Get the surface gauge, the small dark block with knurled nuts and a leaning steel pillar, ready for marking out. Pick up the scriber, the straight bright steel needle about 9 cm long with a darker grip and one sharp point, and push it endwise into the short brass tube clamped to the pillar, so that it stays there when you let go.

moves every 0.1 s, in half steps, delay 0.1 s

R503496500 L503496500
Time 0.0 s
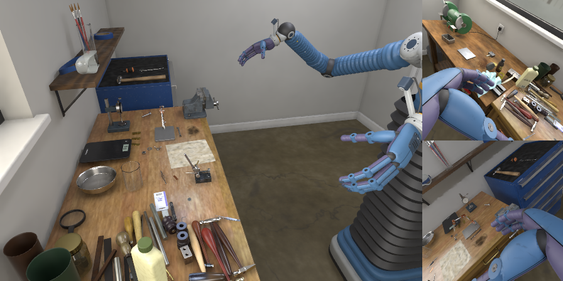C531 R548599613451543424428529563116t515473639i523611642m506611642r489611637e680638693 L579598395424553538528475593116t515527639i523389642m506389642r489389637e714639354

R503498500 L503500500
R502504499e501498507 L502506499e492522509
R502514499e503496513 L503514497e486542517
R503524500e503504513 L502524499e481554518
R503528500e502514512 L502528499e483558517
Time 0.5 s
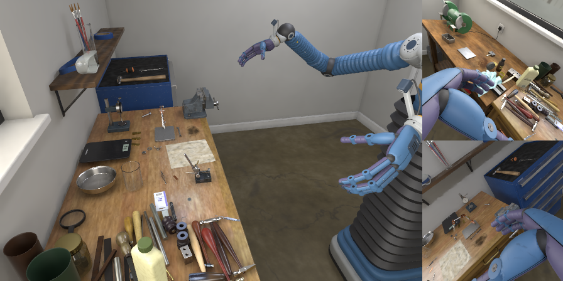C531 R548601613451543424428529563116t515473639i523611642m506611642r489611637e681637694 L579600395424553538528475593116t515527639i523389642m506389642r489389637e713643356

R502536499e501522510 L503538500e484564516
R502542499e503526510 L503544500e484568516
R504548499e503530510 L502550499e486572517
R504550499500500500500e505534509 L502554499500500500500e489574517
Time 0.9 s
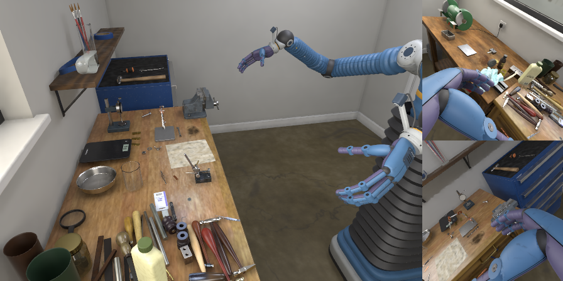C531 R548610613451543424428529563116t515473639i523611642m506611642r489611637e682641697 L579609395424553538528474593116t515527639i523389642m506389642r489389637e711656359

R503546500e501534507 L502548499e487566516
R502538499e498534504 L502540499e488558510
R503536497e497534503 L503536497e486554509
R503540497e498536504 L503540500e488558510
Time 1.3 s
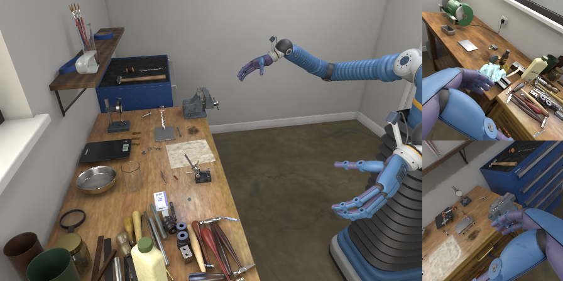C531 R548621614451543424428530563116t515473639i523611642m506611642r489611637e683647700 L579620395424553538528474593116t515527639i523389642m506389642r489389637e709670361

R503538500e497536503 L503540500e486556509
R503540500e497538503 L502542499e486558509
R502542499e497540503 L503544497e486560509
R502544499e497540503 L502544499e486560509
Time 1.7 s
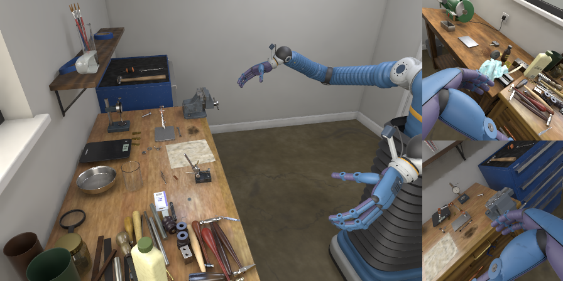C531 R548630614451543424428529563116t515473639i523611642m506611642r489611637e684654701 L579629395424554538528474593116t515527639i523389642m506389642r489389637e707682363

R502540499e497540503 L502542499500500500500e486558509
R504536499500500500500e495538504 L502538499e485554507
R504540499e495538504 L502542499e486558509
R503544497e497540503 L503546497e488562510
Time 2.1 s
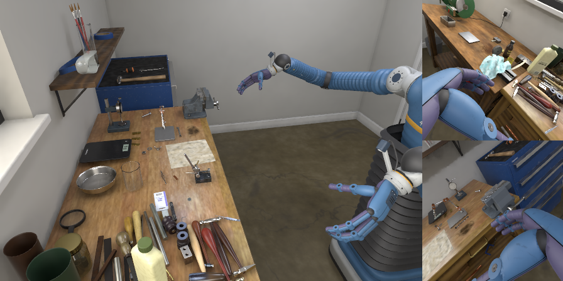C531 R548640614451543424428530563116t515473639i523611642m506611642r489611637e684661702 L579639395424554538528475593116t515527639i523389642m506389642r489389637e704694364

R502542499e494540502 L503542497e486558509
R503540500e495538504 L503542500e485558507
R503542500e495540504 L503544500e484560508
R502544499e494542502 L502546499e484562508
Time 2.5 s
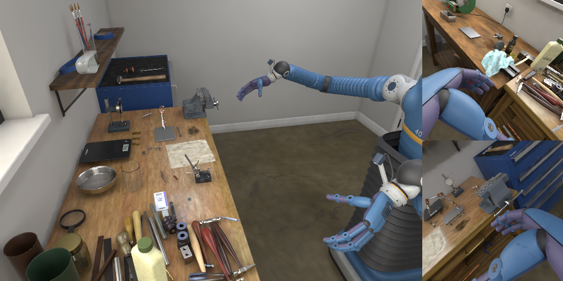C531 R548650614451543424428530563116t515473639i523611642m506611642r489611637e684669704 L579648395425554538528474593116t515527639i523389642m506389642r489389637e702706366

R502542499e494542502 L500542497e482560510
R503540497500500500500e495538504 L502542499e482558510
R504538499e495538504 L504540499e482558507
R504540499e495540504 L503542497e482560507
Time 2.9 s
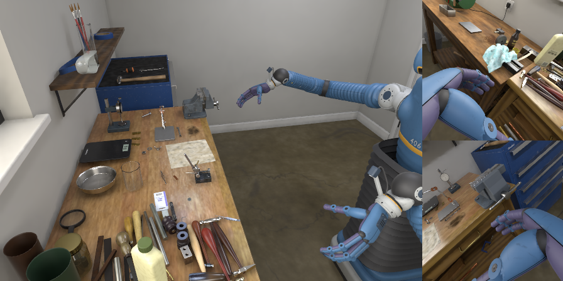C531 R548659614451544424429530563116t515473639i523611642m506611642r489611637e684676705 L579658395425554538528474593116t515527639i523389642m506389642r489389637e698719367

R502540499e495540504 L502542499e479562510
R502536499e495538504 L502540499e479560510
R503538500e497536503 L503538497e479558510
R504538499e498536504 L503538497e479558510
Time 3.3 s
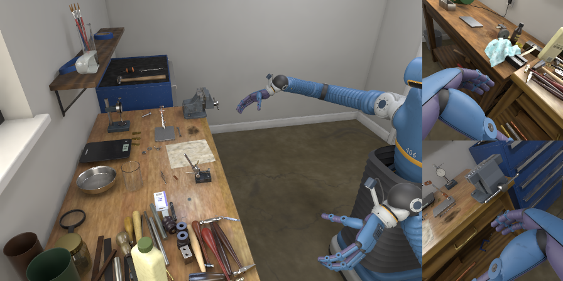C531 R548668613451544424429530563116t515473639i523611642m506611642r489611637e684683706 L579667395425554538528474593116t515527639i523389642m506389642r489389637e695731369

R504536499e498534504 L503538500e476560512
R504532499e497532505 L503534500e473558512
R504526499e495530504 L504528499e469554510
R504516499e495526504 L503518497e467546507
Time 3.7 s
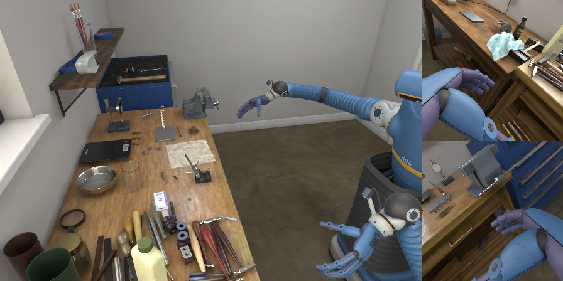C531 R548677613451544424429530563116t515473639i523611642m506611642r489611637e684689708 L579676395425554538528474593116t515527639i523389642m506389642r489389637e690743371

R503508500500500503500e497516503 L502510499e471536512
R504500502 L503500500e482524515
R506494501 L504494499e493512514
L504498499e501508507
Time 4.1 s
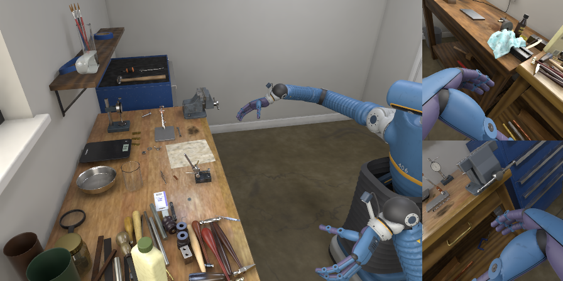C531 R548679614451543424428529563116t515473639i523611642m506611642r489611637e684691709 L579678395424554538528474593116t515527639i523389642m506389642r489389637e683750372

L502506499500500500500
hold
hold
hold
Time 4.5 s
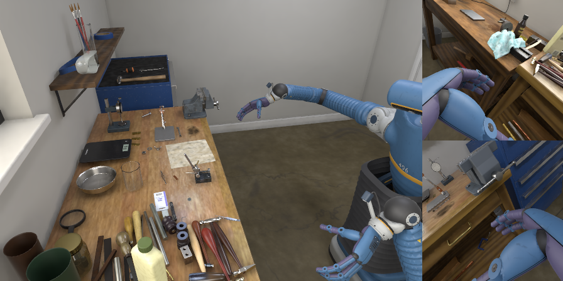C531 R548679613451543424428529563116t515473639i523611642m506611642r489611637e684691709 L579678395424553538528475593116t515527639i523389642m506389642r489389637e683751373

Rr500498500
Rr499475500
Rr500439483
Ri501500500r501431452
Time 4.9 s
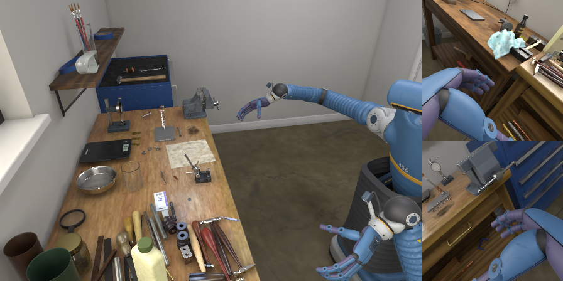C531 R548679614451543424428529563116t515473639i523611642m506611642r489592638e684691709 L579678395424553538528475593116t515527639i523389642m506389642r489389637e683751373

Rr502455439
Rr502485457
hold
Rr501500495
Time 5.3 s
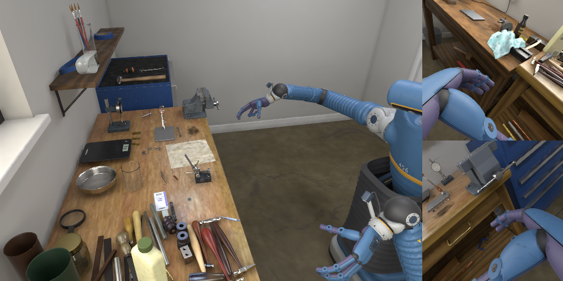C531 R548679614451543424428529563116t515473639i524611642m506611642r491532573e684691709 L579678395424553538528475593116t515527639i523389642m506389642r489389637e683751373

Rr500500498
Lr500502500
Lr499525500
Lr500561483
Li501500500r501569452
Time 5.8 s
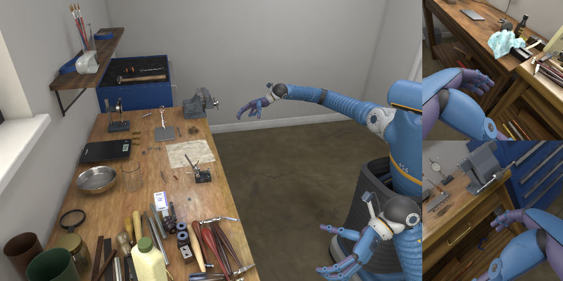C531 R548679614451543424428529563116t515473639i524611642m506611642r491532570e684691709 L579678395424553538528475593116t515527639i523389642m506389642r489398638e683751373

Lr502545439
Lr502515457
hold
Lr501500495
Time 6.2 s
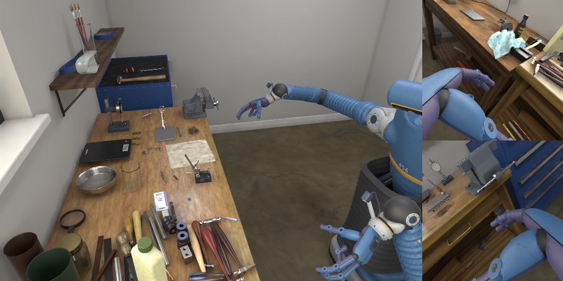C531 R548679614451543424428529563116t515473639i524611642m506611642r491532570e684691709 L579678395424553538528475593116t515527639i524389642m506389642r491468576e683751373

R503496497t500502501i500498500m500498500 L500496500500502500500t500498501i500502500m500502500r500500498
R502490483503496500500t500505502i500495500m500495500e481514493 L489486509494510499500t500495502i500505500m500505500
R501482470504492502500t500507502i500492500m500492500e461538481 L477474522490520498500t500493502i500508500m500508500
R498476460505490503500t500509502i500491500m500490500e446550472 L469466528486528496500t500491502i500509500m500510500
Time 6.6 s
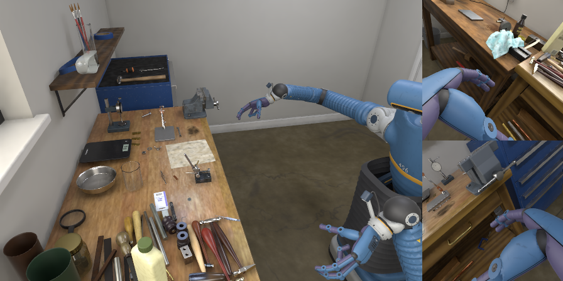C531 R548679612452543424428529563116t515475640i524608642m506608642r491532570e683692708 L579677396425554539531476592116t515525640i524392642m506392642r491468570e683750373

R497476456507490502500t500510501i500490500m500490500e439548468 L464464532483532496500t500490501i500510500m500510500
R497470450508490504500t500507503i500490500m500490500 L464458532485532497500t500492503i500510500m500510500
R499470449508490504500t500510500i500490500m500490500 L464456535485534497500t500490500i500510500m500510500
R497476450507490502500t500507499i500490500m500490500 L463462536483534496500i500510500m500510500
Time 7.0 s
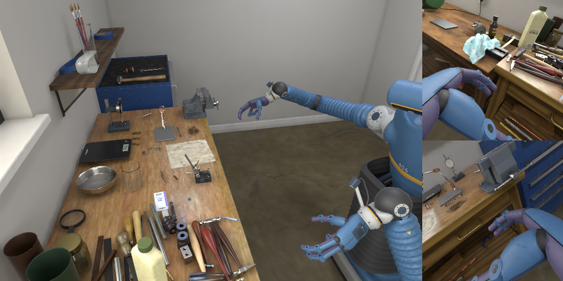C531 R547674603456546423423525559093t515487643i524595642m506595642r491532570e672700703 L572670403437561547549485586093t515513643i524405642m506405642r491468570e674740371

R496472451507490502500t500505498i500490500m500489500 L461460535483534496500i500510500m500511500
R497472450508488504500t500504500i500490500m500489500 L460462536485534497500t500497500i500511500m500511500
R497472450507488505500t500508498i500490500m500490500 L458464537485534497500t500492498i500511500m500511500
R499472452505490503500t500509500i500489500m500490500 L457470539483534496500t500491500i500511500m500510500
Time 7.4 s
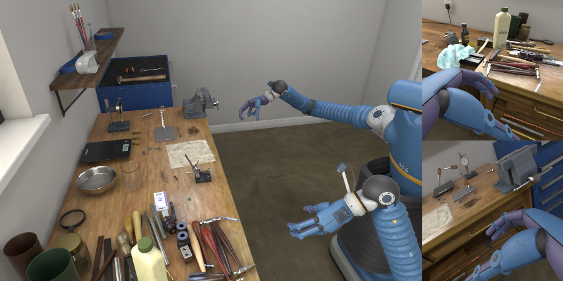C531 R546670593461550423418520554073t515493643i524581642m506581642r491532570e659705696 L564663412452569553569493572073t515508643i524419642m506419642r491468570e665730372

R497472453507490502500t500507501i500489500m500490500 L455472540483534496500t500493501i500510500m500510500
R497472450507490502500t500508501i500490500m500489500 L452478540485532497500t500493501i500510500m500510500
R497472450507490502500t500509501i500490500m500490500 L448482541485532497500t500491501i500510500m500510500
R497472450508490504500t500510501i500494500m500495500 L447486542485534497500t500490501i500505500m500505500
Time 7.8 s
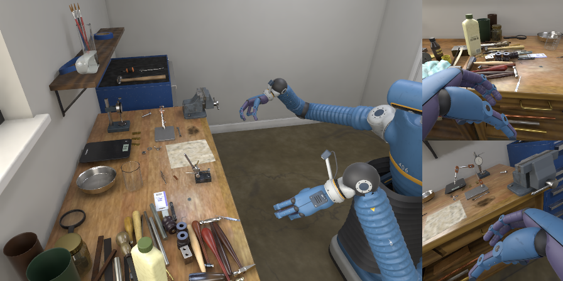C531 R545665583467553422414516548048t515504644i524567642m506567642r491532570e648706689 L555659421468577554584498554048t515497643i524433642m506433642r491468570e654720375

R497472450507488505500t500510501i500495500m500495500 L448486544485534497500t500489501i500505500m500505500
R497472450505488503500t500511500 L448488544485532497500t500489500
R499472452507490502500t500507500i500499500m501500500 L447488542483532496500t500493500i500501500m501500500
R499472452507490502500t500509501i499495498m500495498r500500499 L448488544483532496500t500491501i499505498m500505498r500500499
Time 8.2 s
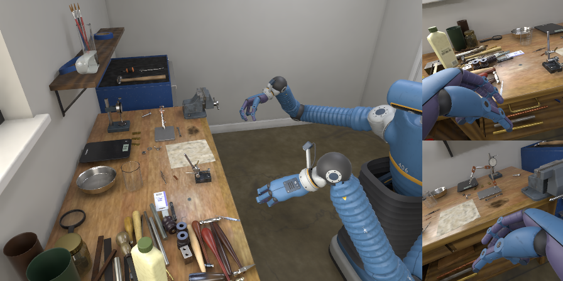C531 R544660573472557423410512542027t515517645i524559642m506559642r491532570e637706681 L544657430483584551595500532027t515483645i524441642m506441642r491468570e644711382

R499474452507490502500t500501500i499500500m500499500r500499500 L448488544485532497500t500499500i499500500m500501500r500501500
R499480464505494503500t500502499i500501500r500500501 L460490536487526497500t500498499i500499500r500500501
R500486482t500510500i500497499m500497499r500500499 L482492515t500490500i500503499m500503499r500500499
Rt499500500i501501500m500501500r500501500 L498494501498502501500t500499500i500499500m500499500r500499500
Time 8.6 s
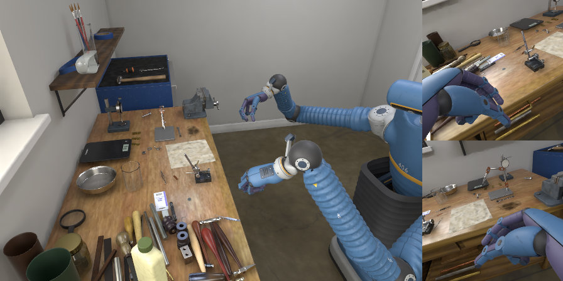C531 R543656564476560424407509537021t515522644i523558642m506558642r491531570e629704674 L534656439497590543600499509021t515478644i523442642m506442642r491469570e635701390

Rt500498500i500502501 Lt500502500
R503496497500498500500r500500501 Lr500500501
hold
R503496500500500500500
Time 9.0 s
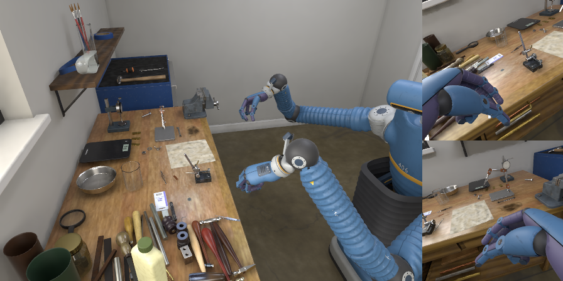C531 R544656563476560424407508536019t515524645i524559642m506558642r491532570e628703673 L534656439497591542600499508019t515476645i523441642m506442642r491468570e634700390

R503496500
hold
R503496497 L503496497
R505494496 L505494496
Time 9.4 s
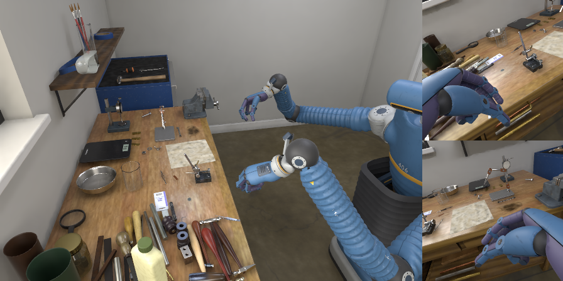C531 R544656563476560424407508536020t515524645i523559642m506559642r491532571e628703673 L534656439497590542600500508019t515476645i523441642m506441642r491468571e634700390

hold
hold
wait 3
R502494496497498500500
R501494489495498497500
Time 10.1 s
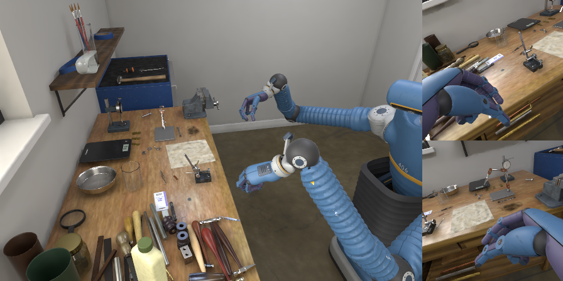C531 R544655563476560424407509536020t515524645i523559642m506559642r491532571e628703673 L534655439497590542600500508019t515476645i523441642m506441642r491468571e634700390

R502496483491496492500e492506491
R499496477487496490500e494504492
R499494474484494490500e494504492
R500490469480492488500e492502491
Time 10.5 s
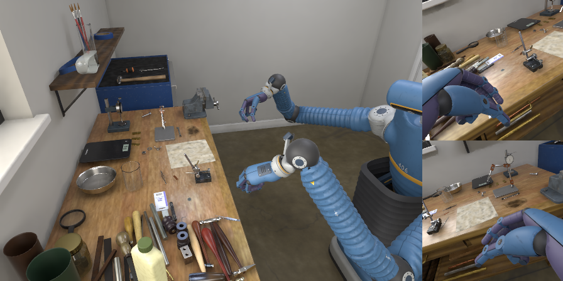C531 R544655560481556420407515533020t515524645i523559642m506559642r491532571e627704672 L534655439497590542600499508019t515476645i523441642m506441642r491468571e634700390

R499490464476492484500e491502489
R498486460471492480500e488502486
R497484459467490476500e488502486
R497482456464490473500e487502485
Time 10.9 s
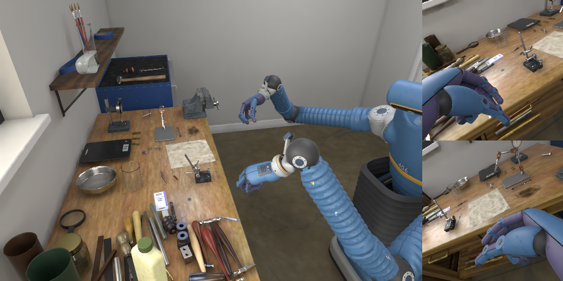C531 R543653552491543410408530524020t515524645i523559642m506559642r491532571e625703670 L534655439497590542600500508019t515476645i523441642m506441642r491468571e634700390

R494474455462492470500e486500483
R494470455459492467500e485500482
R489464459455492462500e485500482
R482462463451492457500e483500480
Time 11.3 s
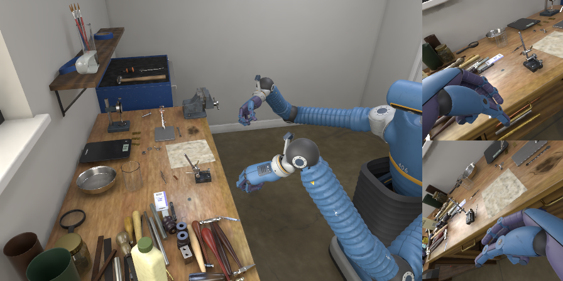C531 R542647543504516401416554506020t515524645i523559642m506559642r491532571e623702668 L534655439497590542600500508019t515476645i523441642m506441642r491468571e634700390

R476454465449494454500e482498479
R470452470448496450500e481498477
R462448477447496446500e481498477
R452448486444496442500e481498474
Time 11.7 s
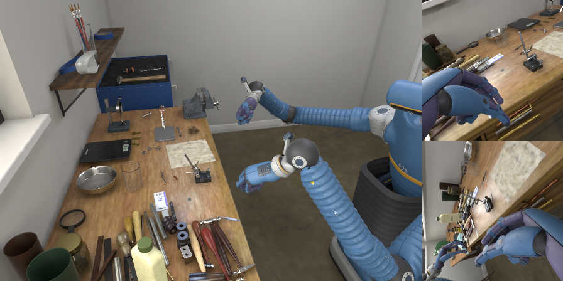C531 R537637535507477403438575478020t515524645i523559642m506559642r491532571e619701664 L534655439497591542600500508019t515476645i523441642m506441642r491468571e634700390

R440448493443498438500e481496474
R429452499443500435500e480494473
R433448501441498432500e478498471
R458430493436494433500e477502467
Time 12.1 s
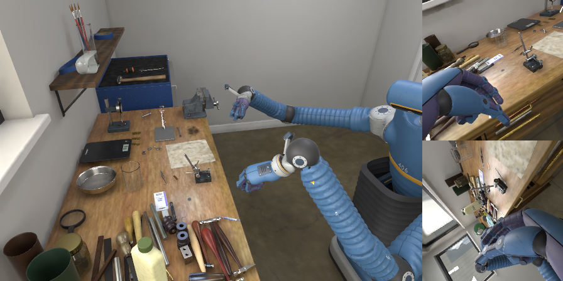C531 R523625535490440421474579444020t515524645i523559642m506559642r491532571e616698660 L534655439497591542600500508019t515476645i523441642m506441642r491468571e634700390

R489412481432488434500e475508461
R506406476431482433500e474510457 L504494499
R508418478432478431500e476512455
R503432479434474427500e476514452
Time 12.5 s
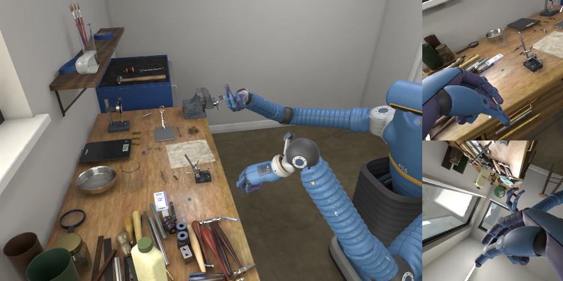C531 R516608534460421453512546412020t515524645i523559642m506559642r491532571e611698654 L534655439497590542600500508019t515476645i523441642m506441642r491468571e634701390

R499450477439472424500e477516451
R497468471442470421500e477516451
R491480471446472420500
R476488478451474416500
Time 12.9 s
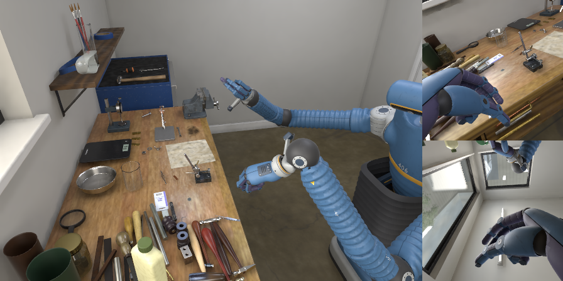C531 R513598531426437476540487409020t515524645i523559642m506559642r491532571e607698646 L534655439497590542600500508019t515476645i523441642m506441642r491468571e634700390

R462490492454478416500
R457492499456482417500
R465502495461484416500
R477508488464484416500
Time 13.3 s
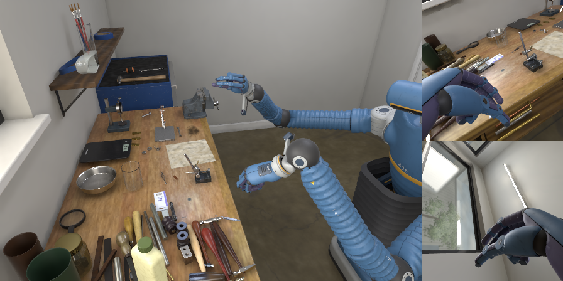C531 R504600529404482477529435429020t515524645i523559642m506559642r491532571e602694640 L534655439497590542600500508019t515476645i523441642m506441642r491468571e634700390

R487516487468486418500e487458485
R492520491476492421500e491454489
R499522498484498428500e492450491
R508520501489500431500e494450492
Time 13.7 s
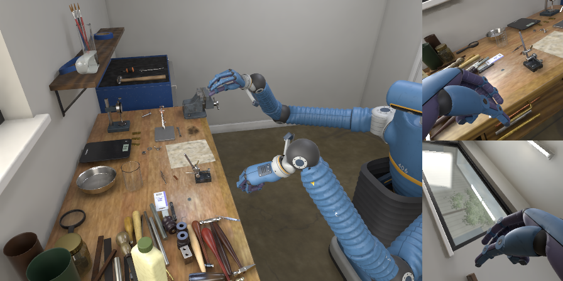C531 R500607526411532466489414449020t515524645i523559642m506559642r491532571e600685637 L534656439497590543600499508019t515476645i523441642m506441642r491468571e634701390

R517524502492498434500e495452494
R526522499496498436500e495454491
R530524501500500440500e495458488
R527540504501500442500e495472488
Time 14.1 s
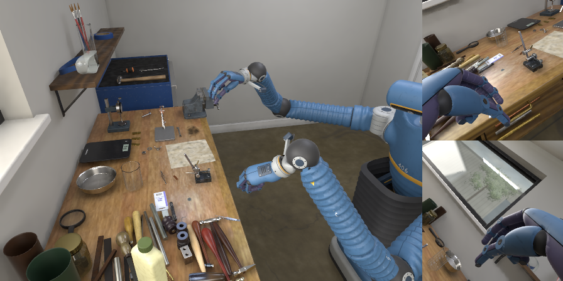C531 R504615525436567462450426456020t515524645i523559642m506559642r491532571e599674636 L534655439497590543600500508019t515476645i523441642m506441642r491468571e634700390

R516562507504500442500e495484488
R511574509508500444500e494490487
R511570509509500448500e493496482
R513562510507498452500e493500482
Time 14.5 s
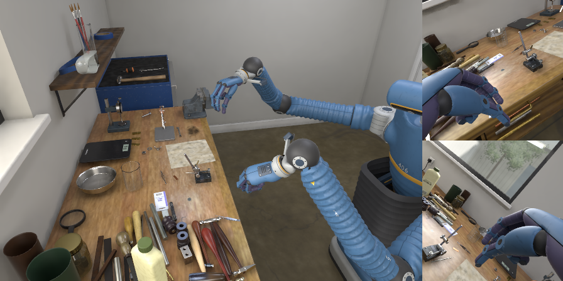C531 R509628527469587463424454455020t515524645i523559642m506559642r491532571e599669635 L534655439497590542600500508019t515476645i523441642m506441642r491468571e634700390

R519550510507498458500e494498487
R519542513508498462500
R517534511507498468500
R516524507507498474500
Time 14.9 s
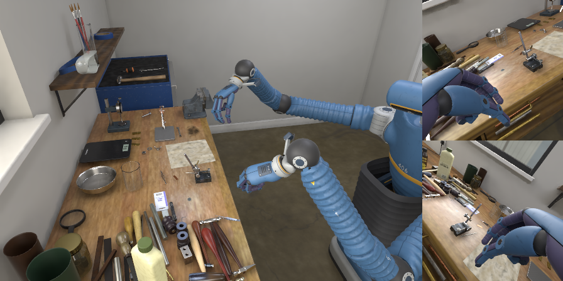C531 R514641529498594467414482452020t515524645i523559642m506559642r491532571e598669634 L534656439497590542600499508019t515476645i523441642m506441642r491468571e634701390

R516518507505498478500
R514512504503498485500e497502490
R508508504502500490500e498498494
R505502503501500494500
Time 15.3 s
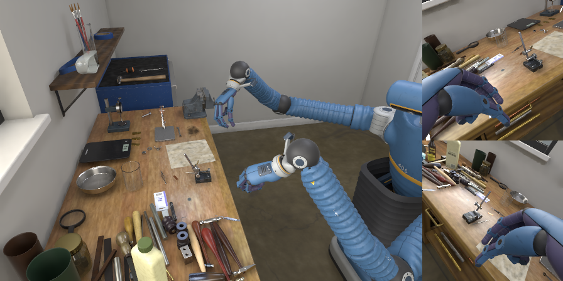C531 R518646530514594470413497451020t515524645i523559642m506559642r491532571e598669632 L534655439497590543600500508019t515476645i523441642m506441642r491468571e634700390

R504500502500500497500
hold
hold
hold
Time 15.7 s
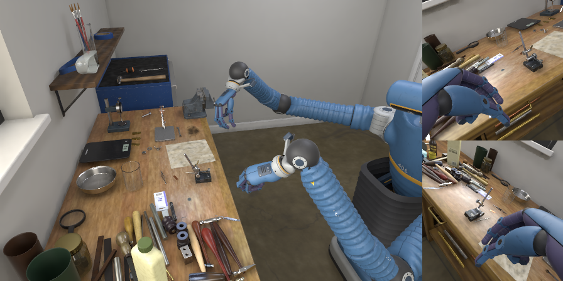C531 R518647531517594470413500451020t515524645i523559642m506559642r491532571e598668633 L534655439497590543600500508019t515476645i523441642m506441642r491468571e634700390

R497498497501498502500i500499500
R471508478505492503500
R443518454508486506500t500508500i500496499m500497499r500500499
R429526440509482508500t500501500i500499500m500499500r500500499
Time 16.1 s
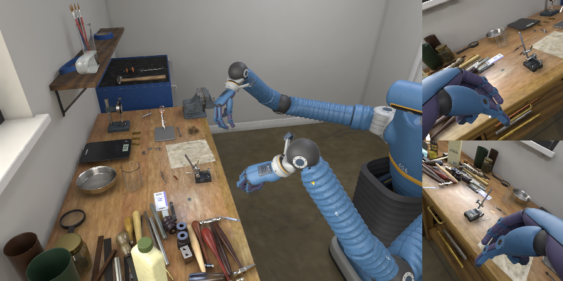C531 R516648529517594472414500449019t515524645i523558642m506559642r491532571e597668630 L534655439497590542600500508019t515476645i523441642m506441642r491468571e634700390

R424528441511482509500t500503500i500498499m500498499
R427526444512484511500t500498500i500501501m500500501r500500501 L503494500
R433524444511484509500i500501501e486474402
R437528446508486509500i500501500
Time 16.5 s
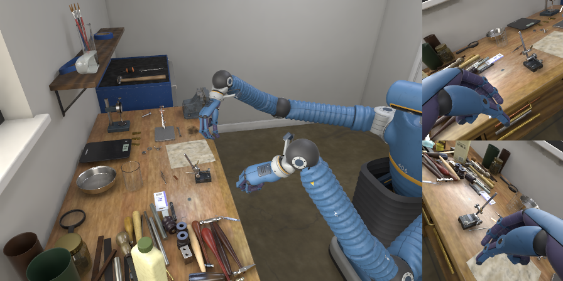C531 R499654518515597481421500438014t515527645i523556642m506557641r491532570e591664611 L534655439497590543600499508019t515476645i523441642m506441642r491468571e634700390

R441530448508488509500
R446532451506490508500
R454530455505492506500
R462530461504494505500
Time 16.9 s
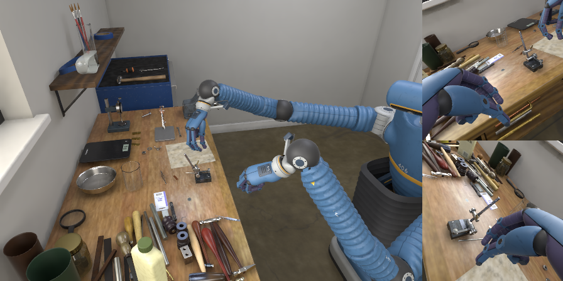C531 R486661507512598488428501431016t515526645i523557642m506557642r491532571e589659592 L534655439497590543600500508019t515476645i523441642m506441642r491468571e634700390

R469526466502496506500
R482514481
hold
R503496503
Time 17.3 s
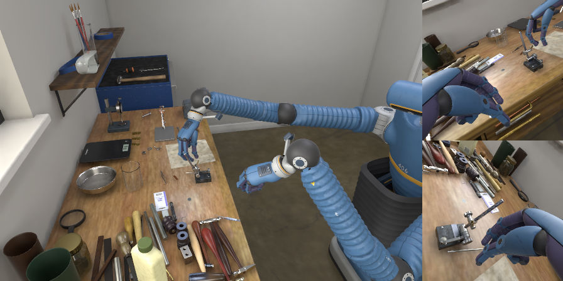C531 R479667500510599490430500428016t515526645i523557642m506557642r491532571e590657579 L534655438497590543600500508019t515476645i523441642m506441642r491468571e634700390

hold
hold
hold
R503496503500500500500
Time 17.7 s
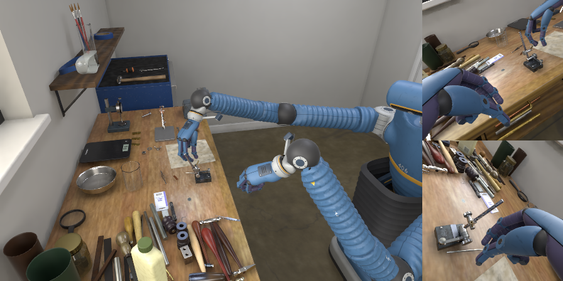C531 R479667500510599490430500428016t515526645i523557642m506557642r491532571e589657579 L534655438497590543600500508019t515476645i523441642m506441642r491468571e634700390

R504496507
hold
hold
R504496502
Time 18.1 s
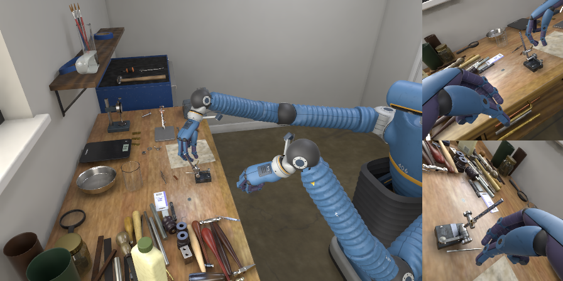C531 R479667501510599490430500428016t515526645i523557642m506557642r491532571e589657579 L534655439497590543600500508019t515476645i523441642m506441642r491468571e634700390

hold
hold
R494516492
R484536484
R483544480
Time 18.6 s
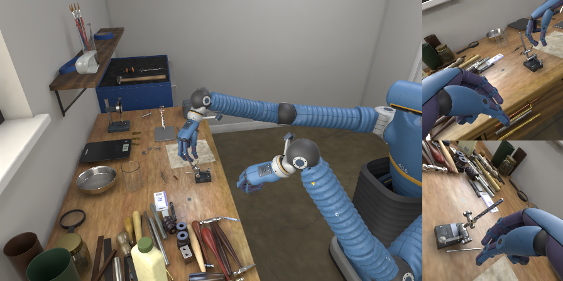C531 R478668500510599490430500428016t515526645i523557642m506557642r491532571e589658578 L534655439497590543600500508019t515476645i523441642m506441642r491468571e634700390

R488536486
R497528490 L503494503
R501524494
R503520497
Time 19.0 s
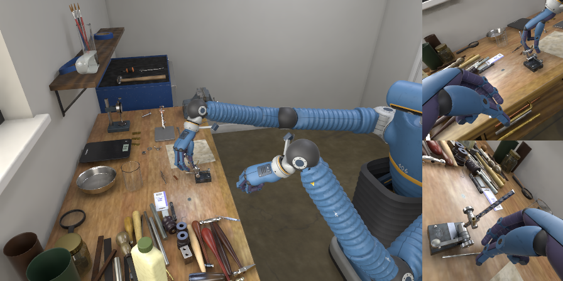C531 R475677496510599490430500428016t515526645i523557642m506557642r491532571e590660572 L534655439497590543600500508019t515476645i523441642m506441642r491468571e634700390

R504516499
R506512501
R506508501
R504506502
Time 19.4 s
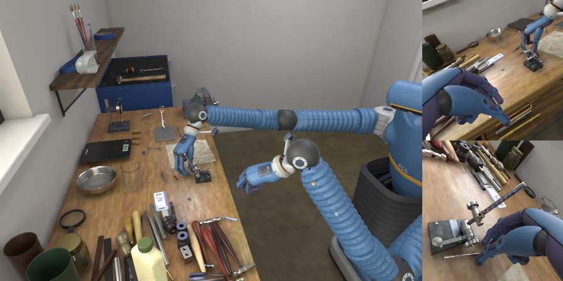C531 R475681495510599490430500428015t515526645i523557642m506556642r491532571e589663573 L534655439497590543600500508019t515476645i523441642m506441642r491468571e634700390

hold
hold
hold
Rt500500499m500502501
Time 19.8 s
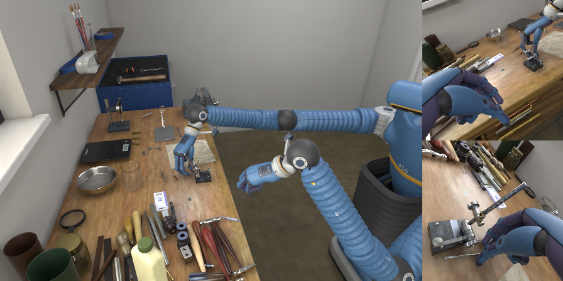C531 R475681495510599490430500428016t515526644i523557642m506556641r491532571e589663573 L534655439497590543600500508019t515476645i523441642m506441642r491468571e634700390

hold
R504500502
R504498502t500503500i500497500m500498501
Rt500505500i500496500m500497501
Ri500496500m500496500
Rt500505499i500495500m500496500
Rt500504499i500495500m500496500
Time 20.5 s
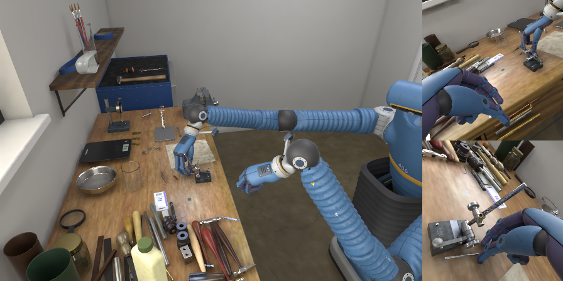C531 R475681495510599491430500428008t515530644i523553642m506553642r491532571e589663572 L534655439497590543600500508019t515476645i523441642m506441642r491468571e634700390

Rt500505499i500495500m500496500
Rt500499500i500495500m500501500
Rt500503500i500500499m500499499r500500499
Rt501504500i500501499m500498499r500500496
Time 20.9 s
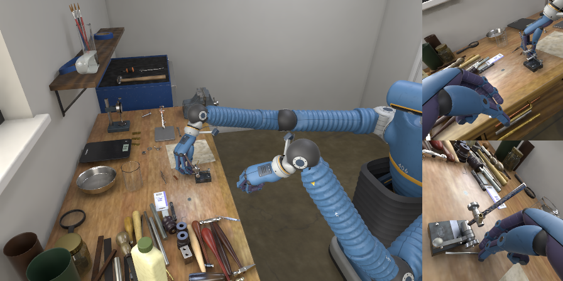C531 R475681495510599490430500428001t515533644i524547642m506552642r491532571e589663573 L534655439497590543600500508019t515476645i523441642m506441642r491468571e634700390

Rt501505500
R506500508r500500496
R509500514502498499500r500501497
R510500521503498500500
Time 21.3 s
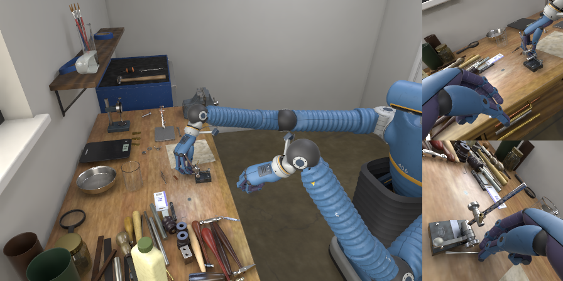C531 R475681495510599490430500428001t515534644i524548641m506552642r491532567e589663573 L534655439497590543600500508019t515476645i523441642m506441642r491468571e634700390

R514500523504498499500
R516500526507500499500e499502514
R518500524508502501500e497500518
R522498529511508501500
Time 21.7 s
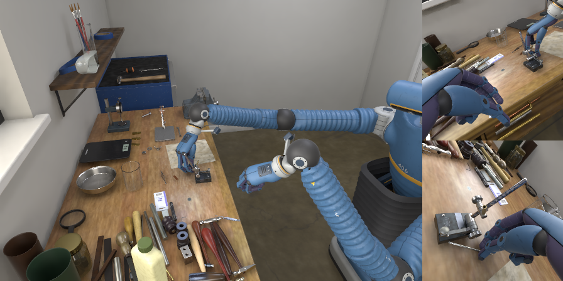C531 R478681499510599494431503427000t515536644i524548641m506551641r491533565e589664578 L534655439497590543600500508019t515476645i523441642m506441642r491468571e634700390

R529498528513518503500i500499500m500498500r500501499
R535498526514526501500
R541498518513530500500t500502500
R543498511510532499500i499498500
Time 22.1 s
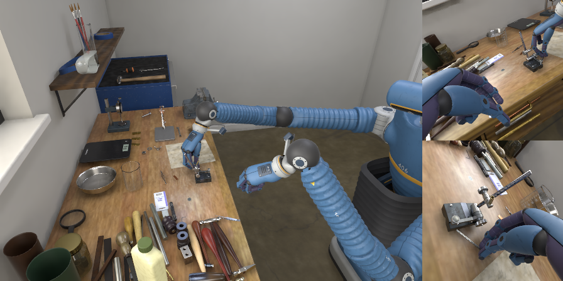C531 R483681505508600502423508436000t515537644i524548642m506550642r491533564e589666589 L534655439497590543600500508019t515476645i523441642m506441642r491468571e634700390

R543498508506534501500
R534500506502528499500
R518500503
hold
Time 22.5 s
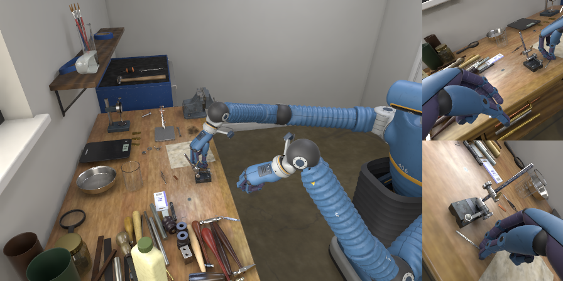C531 R491681506509600505411510456000t515536644i523547642m506549642r491534564e589667597 L534655439497590543600500508019t515476645i523441642m506441642r491468571e634700390

R503500500500500500500
hold
hold
R517498504500514500500
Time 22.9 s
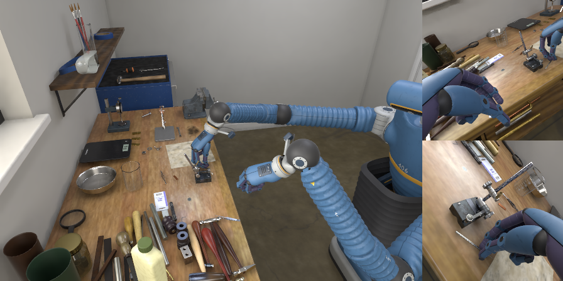C531 R491681506509600504410510457000t515536644i523547642m506549642r491534564e589667597 L534655439497590543600500508019t515476645i523441642m506441642r491468571e634700390

R529498504500530500500
R532498504499536498500e501500510
R528498503500536497500
R524498504502536499500
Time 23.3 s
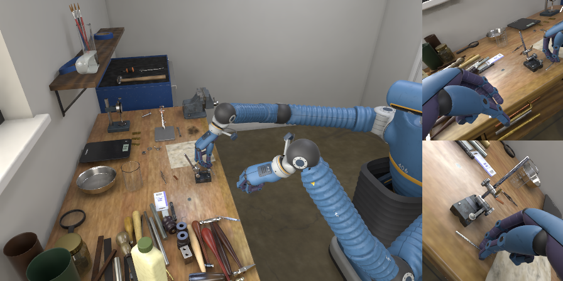C531 R496681506510600502404510473000t515536644i523547642m506549642r491534564e589666600 L534655439497590543600500508019t515476645i523441642m506441642r491468571e634700390

R521498503500536500500
R519500505500536500500
R515500506500536500500
R514498504502536499500
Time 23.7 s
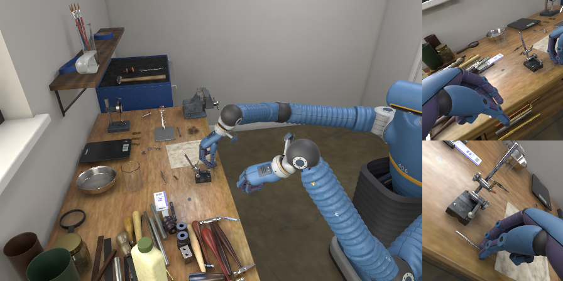C531 R500681507510599500401510499000t515536644i523547642m506549642r491534564e590665601 L534655439497590543600500508019t515476645i523441642m506441642r491468571e634700390

R512498505502538499500e500494482
R512500505500538500500
R512498505500536500500
R511498504502536499500
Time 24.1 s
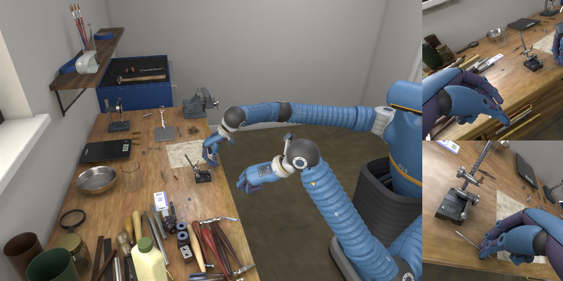C531 R502681507509600497404510526000t515536644i523547642m506549642r491534564e589664599 L534655439497590543600500508019t515476645i523441642m506441642r491468571e634700390

R508500504502536499500
R505500503500536500500
R504498505500536500500
R504498502500536497500e500492466
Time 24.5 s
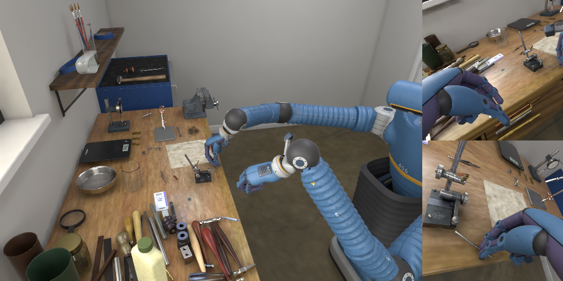C531 R503681508508600495414510550000t515536644i523547642m506549642r491534564e589663595 L534655439497590543600500508019t515476645i523441642m506441642r491468571e634700390

R503498500500534497500e501482467
R503494500500522500500
R501492502e500484484
hold
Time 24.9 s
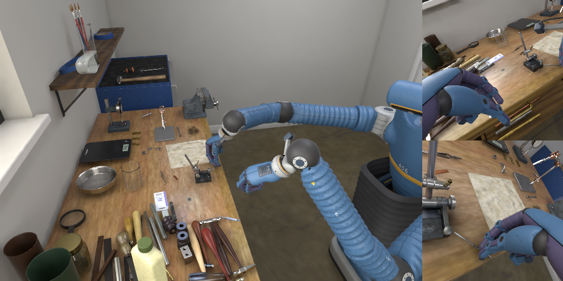C531 R504681507507599493427511568000t515536644i523547642m506549642r491534564e589660591 L534655439497590543600500508019t515476645i523441642m506441642r491468571e634700390

R503492503
hold
hold
hold
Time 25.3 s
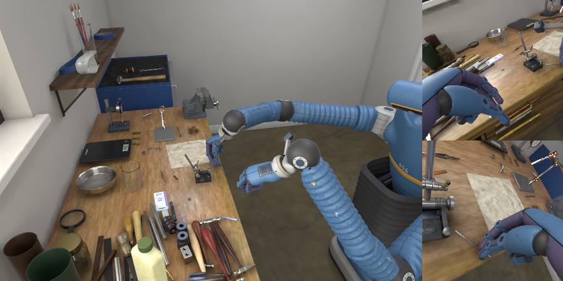C531 R504681508507599493428510568000t515536644i523547642m506549642r491534564e589658591 L534655439497590543600500508019t515476645i523441642m506441642r491468571e634700390

hold
R501488502e501492492
R501476507498500501500t500499500i500501500m500502500r500499502e501482494 L499496508498502501500t500499499i500501500m500501500
R501454526489496509500t500494500i500506500m500505500r500498505e504488536 L481496537493514501500t500497500
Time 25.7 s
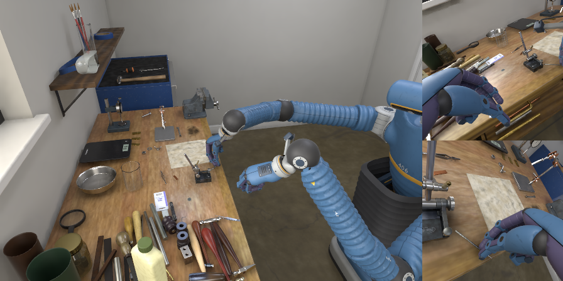C531 R504680507507599493428510568000t515536644i523547642m506549642r491534564e590657591 L534655439497590543600500508019t515476645i523441642m506441642r491468571e634700390

R500436547477490516500t500490500i501509500m500507500r500498506e506498576 L463494568486524502500t500487500i500505499m500506498r500500497
R499438564473488520500i500507500 L452498589483530501500t499500500i500501500m500501500r500500499
R499448561471488522500r500500502 L454498585481530503500r500500501
R501462557471488522500i500501500m500501501 L454500583481530503500t500506500
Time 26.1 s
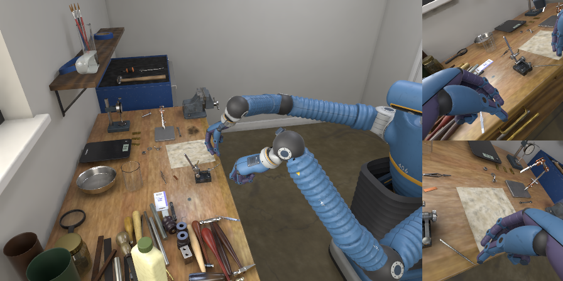C531 R503669515498598481423511563012t515529644i524556642m506556641r491531570e591655606 L528655450502594535600500494008t515468645i523444641m506445641r491468569e628695398

R499472561471490522500t500498500 L453500584483530501500
R499476564471490522500e523546596 L453498587483530501500
R500480562470488523500e527548595 L454500585481530503500
R500480560470488523500e532550591 L454504583483530504500e470446561
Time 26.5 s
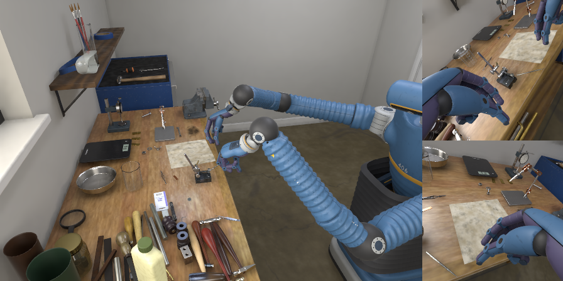C531 R502663526485591461417509554015t515527644i524557642m506557642r491531570e596662627 L518656467508597522596499472015t515474644i523443642m506443642r491468571e620686412

R502482558471488522500e532554585 L452510579484530503500e475440557
R501484557471488522500e535554580 L450514571484528503500e476448567
R501484557471488522500e537554576 L451520567486526502500e476460583
R499482558471488522500e541552570 L455522561487524503500e478466583
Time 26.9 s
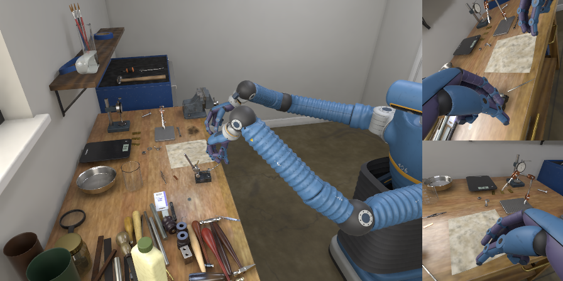C531 R501659538475577442411505545015t515527644i524557642m506557642r491531570e604672646 L508659483510599507587495452016t515474645i523443642m506443642r491468571e614674425

R501482554473488520500 L458522556487522503500
R503488534482494513500 L463522549490520503500
L468520543491516502500
L481510521494510502500
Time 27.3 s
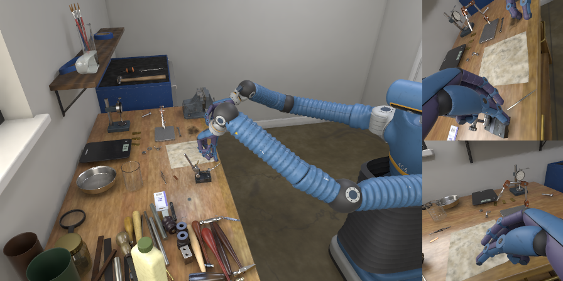C531 R501656548470562428408500538015t515527644i524557642m506557642r491531570e612680659 L499664496509600496578490438016t515474645i523443642m506443642r491468571e611666441

R502494496 L495502507
hold
hold
L503496500
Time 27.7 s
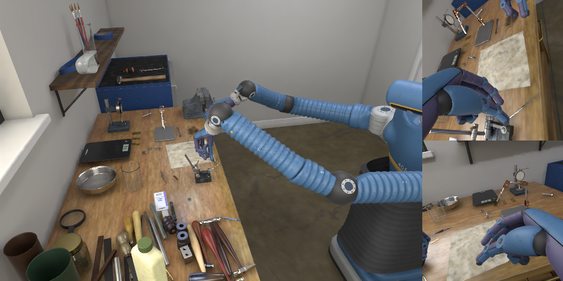C531 R501656548470562427408500538015t515527644i524557642m506557642r491531570e612680659 L496666498508599493575489435016t515474645i523443642m506443642r491468571e610664446

R503498500
L504496499
R502496496
R502496493
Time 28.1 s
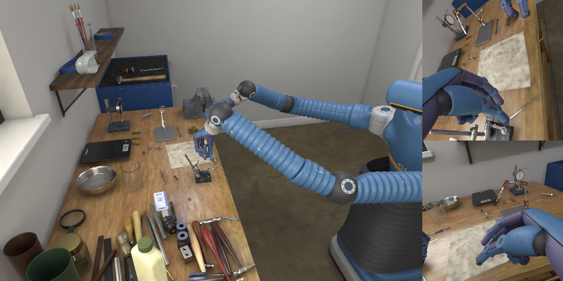C531 R501656548470562427408500538015t515527644i524557642m506557642r491531570e612680659 L496666499508599493576489435016t515474645i523443642m506443642r491468571e610664446

hold
hold
hold
L505516503
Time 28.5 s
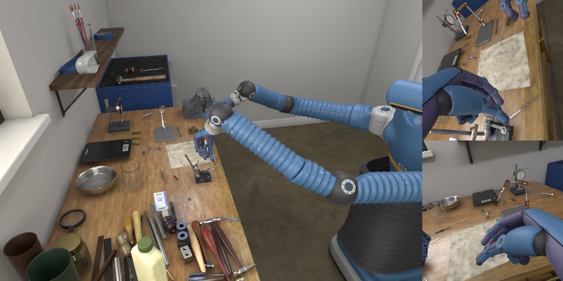C531 R501656547470562427408500538015t515527644i524557642m506557642r491531570e612680659 L496666499508599493576490435016t515474645i523443642m506443642r491468571e610664446

L509538508
L509548508500502500500
R502496496 L507538505
L505528503
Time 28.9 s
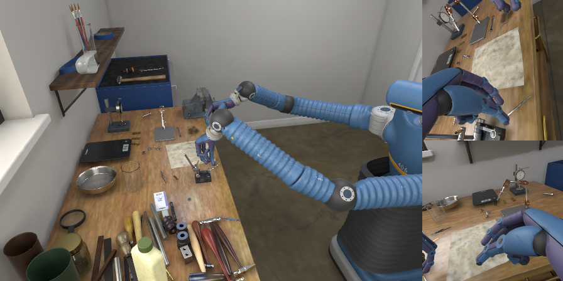C531 R501656547470562427408500538015t515527644i524557642m506557642r491531570e612680659 L497674500508599493575489435016t515474645i523443642m506443642r491468571e610670444

L506522501
L504518499
L503516500
L503510500
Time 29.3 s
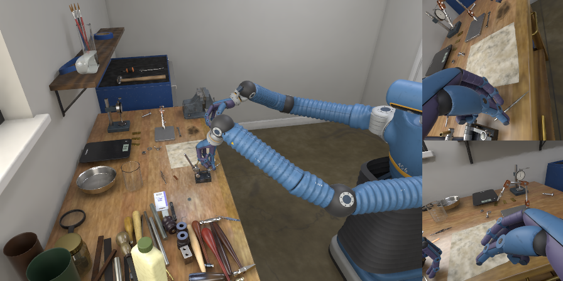C531 R501656547470562427408500538015t515527644i524557642m506557642r491531570e612680658 L497680501508599493575489435016t515474645i523443642m506443642r491468571e610675443

L504508499
hold
R502496499 Li501500501
L502502499
hold
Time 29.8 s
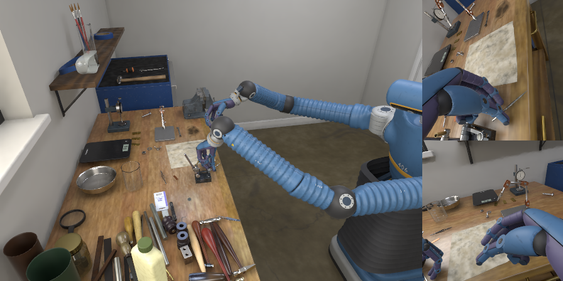C531 R501656547470562427408500538015t515527644i524557642m506557642r491531570e612680658 L497681501508599493575490435015t515474645i523443641m506443642r491468571e611677442

hold
L504500499
L504498499t500499500i500500501m500501500
Lt500496500i500504501m500504501
Lm500504500
Lt500496499i500505500m500505500
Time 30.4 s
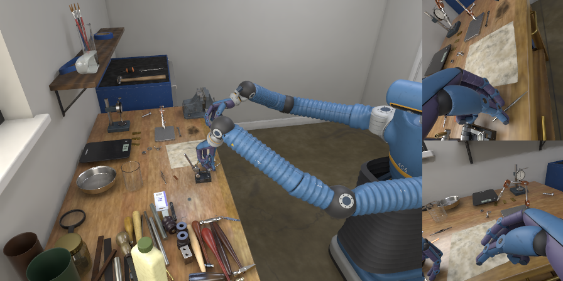C531 R501656547470562427408500538015t515527644i524557642m506557642r491531570e612680658 L497681501508599493575490435010t515472645i524447642m506446642r491468571e611677443

Lt500497499i500505500m500505500
Lt500496499i500505500m500505500
Lt500495499i500504500m500505500
Lt500495499
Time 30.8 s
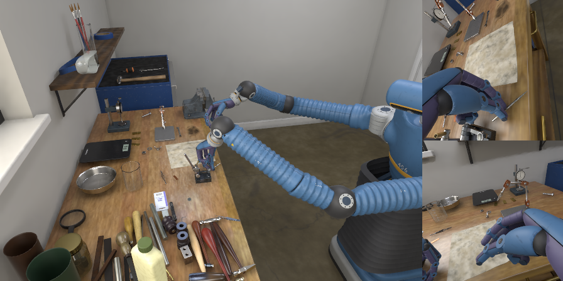C531 R501656547470562427408500538015t515527644i524557642m506557642r491531570e612680658 L497681501508599493575490435000t515466644i524453642m506452642r491468571e611677443

Lt500497500m500501499r500500499
Li499501499m500502498r500500496
Lt500496500i499503499m500503498
L504498499500506500500m500503499r500500496
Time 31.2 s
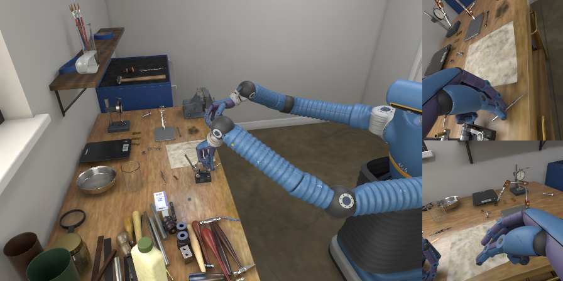C531 R501656547470562427408500538015t515527644i524557642m506557642r491531570e612680658 L497681501508599493575490435000t515465644i523454642m506453642r491468568e611677443

L506498501500514500500r500499497
L510498502500522500500
L511498501500530500500
L511498501500532500500
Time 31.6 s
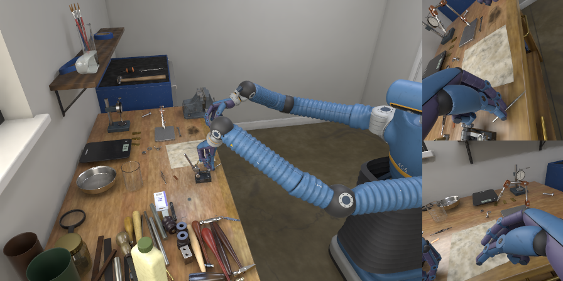C531 R501656547470562427408500538015t515527644i524557642m506557642r491531570e612680658 L498681501507599492567490426000t515465644i523455642m506454642r491467564e610676443

L511498501502532499500
L511498501502532499500
L511498501500534500500
L510498502500534500500
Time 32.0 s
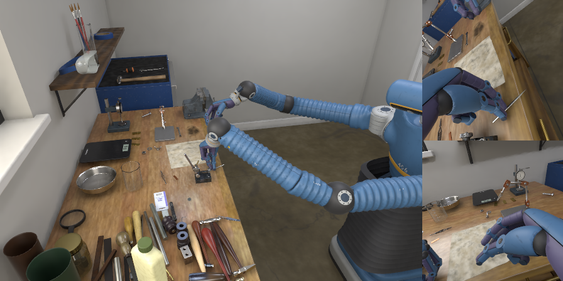C531 R501656547470562427408500538015t515527644i524557642m506557642r491531570e612680658 L499681502505599491548490413000t515466644i523455642m506454642r491467564e610675446

L510498502500532500500e496476524
L510498502500532500500e497470521
L509498498500532500500e498464523
L510498499500534500500e499462527
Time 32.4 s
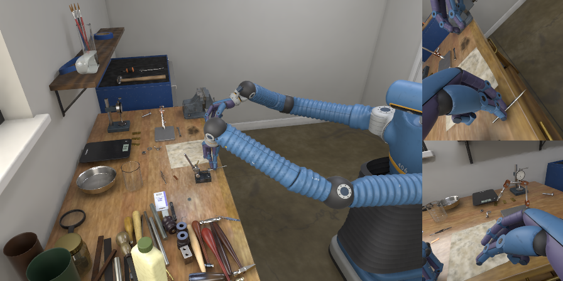C531 R501656547470562427408500538015t515527644i524557642m506557642r491531570e612681658 L501681502503599490526490404000t515466644i523455642m506455642r491467564e610671448

L510498499500534500500e500460531
L510498499502532499500e501460536
L510498499502530499500e499462540
L511496501500520500500e500476528
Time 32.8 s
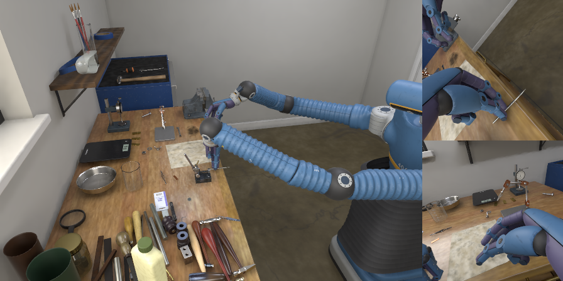C531 R501656547470562427408500538015t515527644i524557642m506557642r491531570e612680658 L502681503501599490503490401000t515466644i523455642m506455642r491467564e610664451

L513498503500510500500t502494499r500499499e501492517
Le500494513
L507498499
hold
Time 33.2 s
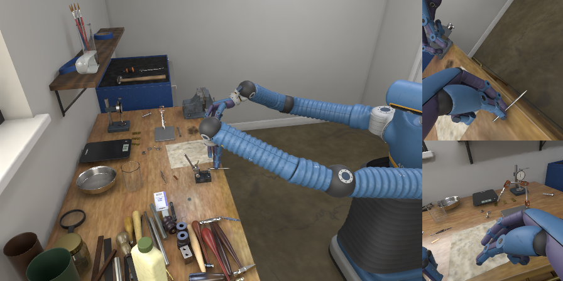C531 R501656547470562427408500538015t515527644i524557642m506557642r491531570e611680658 L503681503500599490495490401000t515465643i523455642m506454642r491466564e610661451

hold
hold
L509498498
L513498500
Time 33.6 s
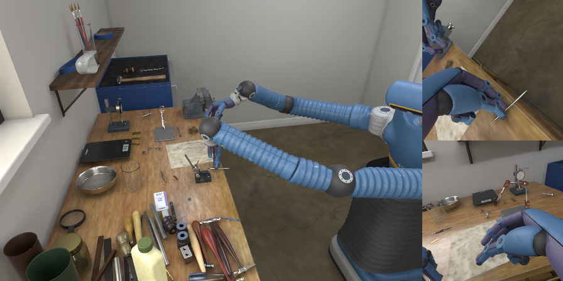C531 R501656547470562427408500538015t515527644i524557642m506557642r491531570e611681658 L503681503500599490495490401000t515465643i523455642m506454642r491466564e610661451

L514498498
L513498497
L510494497
L507490499
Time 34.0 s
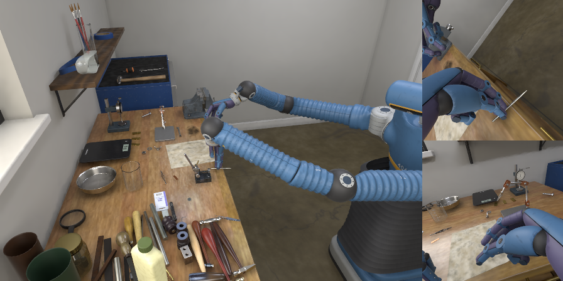C531 R501656547470562427408500538015t515527644i524557642m506557642r491531570e611681658 L505681503500599490495490401000t515464643i524454642m506453642r491466564e610663448

Lt500496500m500504498
Lt500496500m500503499
hold
hold
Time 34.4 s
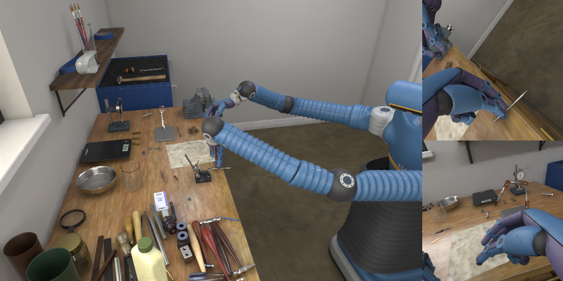C531 R501656547470562427408500538015t515527644i524557642m506557642r491531570e611681658 L505680503500599490496490401000t515464643i524454643m507455642r491466564e610663448

L503488497t500497500i500502499m500501499r500501501
L506482498t500498500i500501499m500500499r500501503
L523484496507498502500t500503500i500495500m500495500r500502506
L543494493514496501500t500508501i500491500m500491500r500501506
L547500487516496500500t500511501i501489500m500489500
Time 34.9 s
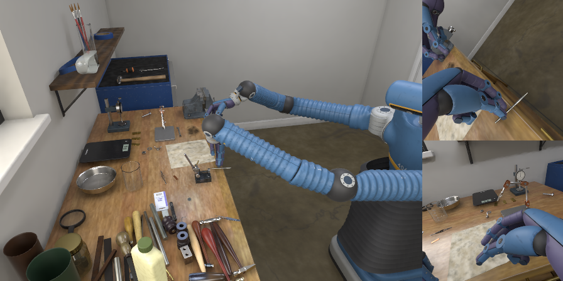C531 R501656547470562427408500538015t515527644i524557642m506557642r491531570e611680658 L507678503499600491496491400000t515465644i524453642m507453642r491468567e610663445

L539498491514498498500i500492500m500492500r500500501
R503494500 L525496495t500504500
L512498498
hold
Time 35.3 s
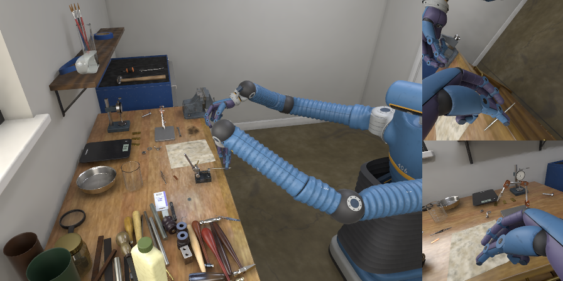C531 R501656547470562427408500538015t515527644i524557642m506557642r491531570e612681659 L514678502500600500498500400018t515475645i524442642m507442642r491468571e612673433

hold
hold
L502506499500498500500
L499514498500496500500
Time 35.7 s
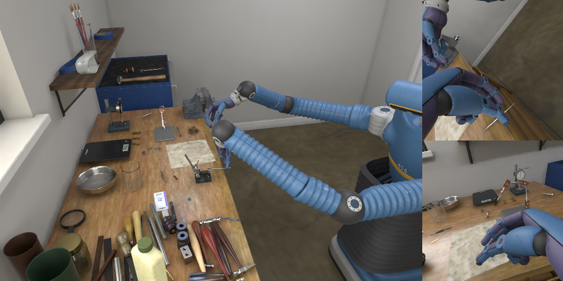C531 R501656547470562427408500538015t515527644i524557642m506557642r491531570e611681658 L514678502500600500498500400019t515475644i524441642m507441642r491469571e612673433

L499516498
L502512499
L504510499
L503508497
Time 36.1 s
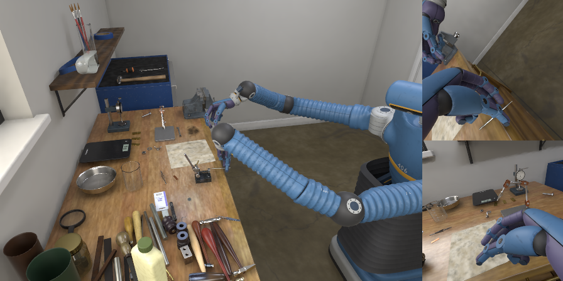C531 R501656547470562427408500538015t515527644i524557642m506557642r491531570e611681658 L514682502500600500500500400019t515475644i524441642m507441642r491469571e612675432

hold
L503498500
L503496500
hold
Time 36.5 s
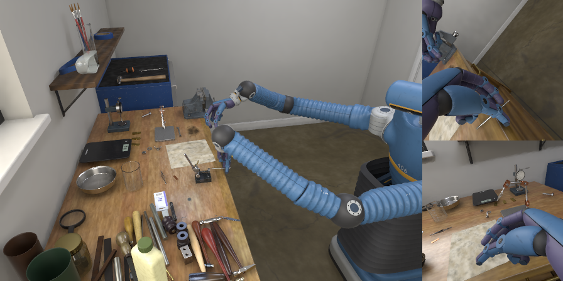C531 R501656547470562427408500538015t515527644i524557642m506557642r491531570e612681658 L514683502500600500500500400019t515475644i524441642m507441642r491469571e612677432

hold
Lt500497500i500504500m500503500
Lt500495500i500505500m500505500
Li500505500
Lt500496499i500504500m500504500
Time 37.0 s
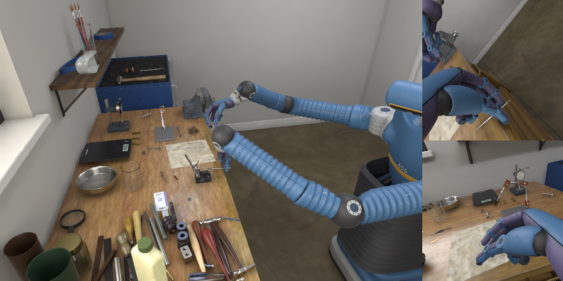C531 R501656547470562427408500538015t515527644i524557642m506557642r491531570e612681658 L514683502500600500500500400011t515472644i524446642m507445642r491469571e612677432

Lt500498500m500501500
Lt500493500i499504499m499503499r500500497
Lt500498500i500503500m500503500r500501500
Lt500501500i500505500m500504500r500500501
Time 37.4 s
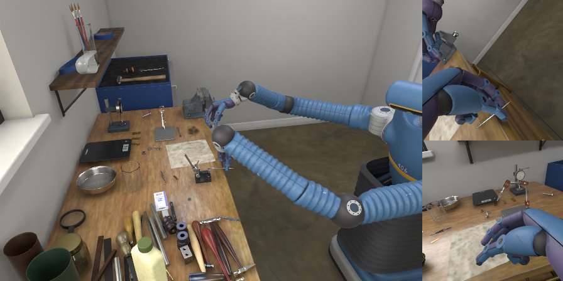C531 R501656547470562427408500538015t515527644i524557642m506557642r491531570e612681658 L514683502500600500500500400003t515467644i524450642m506448642r491469569e612677432

Lt500499500i500501500m500500499
Lt500493500i499501499m500500499r500499499
Lt501488499i499502498m500502498r500500496
Li499504498m500504498r500500496
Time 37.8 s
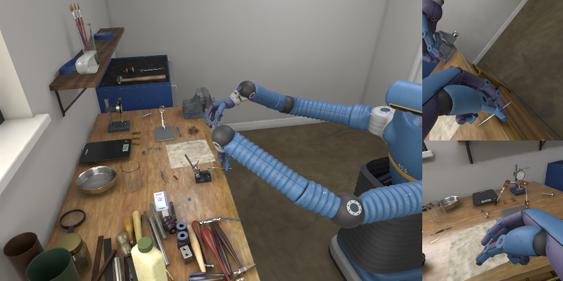C531 R501656547470562427408500538015t515527644i524557642m506557642r491531570e612681658 L514683502500600500500500400002t515466644i524450642m507448642r491468569e612677432

L502494499t501493499r500500496
L503488497t501495500m499504499r500499496
L502480499
L496470498r500499497
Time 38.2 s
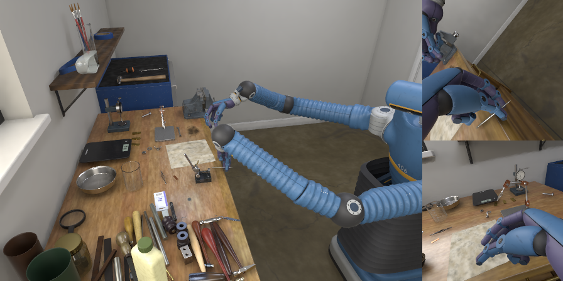C531 R501656547470562427408500538015t515527644i524557642m506557642r491531570e611681658 L513682502500600500500500400001t515466644i524450642m506449642r491468564e612676432

L496470498r500499497
L499482498
Lt500495499r500499498
hold
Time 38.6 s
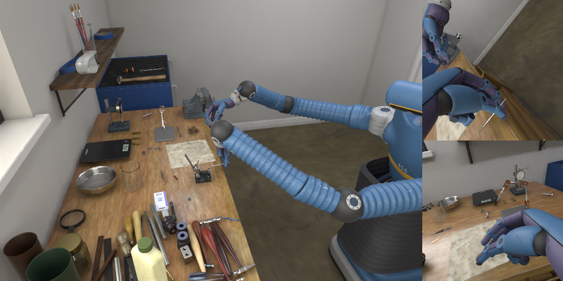C531 R501656547470562427408500538015t515527644i524557642m506557642r491531570e612681658 L512678502500600500500500400000t515465644i524451642m506450642r491467560e612673434

L503496497r500498498
R500494497498498501500 L503490497500496500500
R492494494497494500500 L503470497502484499500
R483494489494490499500e493506485 L500448497503472497500
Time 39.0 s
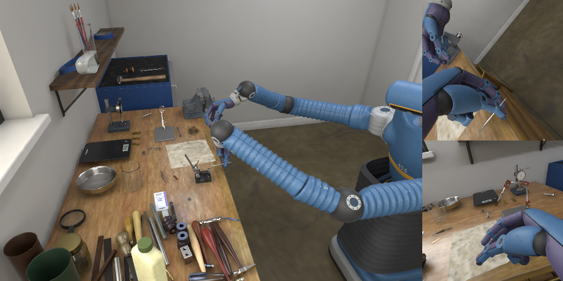C531 R500656547471561427407500537015t515527644i524557642m506557642r491531570e611681658 L512677502501600500502500400000t515465644i524451642m506450642r491464558e612673434

R478492487493488501500e490506482 L498440494506466495500
R477490488491488502500e489508481 L496444493506466492500
R474496488493488501500 L495458491509466489500
R474494488493486501500 L492458491511466488500
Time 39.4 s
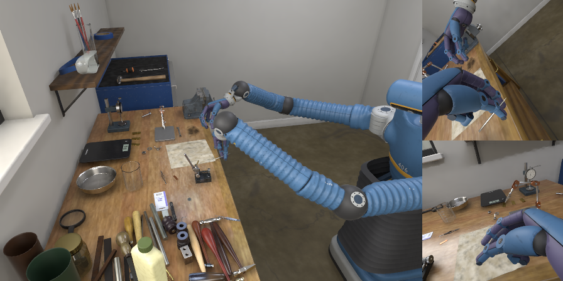C531 R495655544477557421404502529015t515527644i524557642m506557642r491531570e610681656 L512667501505600504526503403000t515465644i524451642m506450642r491464558e613668432

R477490488493486501500 L493456488511466488500
R478490487493488501500 L494456490511468488500
R476492486493488501500 L495458488511468488500
R476494486493488501500 L494460490511466488500e502482496
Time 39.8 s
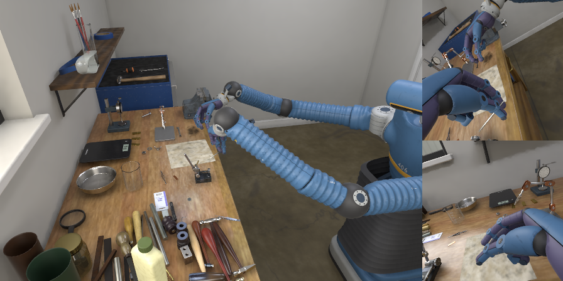C531 R490654542485553417402503520015t515527644i524557642m506557642r491531570e607682651 L510658500512598514549507413000t515465644i524451642m506450642r491464558e613664431

R476494486493488501500 L494460490511466488500
R477492488493488501500 L495458488511466488500
R476490486493488501500e482504463 L497458490513468487500
R477492485493488501500e484504462 L497456490513468487500
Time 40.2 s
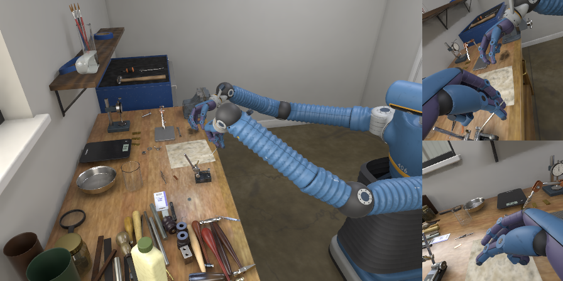C531 R485653539493549413401503510015t515527644i524557642m506557642r491531570e604684645 L508651498517595525569507428000t515465644i524451642m506450642r491464558e614661428

R476492486493486501500 L495460488511466488500
R476494486493486501500 L495460488511466488500
R476496486493488501500 L495464488511468488500
R476494486493488501500 L495464488512468490500m500504498
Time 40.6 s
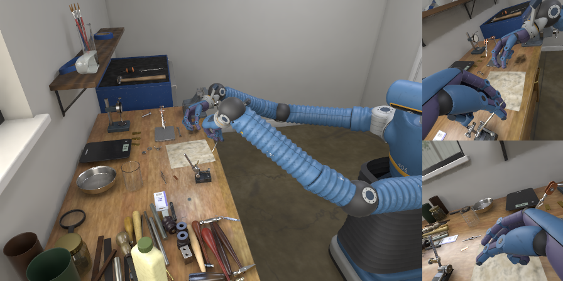C531 R480652537502544410400503500015t515527644i524557642m506557642r491531570e600684638 L507643497518591537585505447000t515465644i524451642m506450642r491464558e615658426

R476490486493488501500 L498464488515470493500
R477490485493488501500 L500472487517472499500
R477492485493488501500 L499482490519474505500
R477494485493488501500 L499492490523476509500
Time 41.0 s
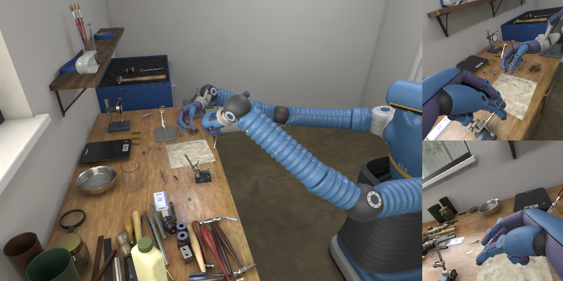C531 R474651534510540409400503490015t515527644i524557642m506557642r491531570e596684628 L505636496512585551594506467000t515465644i524451642m506450642r491464558e616658422

R476494486494488499500 L500496487526478515500e513558453
R479494484494488499500 L503498487525480518500e517564452
R483492483493488501500 L504498489527480519500t501493500i499504499e515564456
R487498482493490501500 L502502490528480518500t501491499i499505498m500504497e516570463
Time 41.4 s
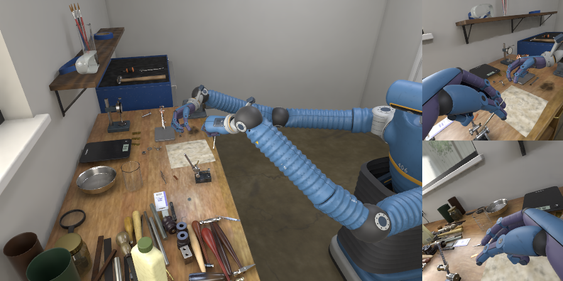C531 R469651531518535408402502481015t515527644i524557642m506557642r491531570e593681617 L504636494495575565597520485000t515465644i524451642m506450642r491464558e620668411

R494506477494492499500 L499504490528480518500m500505497
R501506473496492501500 L501500492527480517500
R507508474496494501500 L504500492525480518500t500494500i499504498m500504498
R509510474497494500500 L502502493527480519500t500495500m500503498
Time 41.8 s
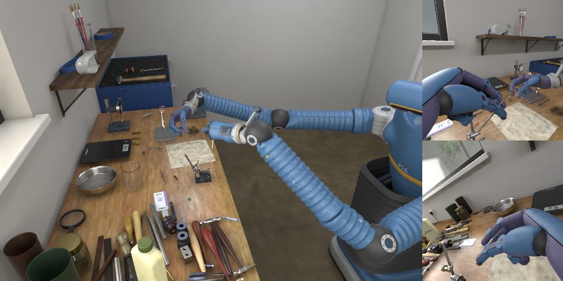C531 R468652527524532408403501475015t515527644i524557642m506557642r491531570e591679608 L502636493476560577594533504000t515464643i524452642m506450641r491464558e624681402

R511512475497496500500 L501504492527480519500t501493500
R511512475497496500500 L499504493527480517500t501492499m499504498
R509512477497496500500 L501504494527480517500t501491499i499505498
R510506478498496501500 L499504496527480519500
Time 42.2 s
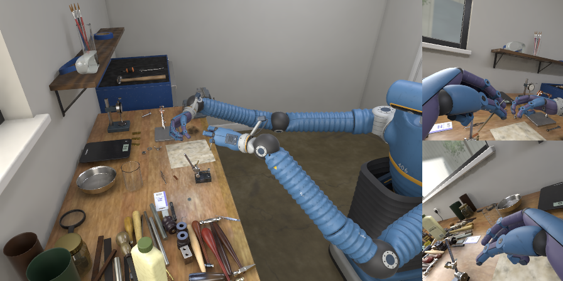C531 R469656522528529409404501471015t515527644i524557642m506557642r491531570e590682605 L501636492458540581588541525000t515464644i524452642m506450641r491464558e627694399

R510506481498496501500 L500504497527480519500i498505498m500505498
R510506484 L499504498527480519500
R510506484499496498500 L497508497528480518500e499602571
R508506485e497498481 L496514498527480517500
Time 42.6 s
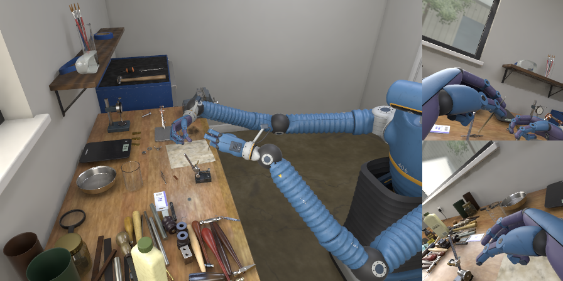C531 R471658518530529409405500469015t515527644i524557642m506557642r491531570e590684603 L499636491442518580577546545000t515464644i523451642m506451641r491464558e628713406

R507504484498498501500e497498481 L493522498525480518500
R508500488498498501500 L489528499525480518500
R508502488 L486534499524480516500
R507506489500498500500 L486536499522482513500
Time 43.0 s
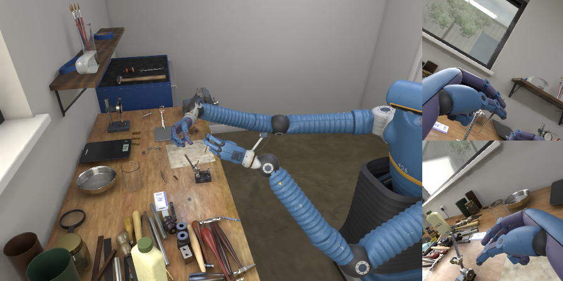C531 R472659515532528409406500467015t515527644i524557642m506557642r491531570e590685602 L497640490431497572564544563000t515464644i523451642m506451641r491464558e630733425

L490524501
R505496496 L497508500505496503500
Lt500494500i499505498m500504498
R505496496 Lt500496500i499504498m500503498
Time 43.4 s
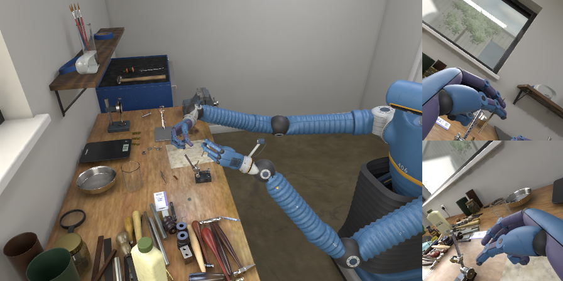C531 R472660514532528409406500466015t515527644i524557642m506557642r491531570e590686601 L495644489427488567558542570000t515464644i523451642m506451641r491464558e632744442

R502498499
hold
R504494499
L500498497
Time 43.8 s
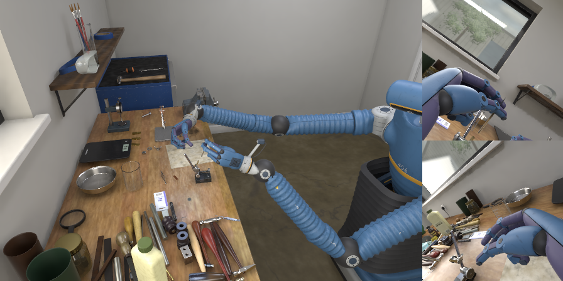C531 R472660514532528409406500466015t515527644i524557642m506557642r491531570e590686601 L495644490427488567558542570000t515465644i523452642m506451641r491464558e632744443

L495506497498498501500
L492510496
L492510496
L493508495
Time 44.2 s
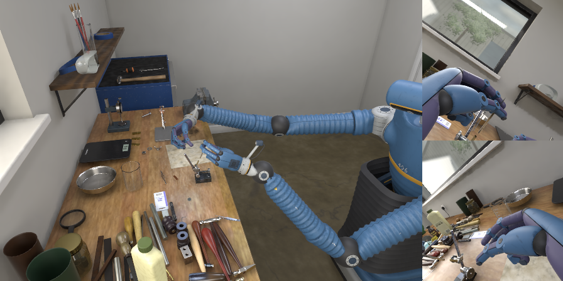C531 R472660514532528409406500466015t515527644i524557642m506557642r491531570e590686601 L493646489426488567557542570000t515465644i523452642m506451641r491464558e632745444

L496508495
L497506497
hold
hold
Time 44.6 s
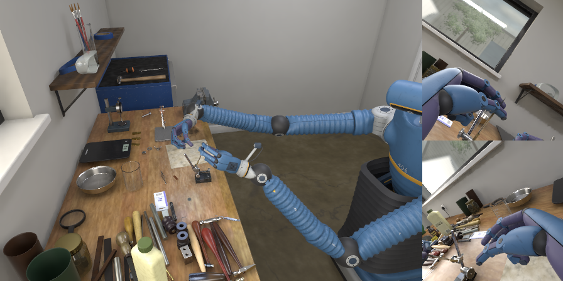C531 R472660514532528409406500466015t515527644i524557642m506557642r491531570e590686601 L492648489426488567557542570000t515465644i523452642m506451641r491464558e632745444

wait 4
L502496499
L502498499
L502500499
L502500499
L502498499
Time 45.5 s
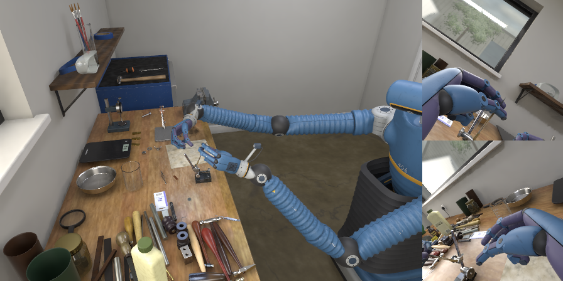C531 R472660514532528409406500466015t515527644i524557642m506557642r491531570e590686601 L492649489426488567557542570000t515465644i523452642m506451641r491464558e632746444

hold
L502496499
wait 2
L503498497
L503500497500502503500
L503502497
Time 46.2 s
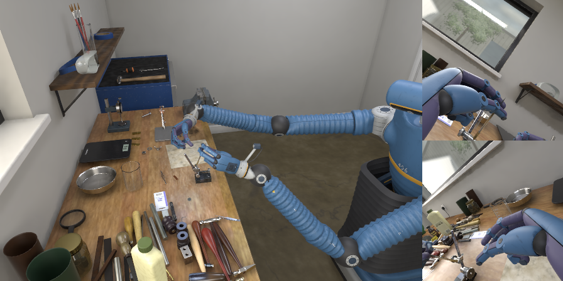C531 R472660514532528409406500466015t515527644i524557642m506557642r491531570e590686601 L492649489426488567557542570000t515465644i523452642m506451641r491464558e632746444

L503502497501500504500
L502504499501500504500
L500504500500500503500t500493500
Lt500492499m500504498
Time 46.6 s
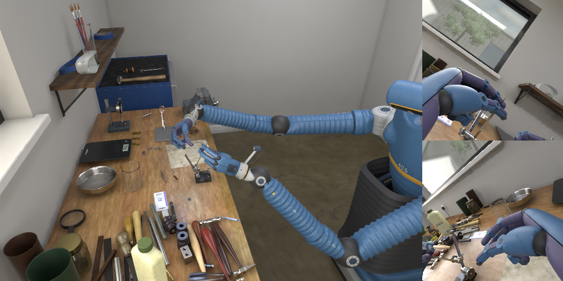C531 R472660514532528409406500466015t515527644i524557642m506557642r491531570e590686601 L492650489427486567556544570000t515465644i523452642m506450641r491464558e633747445

Lt500492499i499505498
Lm499505498
hold
hold
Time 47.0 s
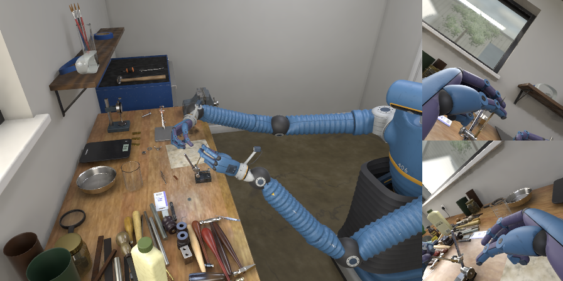C531 R472660514532528409406500466015t515527644i524557642m506557642r491531570e590686601 L492650489427486567556544570000t515463644i523451642m506450641r491464558e633747445

L503496497
L503494497500500497500
L503494497502500496500
L503494500503496497500e499502511
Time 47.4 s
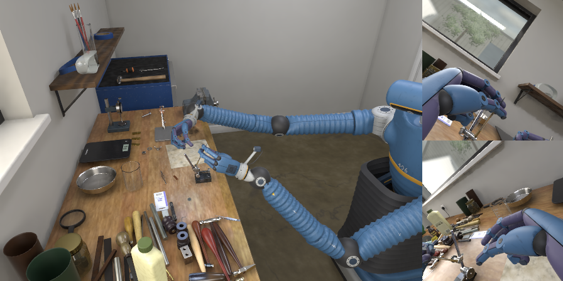C531 R472660514532528409406500466015t515527644i524557642m506557642r491531570e590686601 L492650489427486567556544570000t515463644i523451642m506451642r491464558e633747445

L504498502506488501500t499497500i500503499m500503498e502514543
L503500503507482502500e505522574
L503502503510480502500t500496500e506522591
L503502503511478504500t500494499i499504498m500504497e507518593
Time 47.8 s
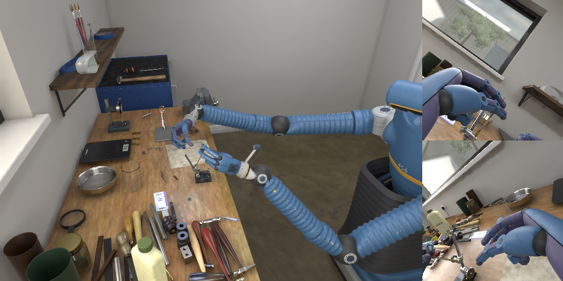C531 R472660514532528409406500466015t515527644i524557642m506557642r491531570e590686601 L492650489423484561552541575000t515464644i524451642m506450642r491464558e634749452

L501502502509480505500t500492499m500505497
L501502502505484503500e508508572
hold
L502496496503496500500i498505498
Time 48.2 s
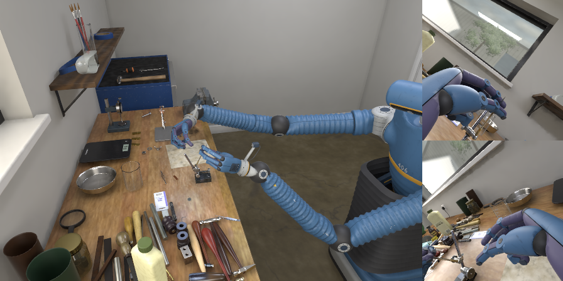C531 R472660514532528409406500466015t515527644i524557642m506557642r491531570e590686601 L491651489416479550540538583000t515463644i524452642m506450641r491464558e636752468

Lt500495500i499504499m500504498
Lt500497500i499503499m500503498
Lt500495500i499504499m500504498
L502498499t500493499i499504498
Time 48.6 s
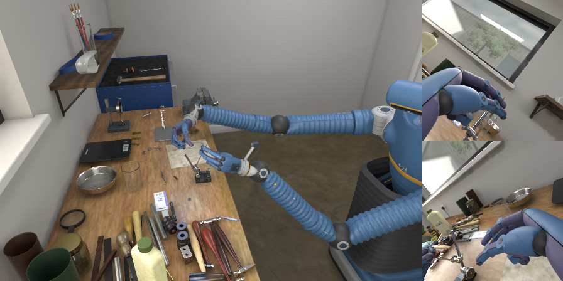C531 R472660514532528409406500466015t515527644i524557642m506557642r491531570e590686601 L491651489415479548539537585000t515464644i524452642m506450641r491464558e636752470

L500498500497500497500t500492499i499505498m499505497e496498480
L499502498t500492499i499506498m499506497e495496465
L499502496t500494499i499505498e496496470
L499504498499500498500t500495499m500505498e499498480
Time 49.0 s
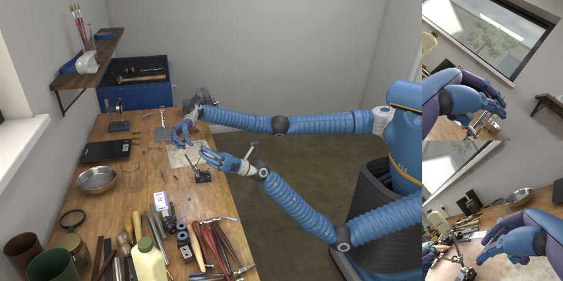C531 R472660514532528409406500466015t515527644i524557642m506557642r491531570e590686601 L491652489415481548539537584000t515463644i524452642m506451641r491464558e635752466

L497506497t500494499e499500483
L497506497t500492500i498505498e500500484
L497508497t500491500e500500484
Lt500491499i498507498m500505498e500500487
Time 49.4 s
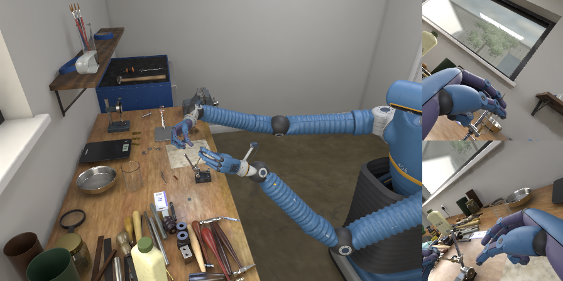C531 R472660514532528409406500466015t515527644i524557642m506557642r491531570e590686601 L490653489414482548539537584000t515463643i524453642m506452641r491464558e635752462

L500502497i499506498m500506498
R503496500
Lt500490499
Li498506498
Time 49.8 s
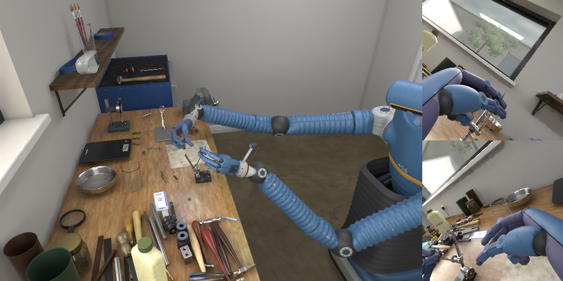C531 R472660514532528409406500466015t515527644i524557642m506557642r491531570e590686601 L490654489414482548539538584000t515463644i524453642m506453641r491464558e635751460

hold
L503496497e501498492
Lt500493499i499505498m499504498e498496486
L503496497t500498499i500502499m500501499
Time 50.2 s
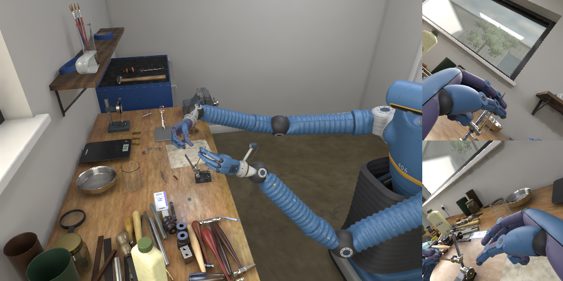C531 R472660514532528409406500466015t515527644i524557642m506557642r491531570e590686601 L490654489414482548539537584000t515462644i524453643m506453642r491464558e635751459

Lt500501500i500499500m500499500
hold
Lt500500501i499499500m500499500
Lt500501501i500499500m500499500
Lt500503501i500497500m500497500
Lt500508500i500493499m500493499r500502503
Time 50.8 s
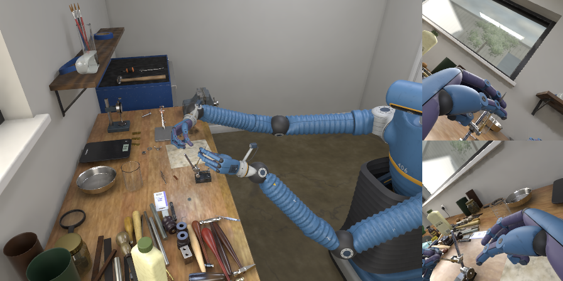C531 R472660514532528409406500466015t515527644i524557642m506557642r491531570e590686601 L490654489414482548539537584000t515464644i524451643m506451642r491464558e634751457

Lt500509500i499492500m500492500r500503507
Lt500506500i500495500r500503508
R503496497 L503496497501500502500i500498500m500498501r500501507e501500502
L503498495509504505500r500501505e503504500
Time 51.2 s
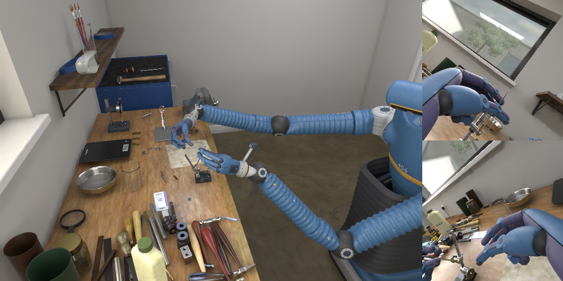C531 R472660514532528409406500466015t515527644i524557642m506557642r491531570e590686601 L490654489414482548539537584015t515473645i524443643m506443642r491468565e635751457

L504500492516510510500e506508501
L504502492522512513500e508512506
L504500492522510513500r500500501e507510512
L505498496512506508500
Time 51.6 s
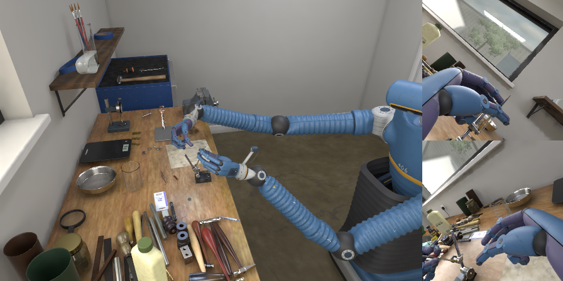C531 R472660514532528409406500466015t515527644i524557642m506557642r491531570e590686601 L490654488418472551542531585016t515474645i524443642m506443642r491469570e635752456

L505496496
R504496499 L503494497501500502500
hold
hold
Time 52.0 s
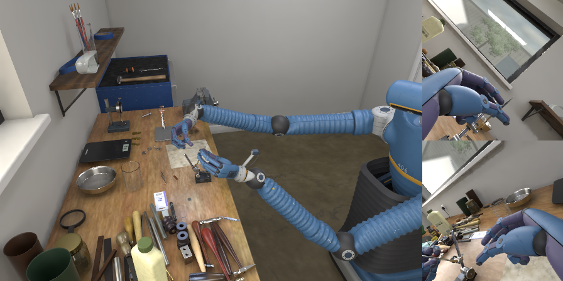C531 R472660514532528409406500466015t515527644i524557642m506557642r491531570e590686601 L491654488421466551543528586016t515474645i524443642m506443642r491469571e636753457

Lt500498500i500504500m500504500
Lt500496499i500505500m500505500e499498490
L506496498
L505496496t500501500
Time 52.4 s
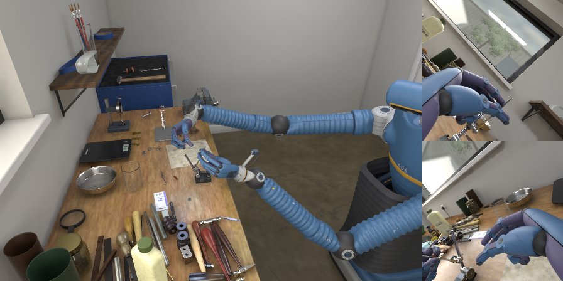C531 R472660514532528409406500466015t515527644i524557642m506557642r491531570e590686601 L491654488421466551543528586011t515472644i524446642m506446642r491469571e636753457

Lt500496500i499503499m500503499r500500499
Lt500498500i500501500m500501500r501500500
Lt500499500i500501500m500502500r500500501
Lt500498499i500504500m500505500
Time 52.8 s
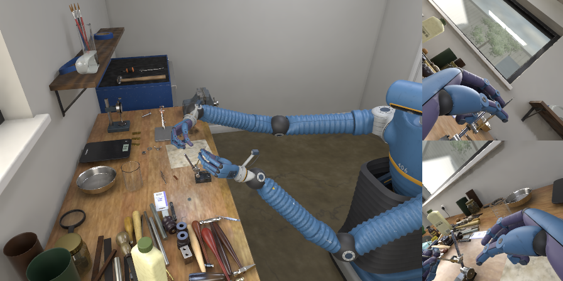C531 R472660514532528409406500466015t515527644i524557642m506557642r491531570e590686601 L491654488421466551543528586004t515468644i524449642m506449642r492469570e636753456

Lt500496499i500505500
Lt500495500i500501500m500500499r500500499
Li499502499m500503498
Lt500492500i498504498m499506497r500500496
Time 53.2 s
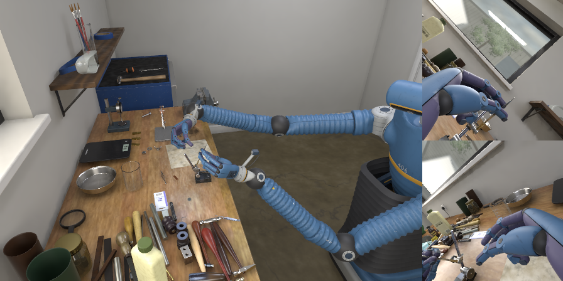C531 R472660514532528409406500466015t515527644i524557642m506557642r491531570e590686601 L491654488421466551543528586002t515467644i524450643m507450643r491469571e636753456

Lt501488499i498507496m499508496
L502498499i499506497r500500496e501498494
L500502497i499506497r500499496e500498487
L499504496e498498486
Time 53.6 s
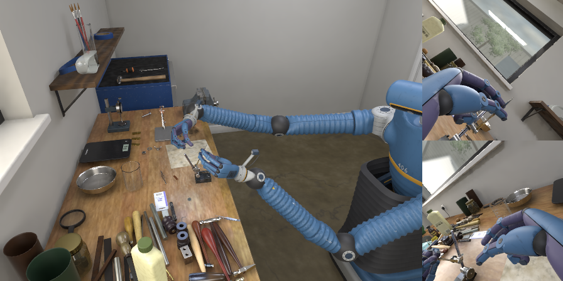C531 R472660514532528409406500466015t515527644i524557642m506557642r491531570e590686601 L491654488421466551543528586000t515466644i524451642m506451642r491469567e636752455

L497508497r500499497e500500487
L497508497r500499497e500498487
L499506498e501498489
L500502497r500499497e501500494
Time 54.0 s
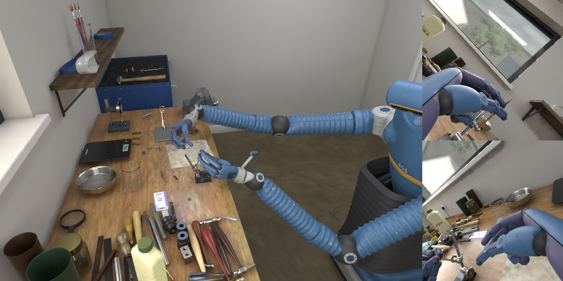C531 R472660514532528409406500466015t515527644i524557642m506557642r491531570e590686601 L490656488421466551543528586000t515465644i524451642m506451642r491467562e636752451

Le501502502
Lr500499498
Lt500490499i498507497r500498498
hold
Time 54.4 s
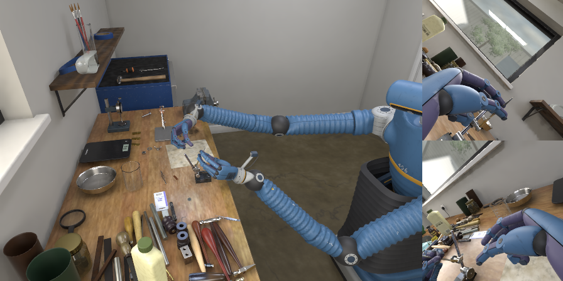C531 R472660514532528409406500466015t515527644i524557642m506557642r491531570e590686601 L490656488421465551543528586000t515465644i524451642m506451642r491465558e636751450

Lt500495500i499503499m500504499r499500500
L503498497t501500500i501500500m500501500r500502501
L503496497t500501500i500499500m500499500
hold
Lt499501500i499499499m500499499
Lm500499499
Lt500505501i500495500m500495500r500500501
Lt500508501i500494501m500493500r500501506
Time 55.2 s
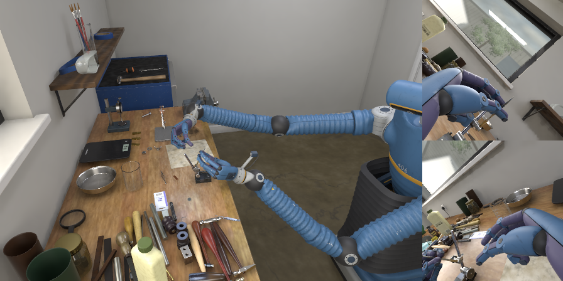C531 R472660514532528409406500466015t515527644i524557642m506557642r491531570e590686601 L490656488421466551543528586004t515468644i524448642m506448642r491466559e636751449

Lt500506500i500495500m500495500r500502507
Lr500501507
Lr500501505
Lr500501504
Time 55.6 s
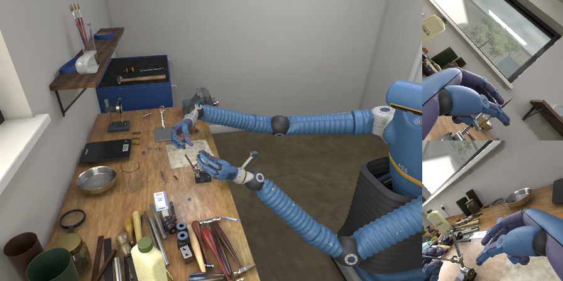C531 R472660514532528409406500466015t515527644i524557642m506557642r491531570e590686601 L490656488421466551543528586018t515475644i524442642m506442642r491468566e636751449

hold
hold
R517480517 L531486484
R528466534 L559476471
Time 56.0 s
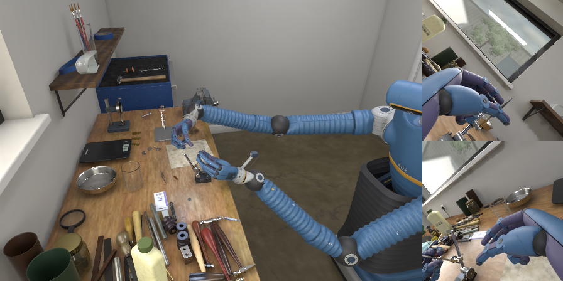C531 R472660514532528410406500466015t515527644i524557642m506557642r491531570e590686601 L490656488421466551543528586017t515475644i524442642m506442642r491469570e636751449

R533458543 L569464464e521512435
R531460537 L563458463
R527466535 L554452462
R524470532 L548452467500502500500
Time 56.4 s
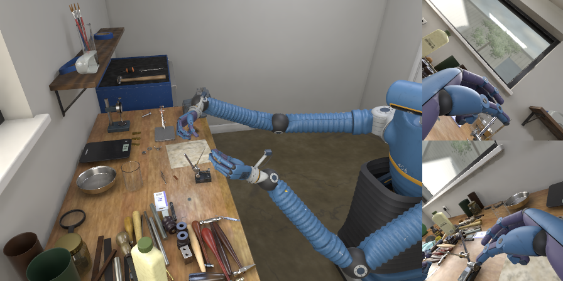C531 R479653522532528409406500467015t515527644i524557642m506557642r491531570e592688611 L503649480421466551543528586017t515474644i524442642m506442642r491469570e639753437

R522472529 L544452468e506484451
R519474523 L539458472e505486456
R513482513 L526472481
hold
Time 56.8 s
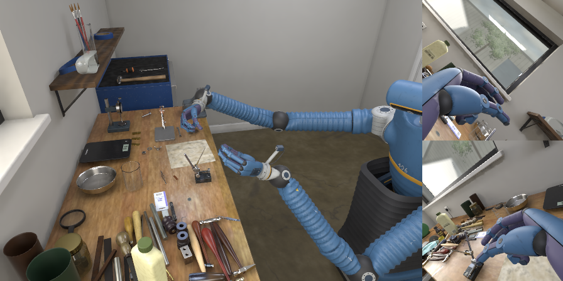C531 R483648528532528409406500467015t515527644i524557642m506557642r491531570e593688617 L511640474421466551544528586017t515474644i524442642m506442642r491469570e640750427

R502498499
hold
hold
hold
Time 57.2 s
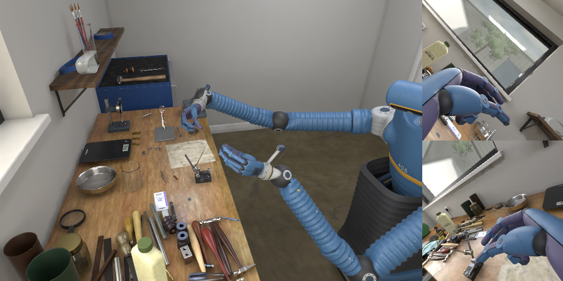C531 R482648528532528409406500466015t515527644i524557642m506557642r491531570e593688618 L512640474421466551544528586017t515474644i524442642m506442642r491469570e640750425

hold
R503494497
hold
hold
hold
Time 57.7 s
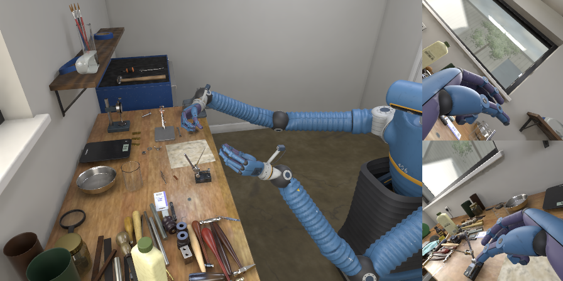C531 R483647528532528409406500466015t515527644i524557642m506557642r491531570e593687618 L512640474421466551544528586017t515474644i524442642m506442642r491469570e640750425

hold
hold
hold
hold
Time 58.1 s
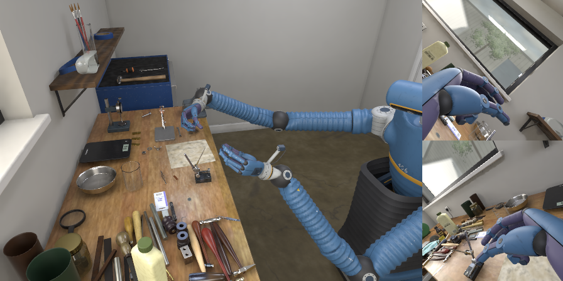C531 R483647528532528409406500466015t515527644i524557642m506557642r491531570e593687618 L512640474421466551544528586017t515474644i524442642m506442642r491469570e640750425

hold
hold
hold
hold
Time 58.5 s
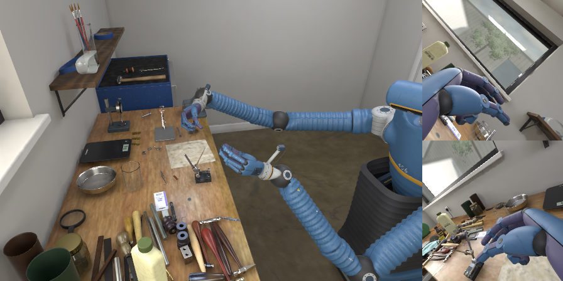C531 R483647528532528409406500466015t515527644i524557642m506557642r491531570e593687618 L512640474421466551544528586017t515474644i524442642m506442642r491469570e640750425

done
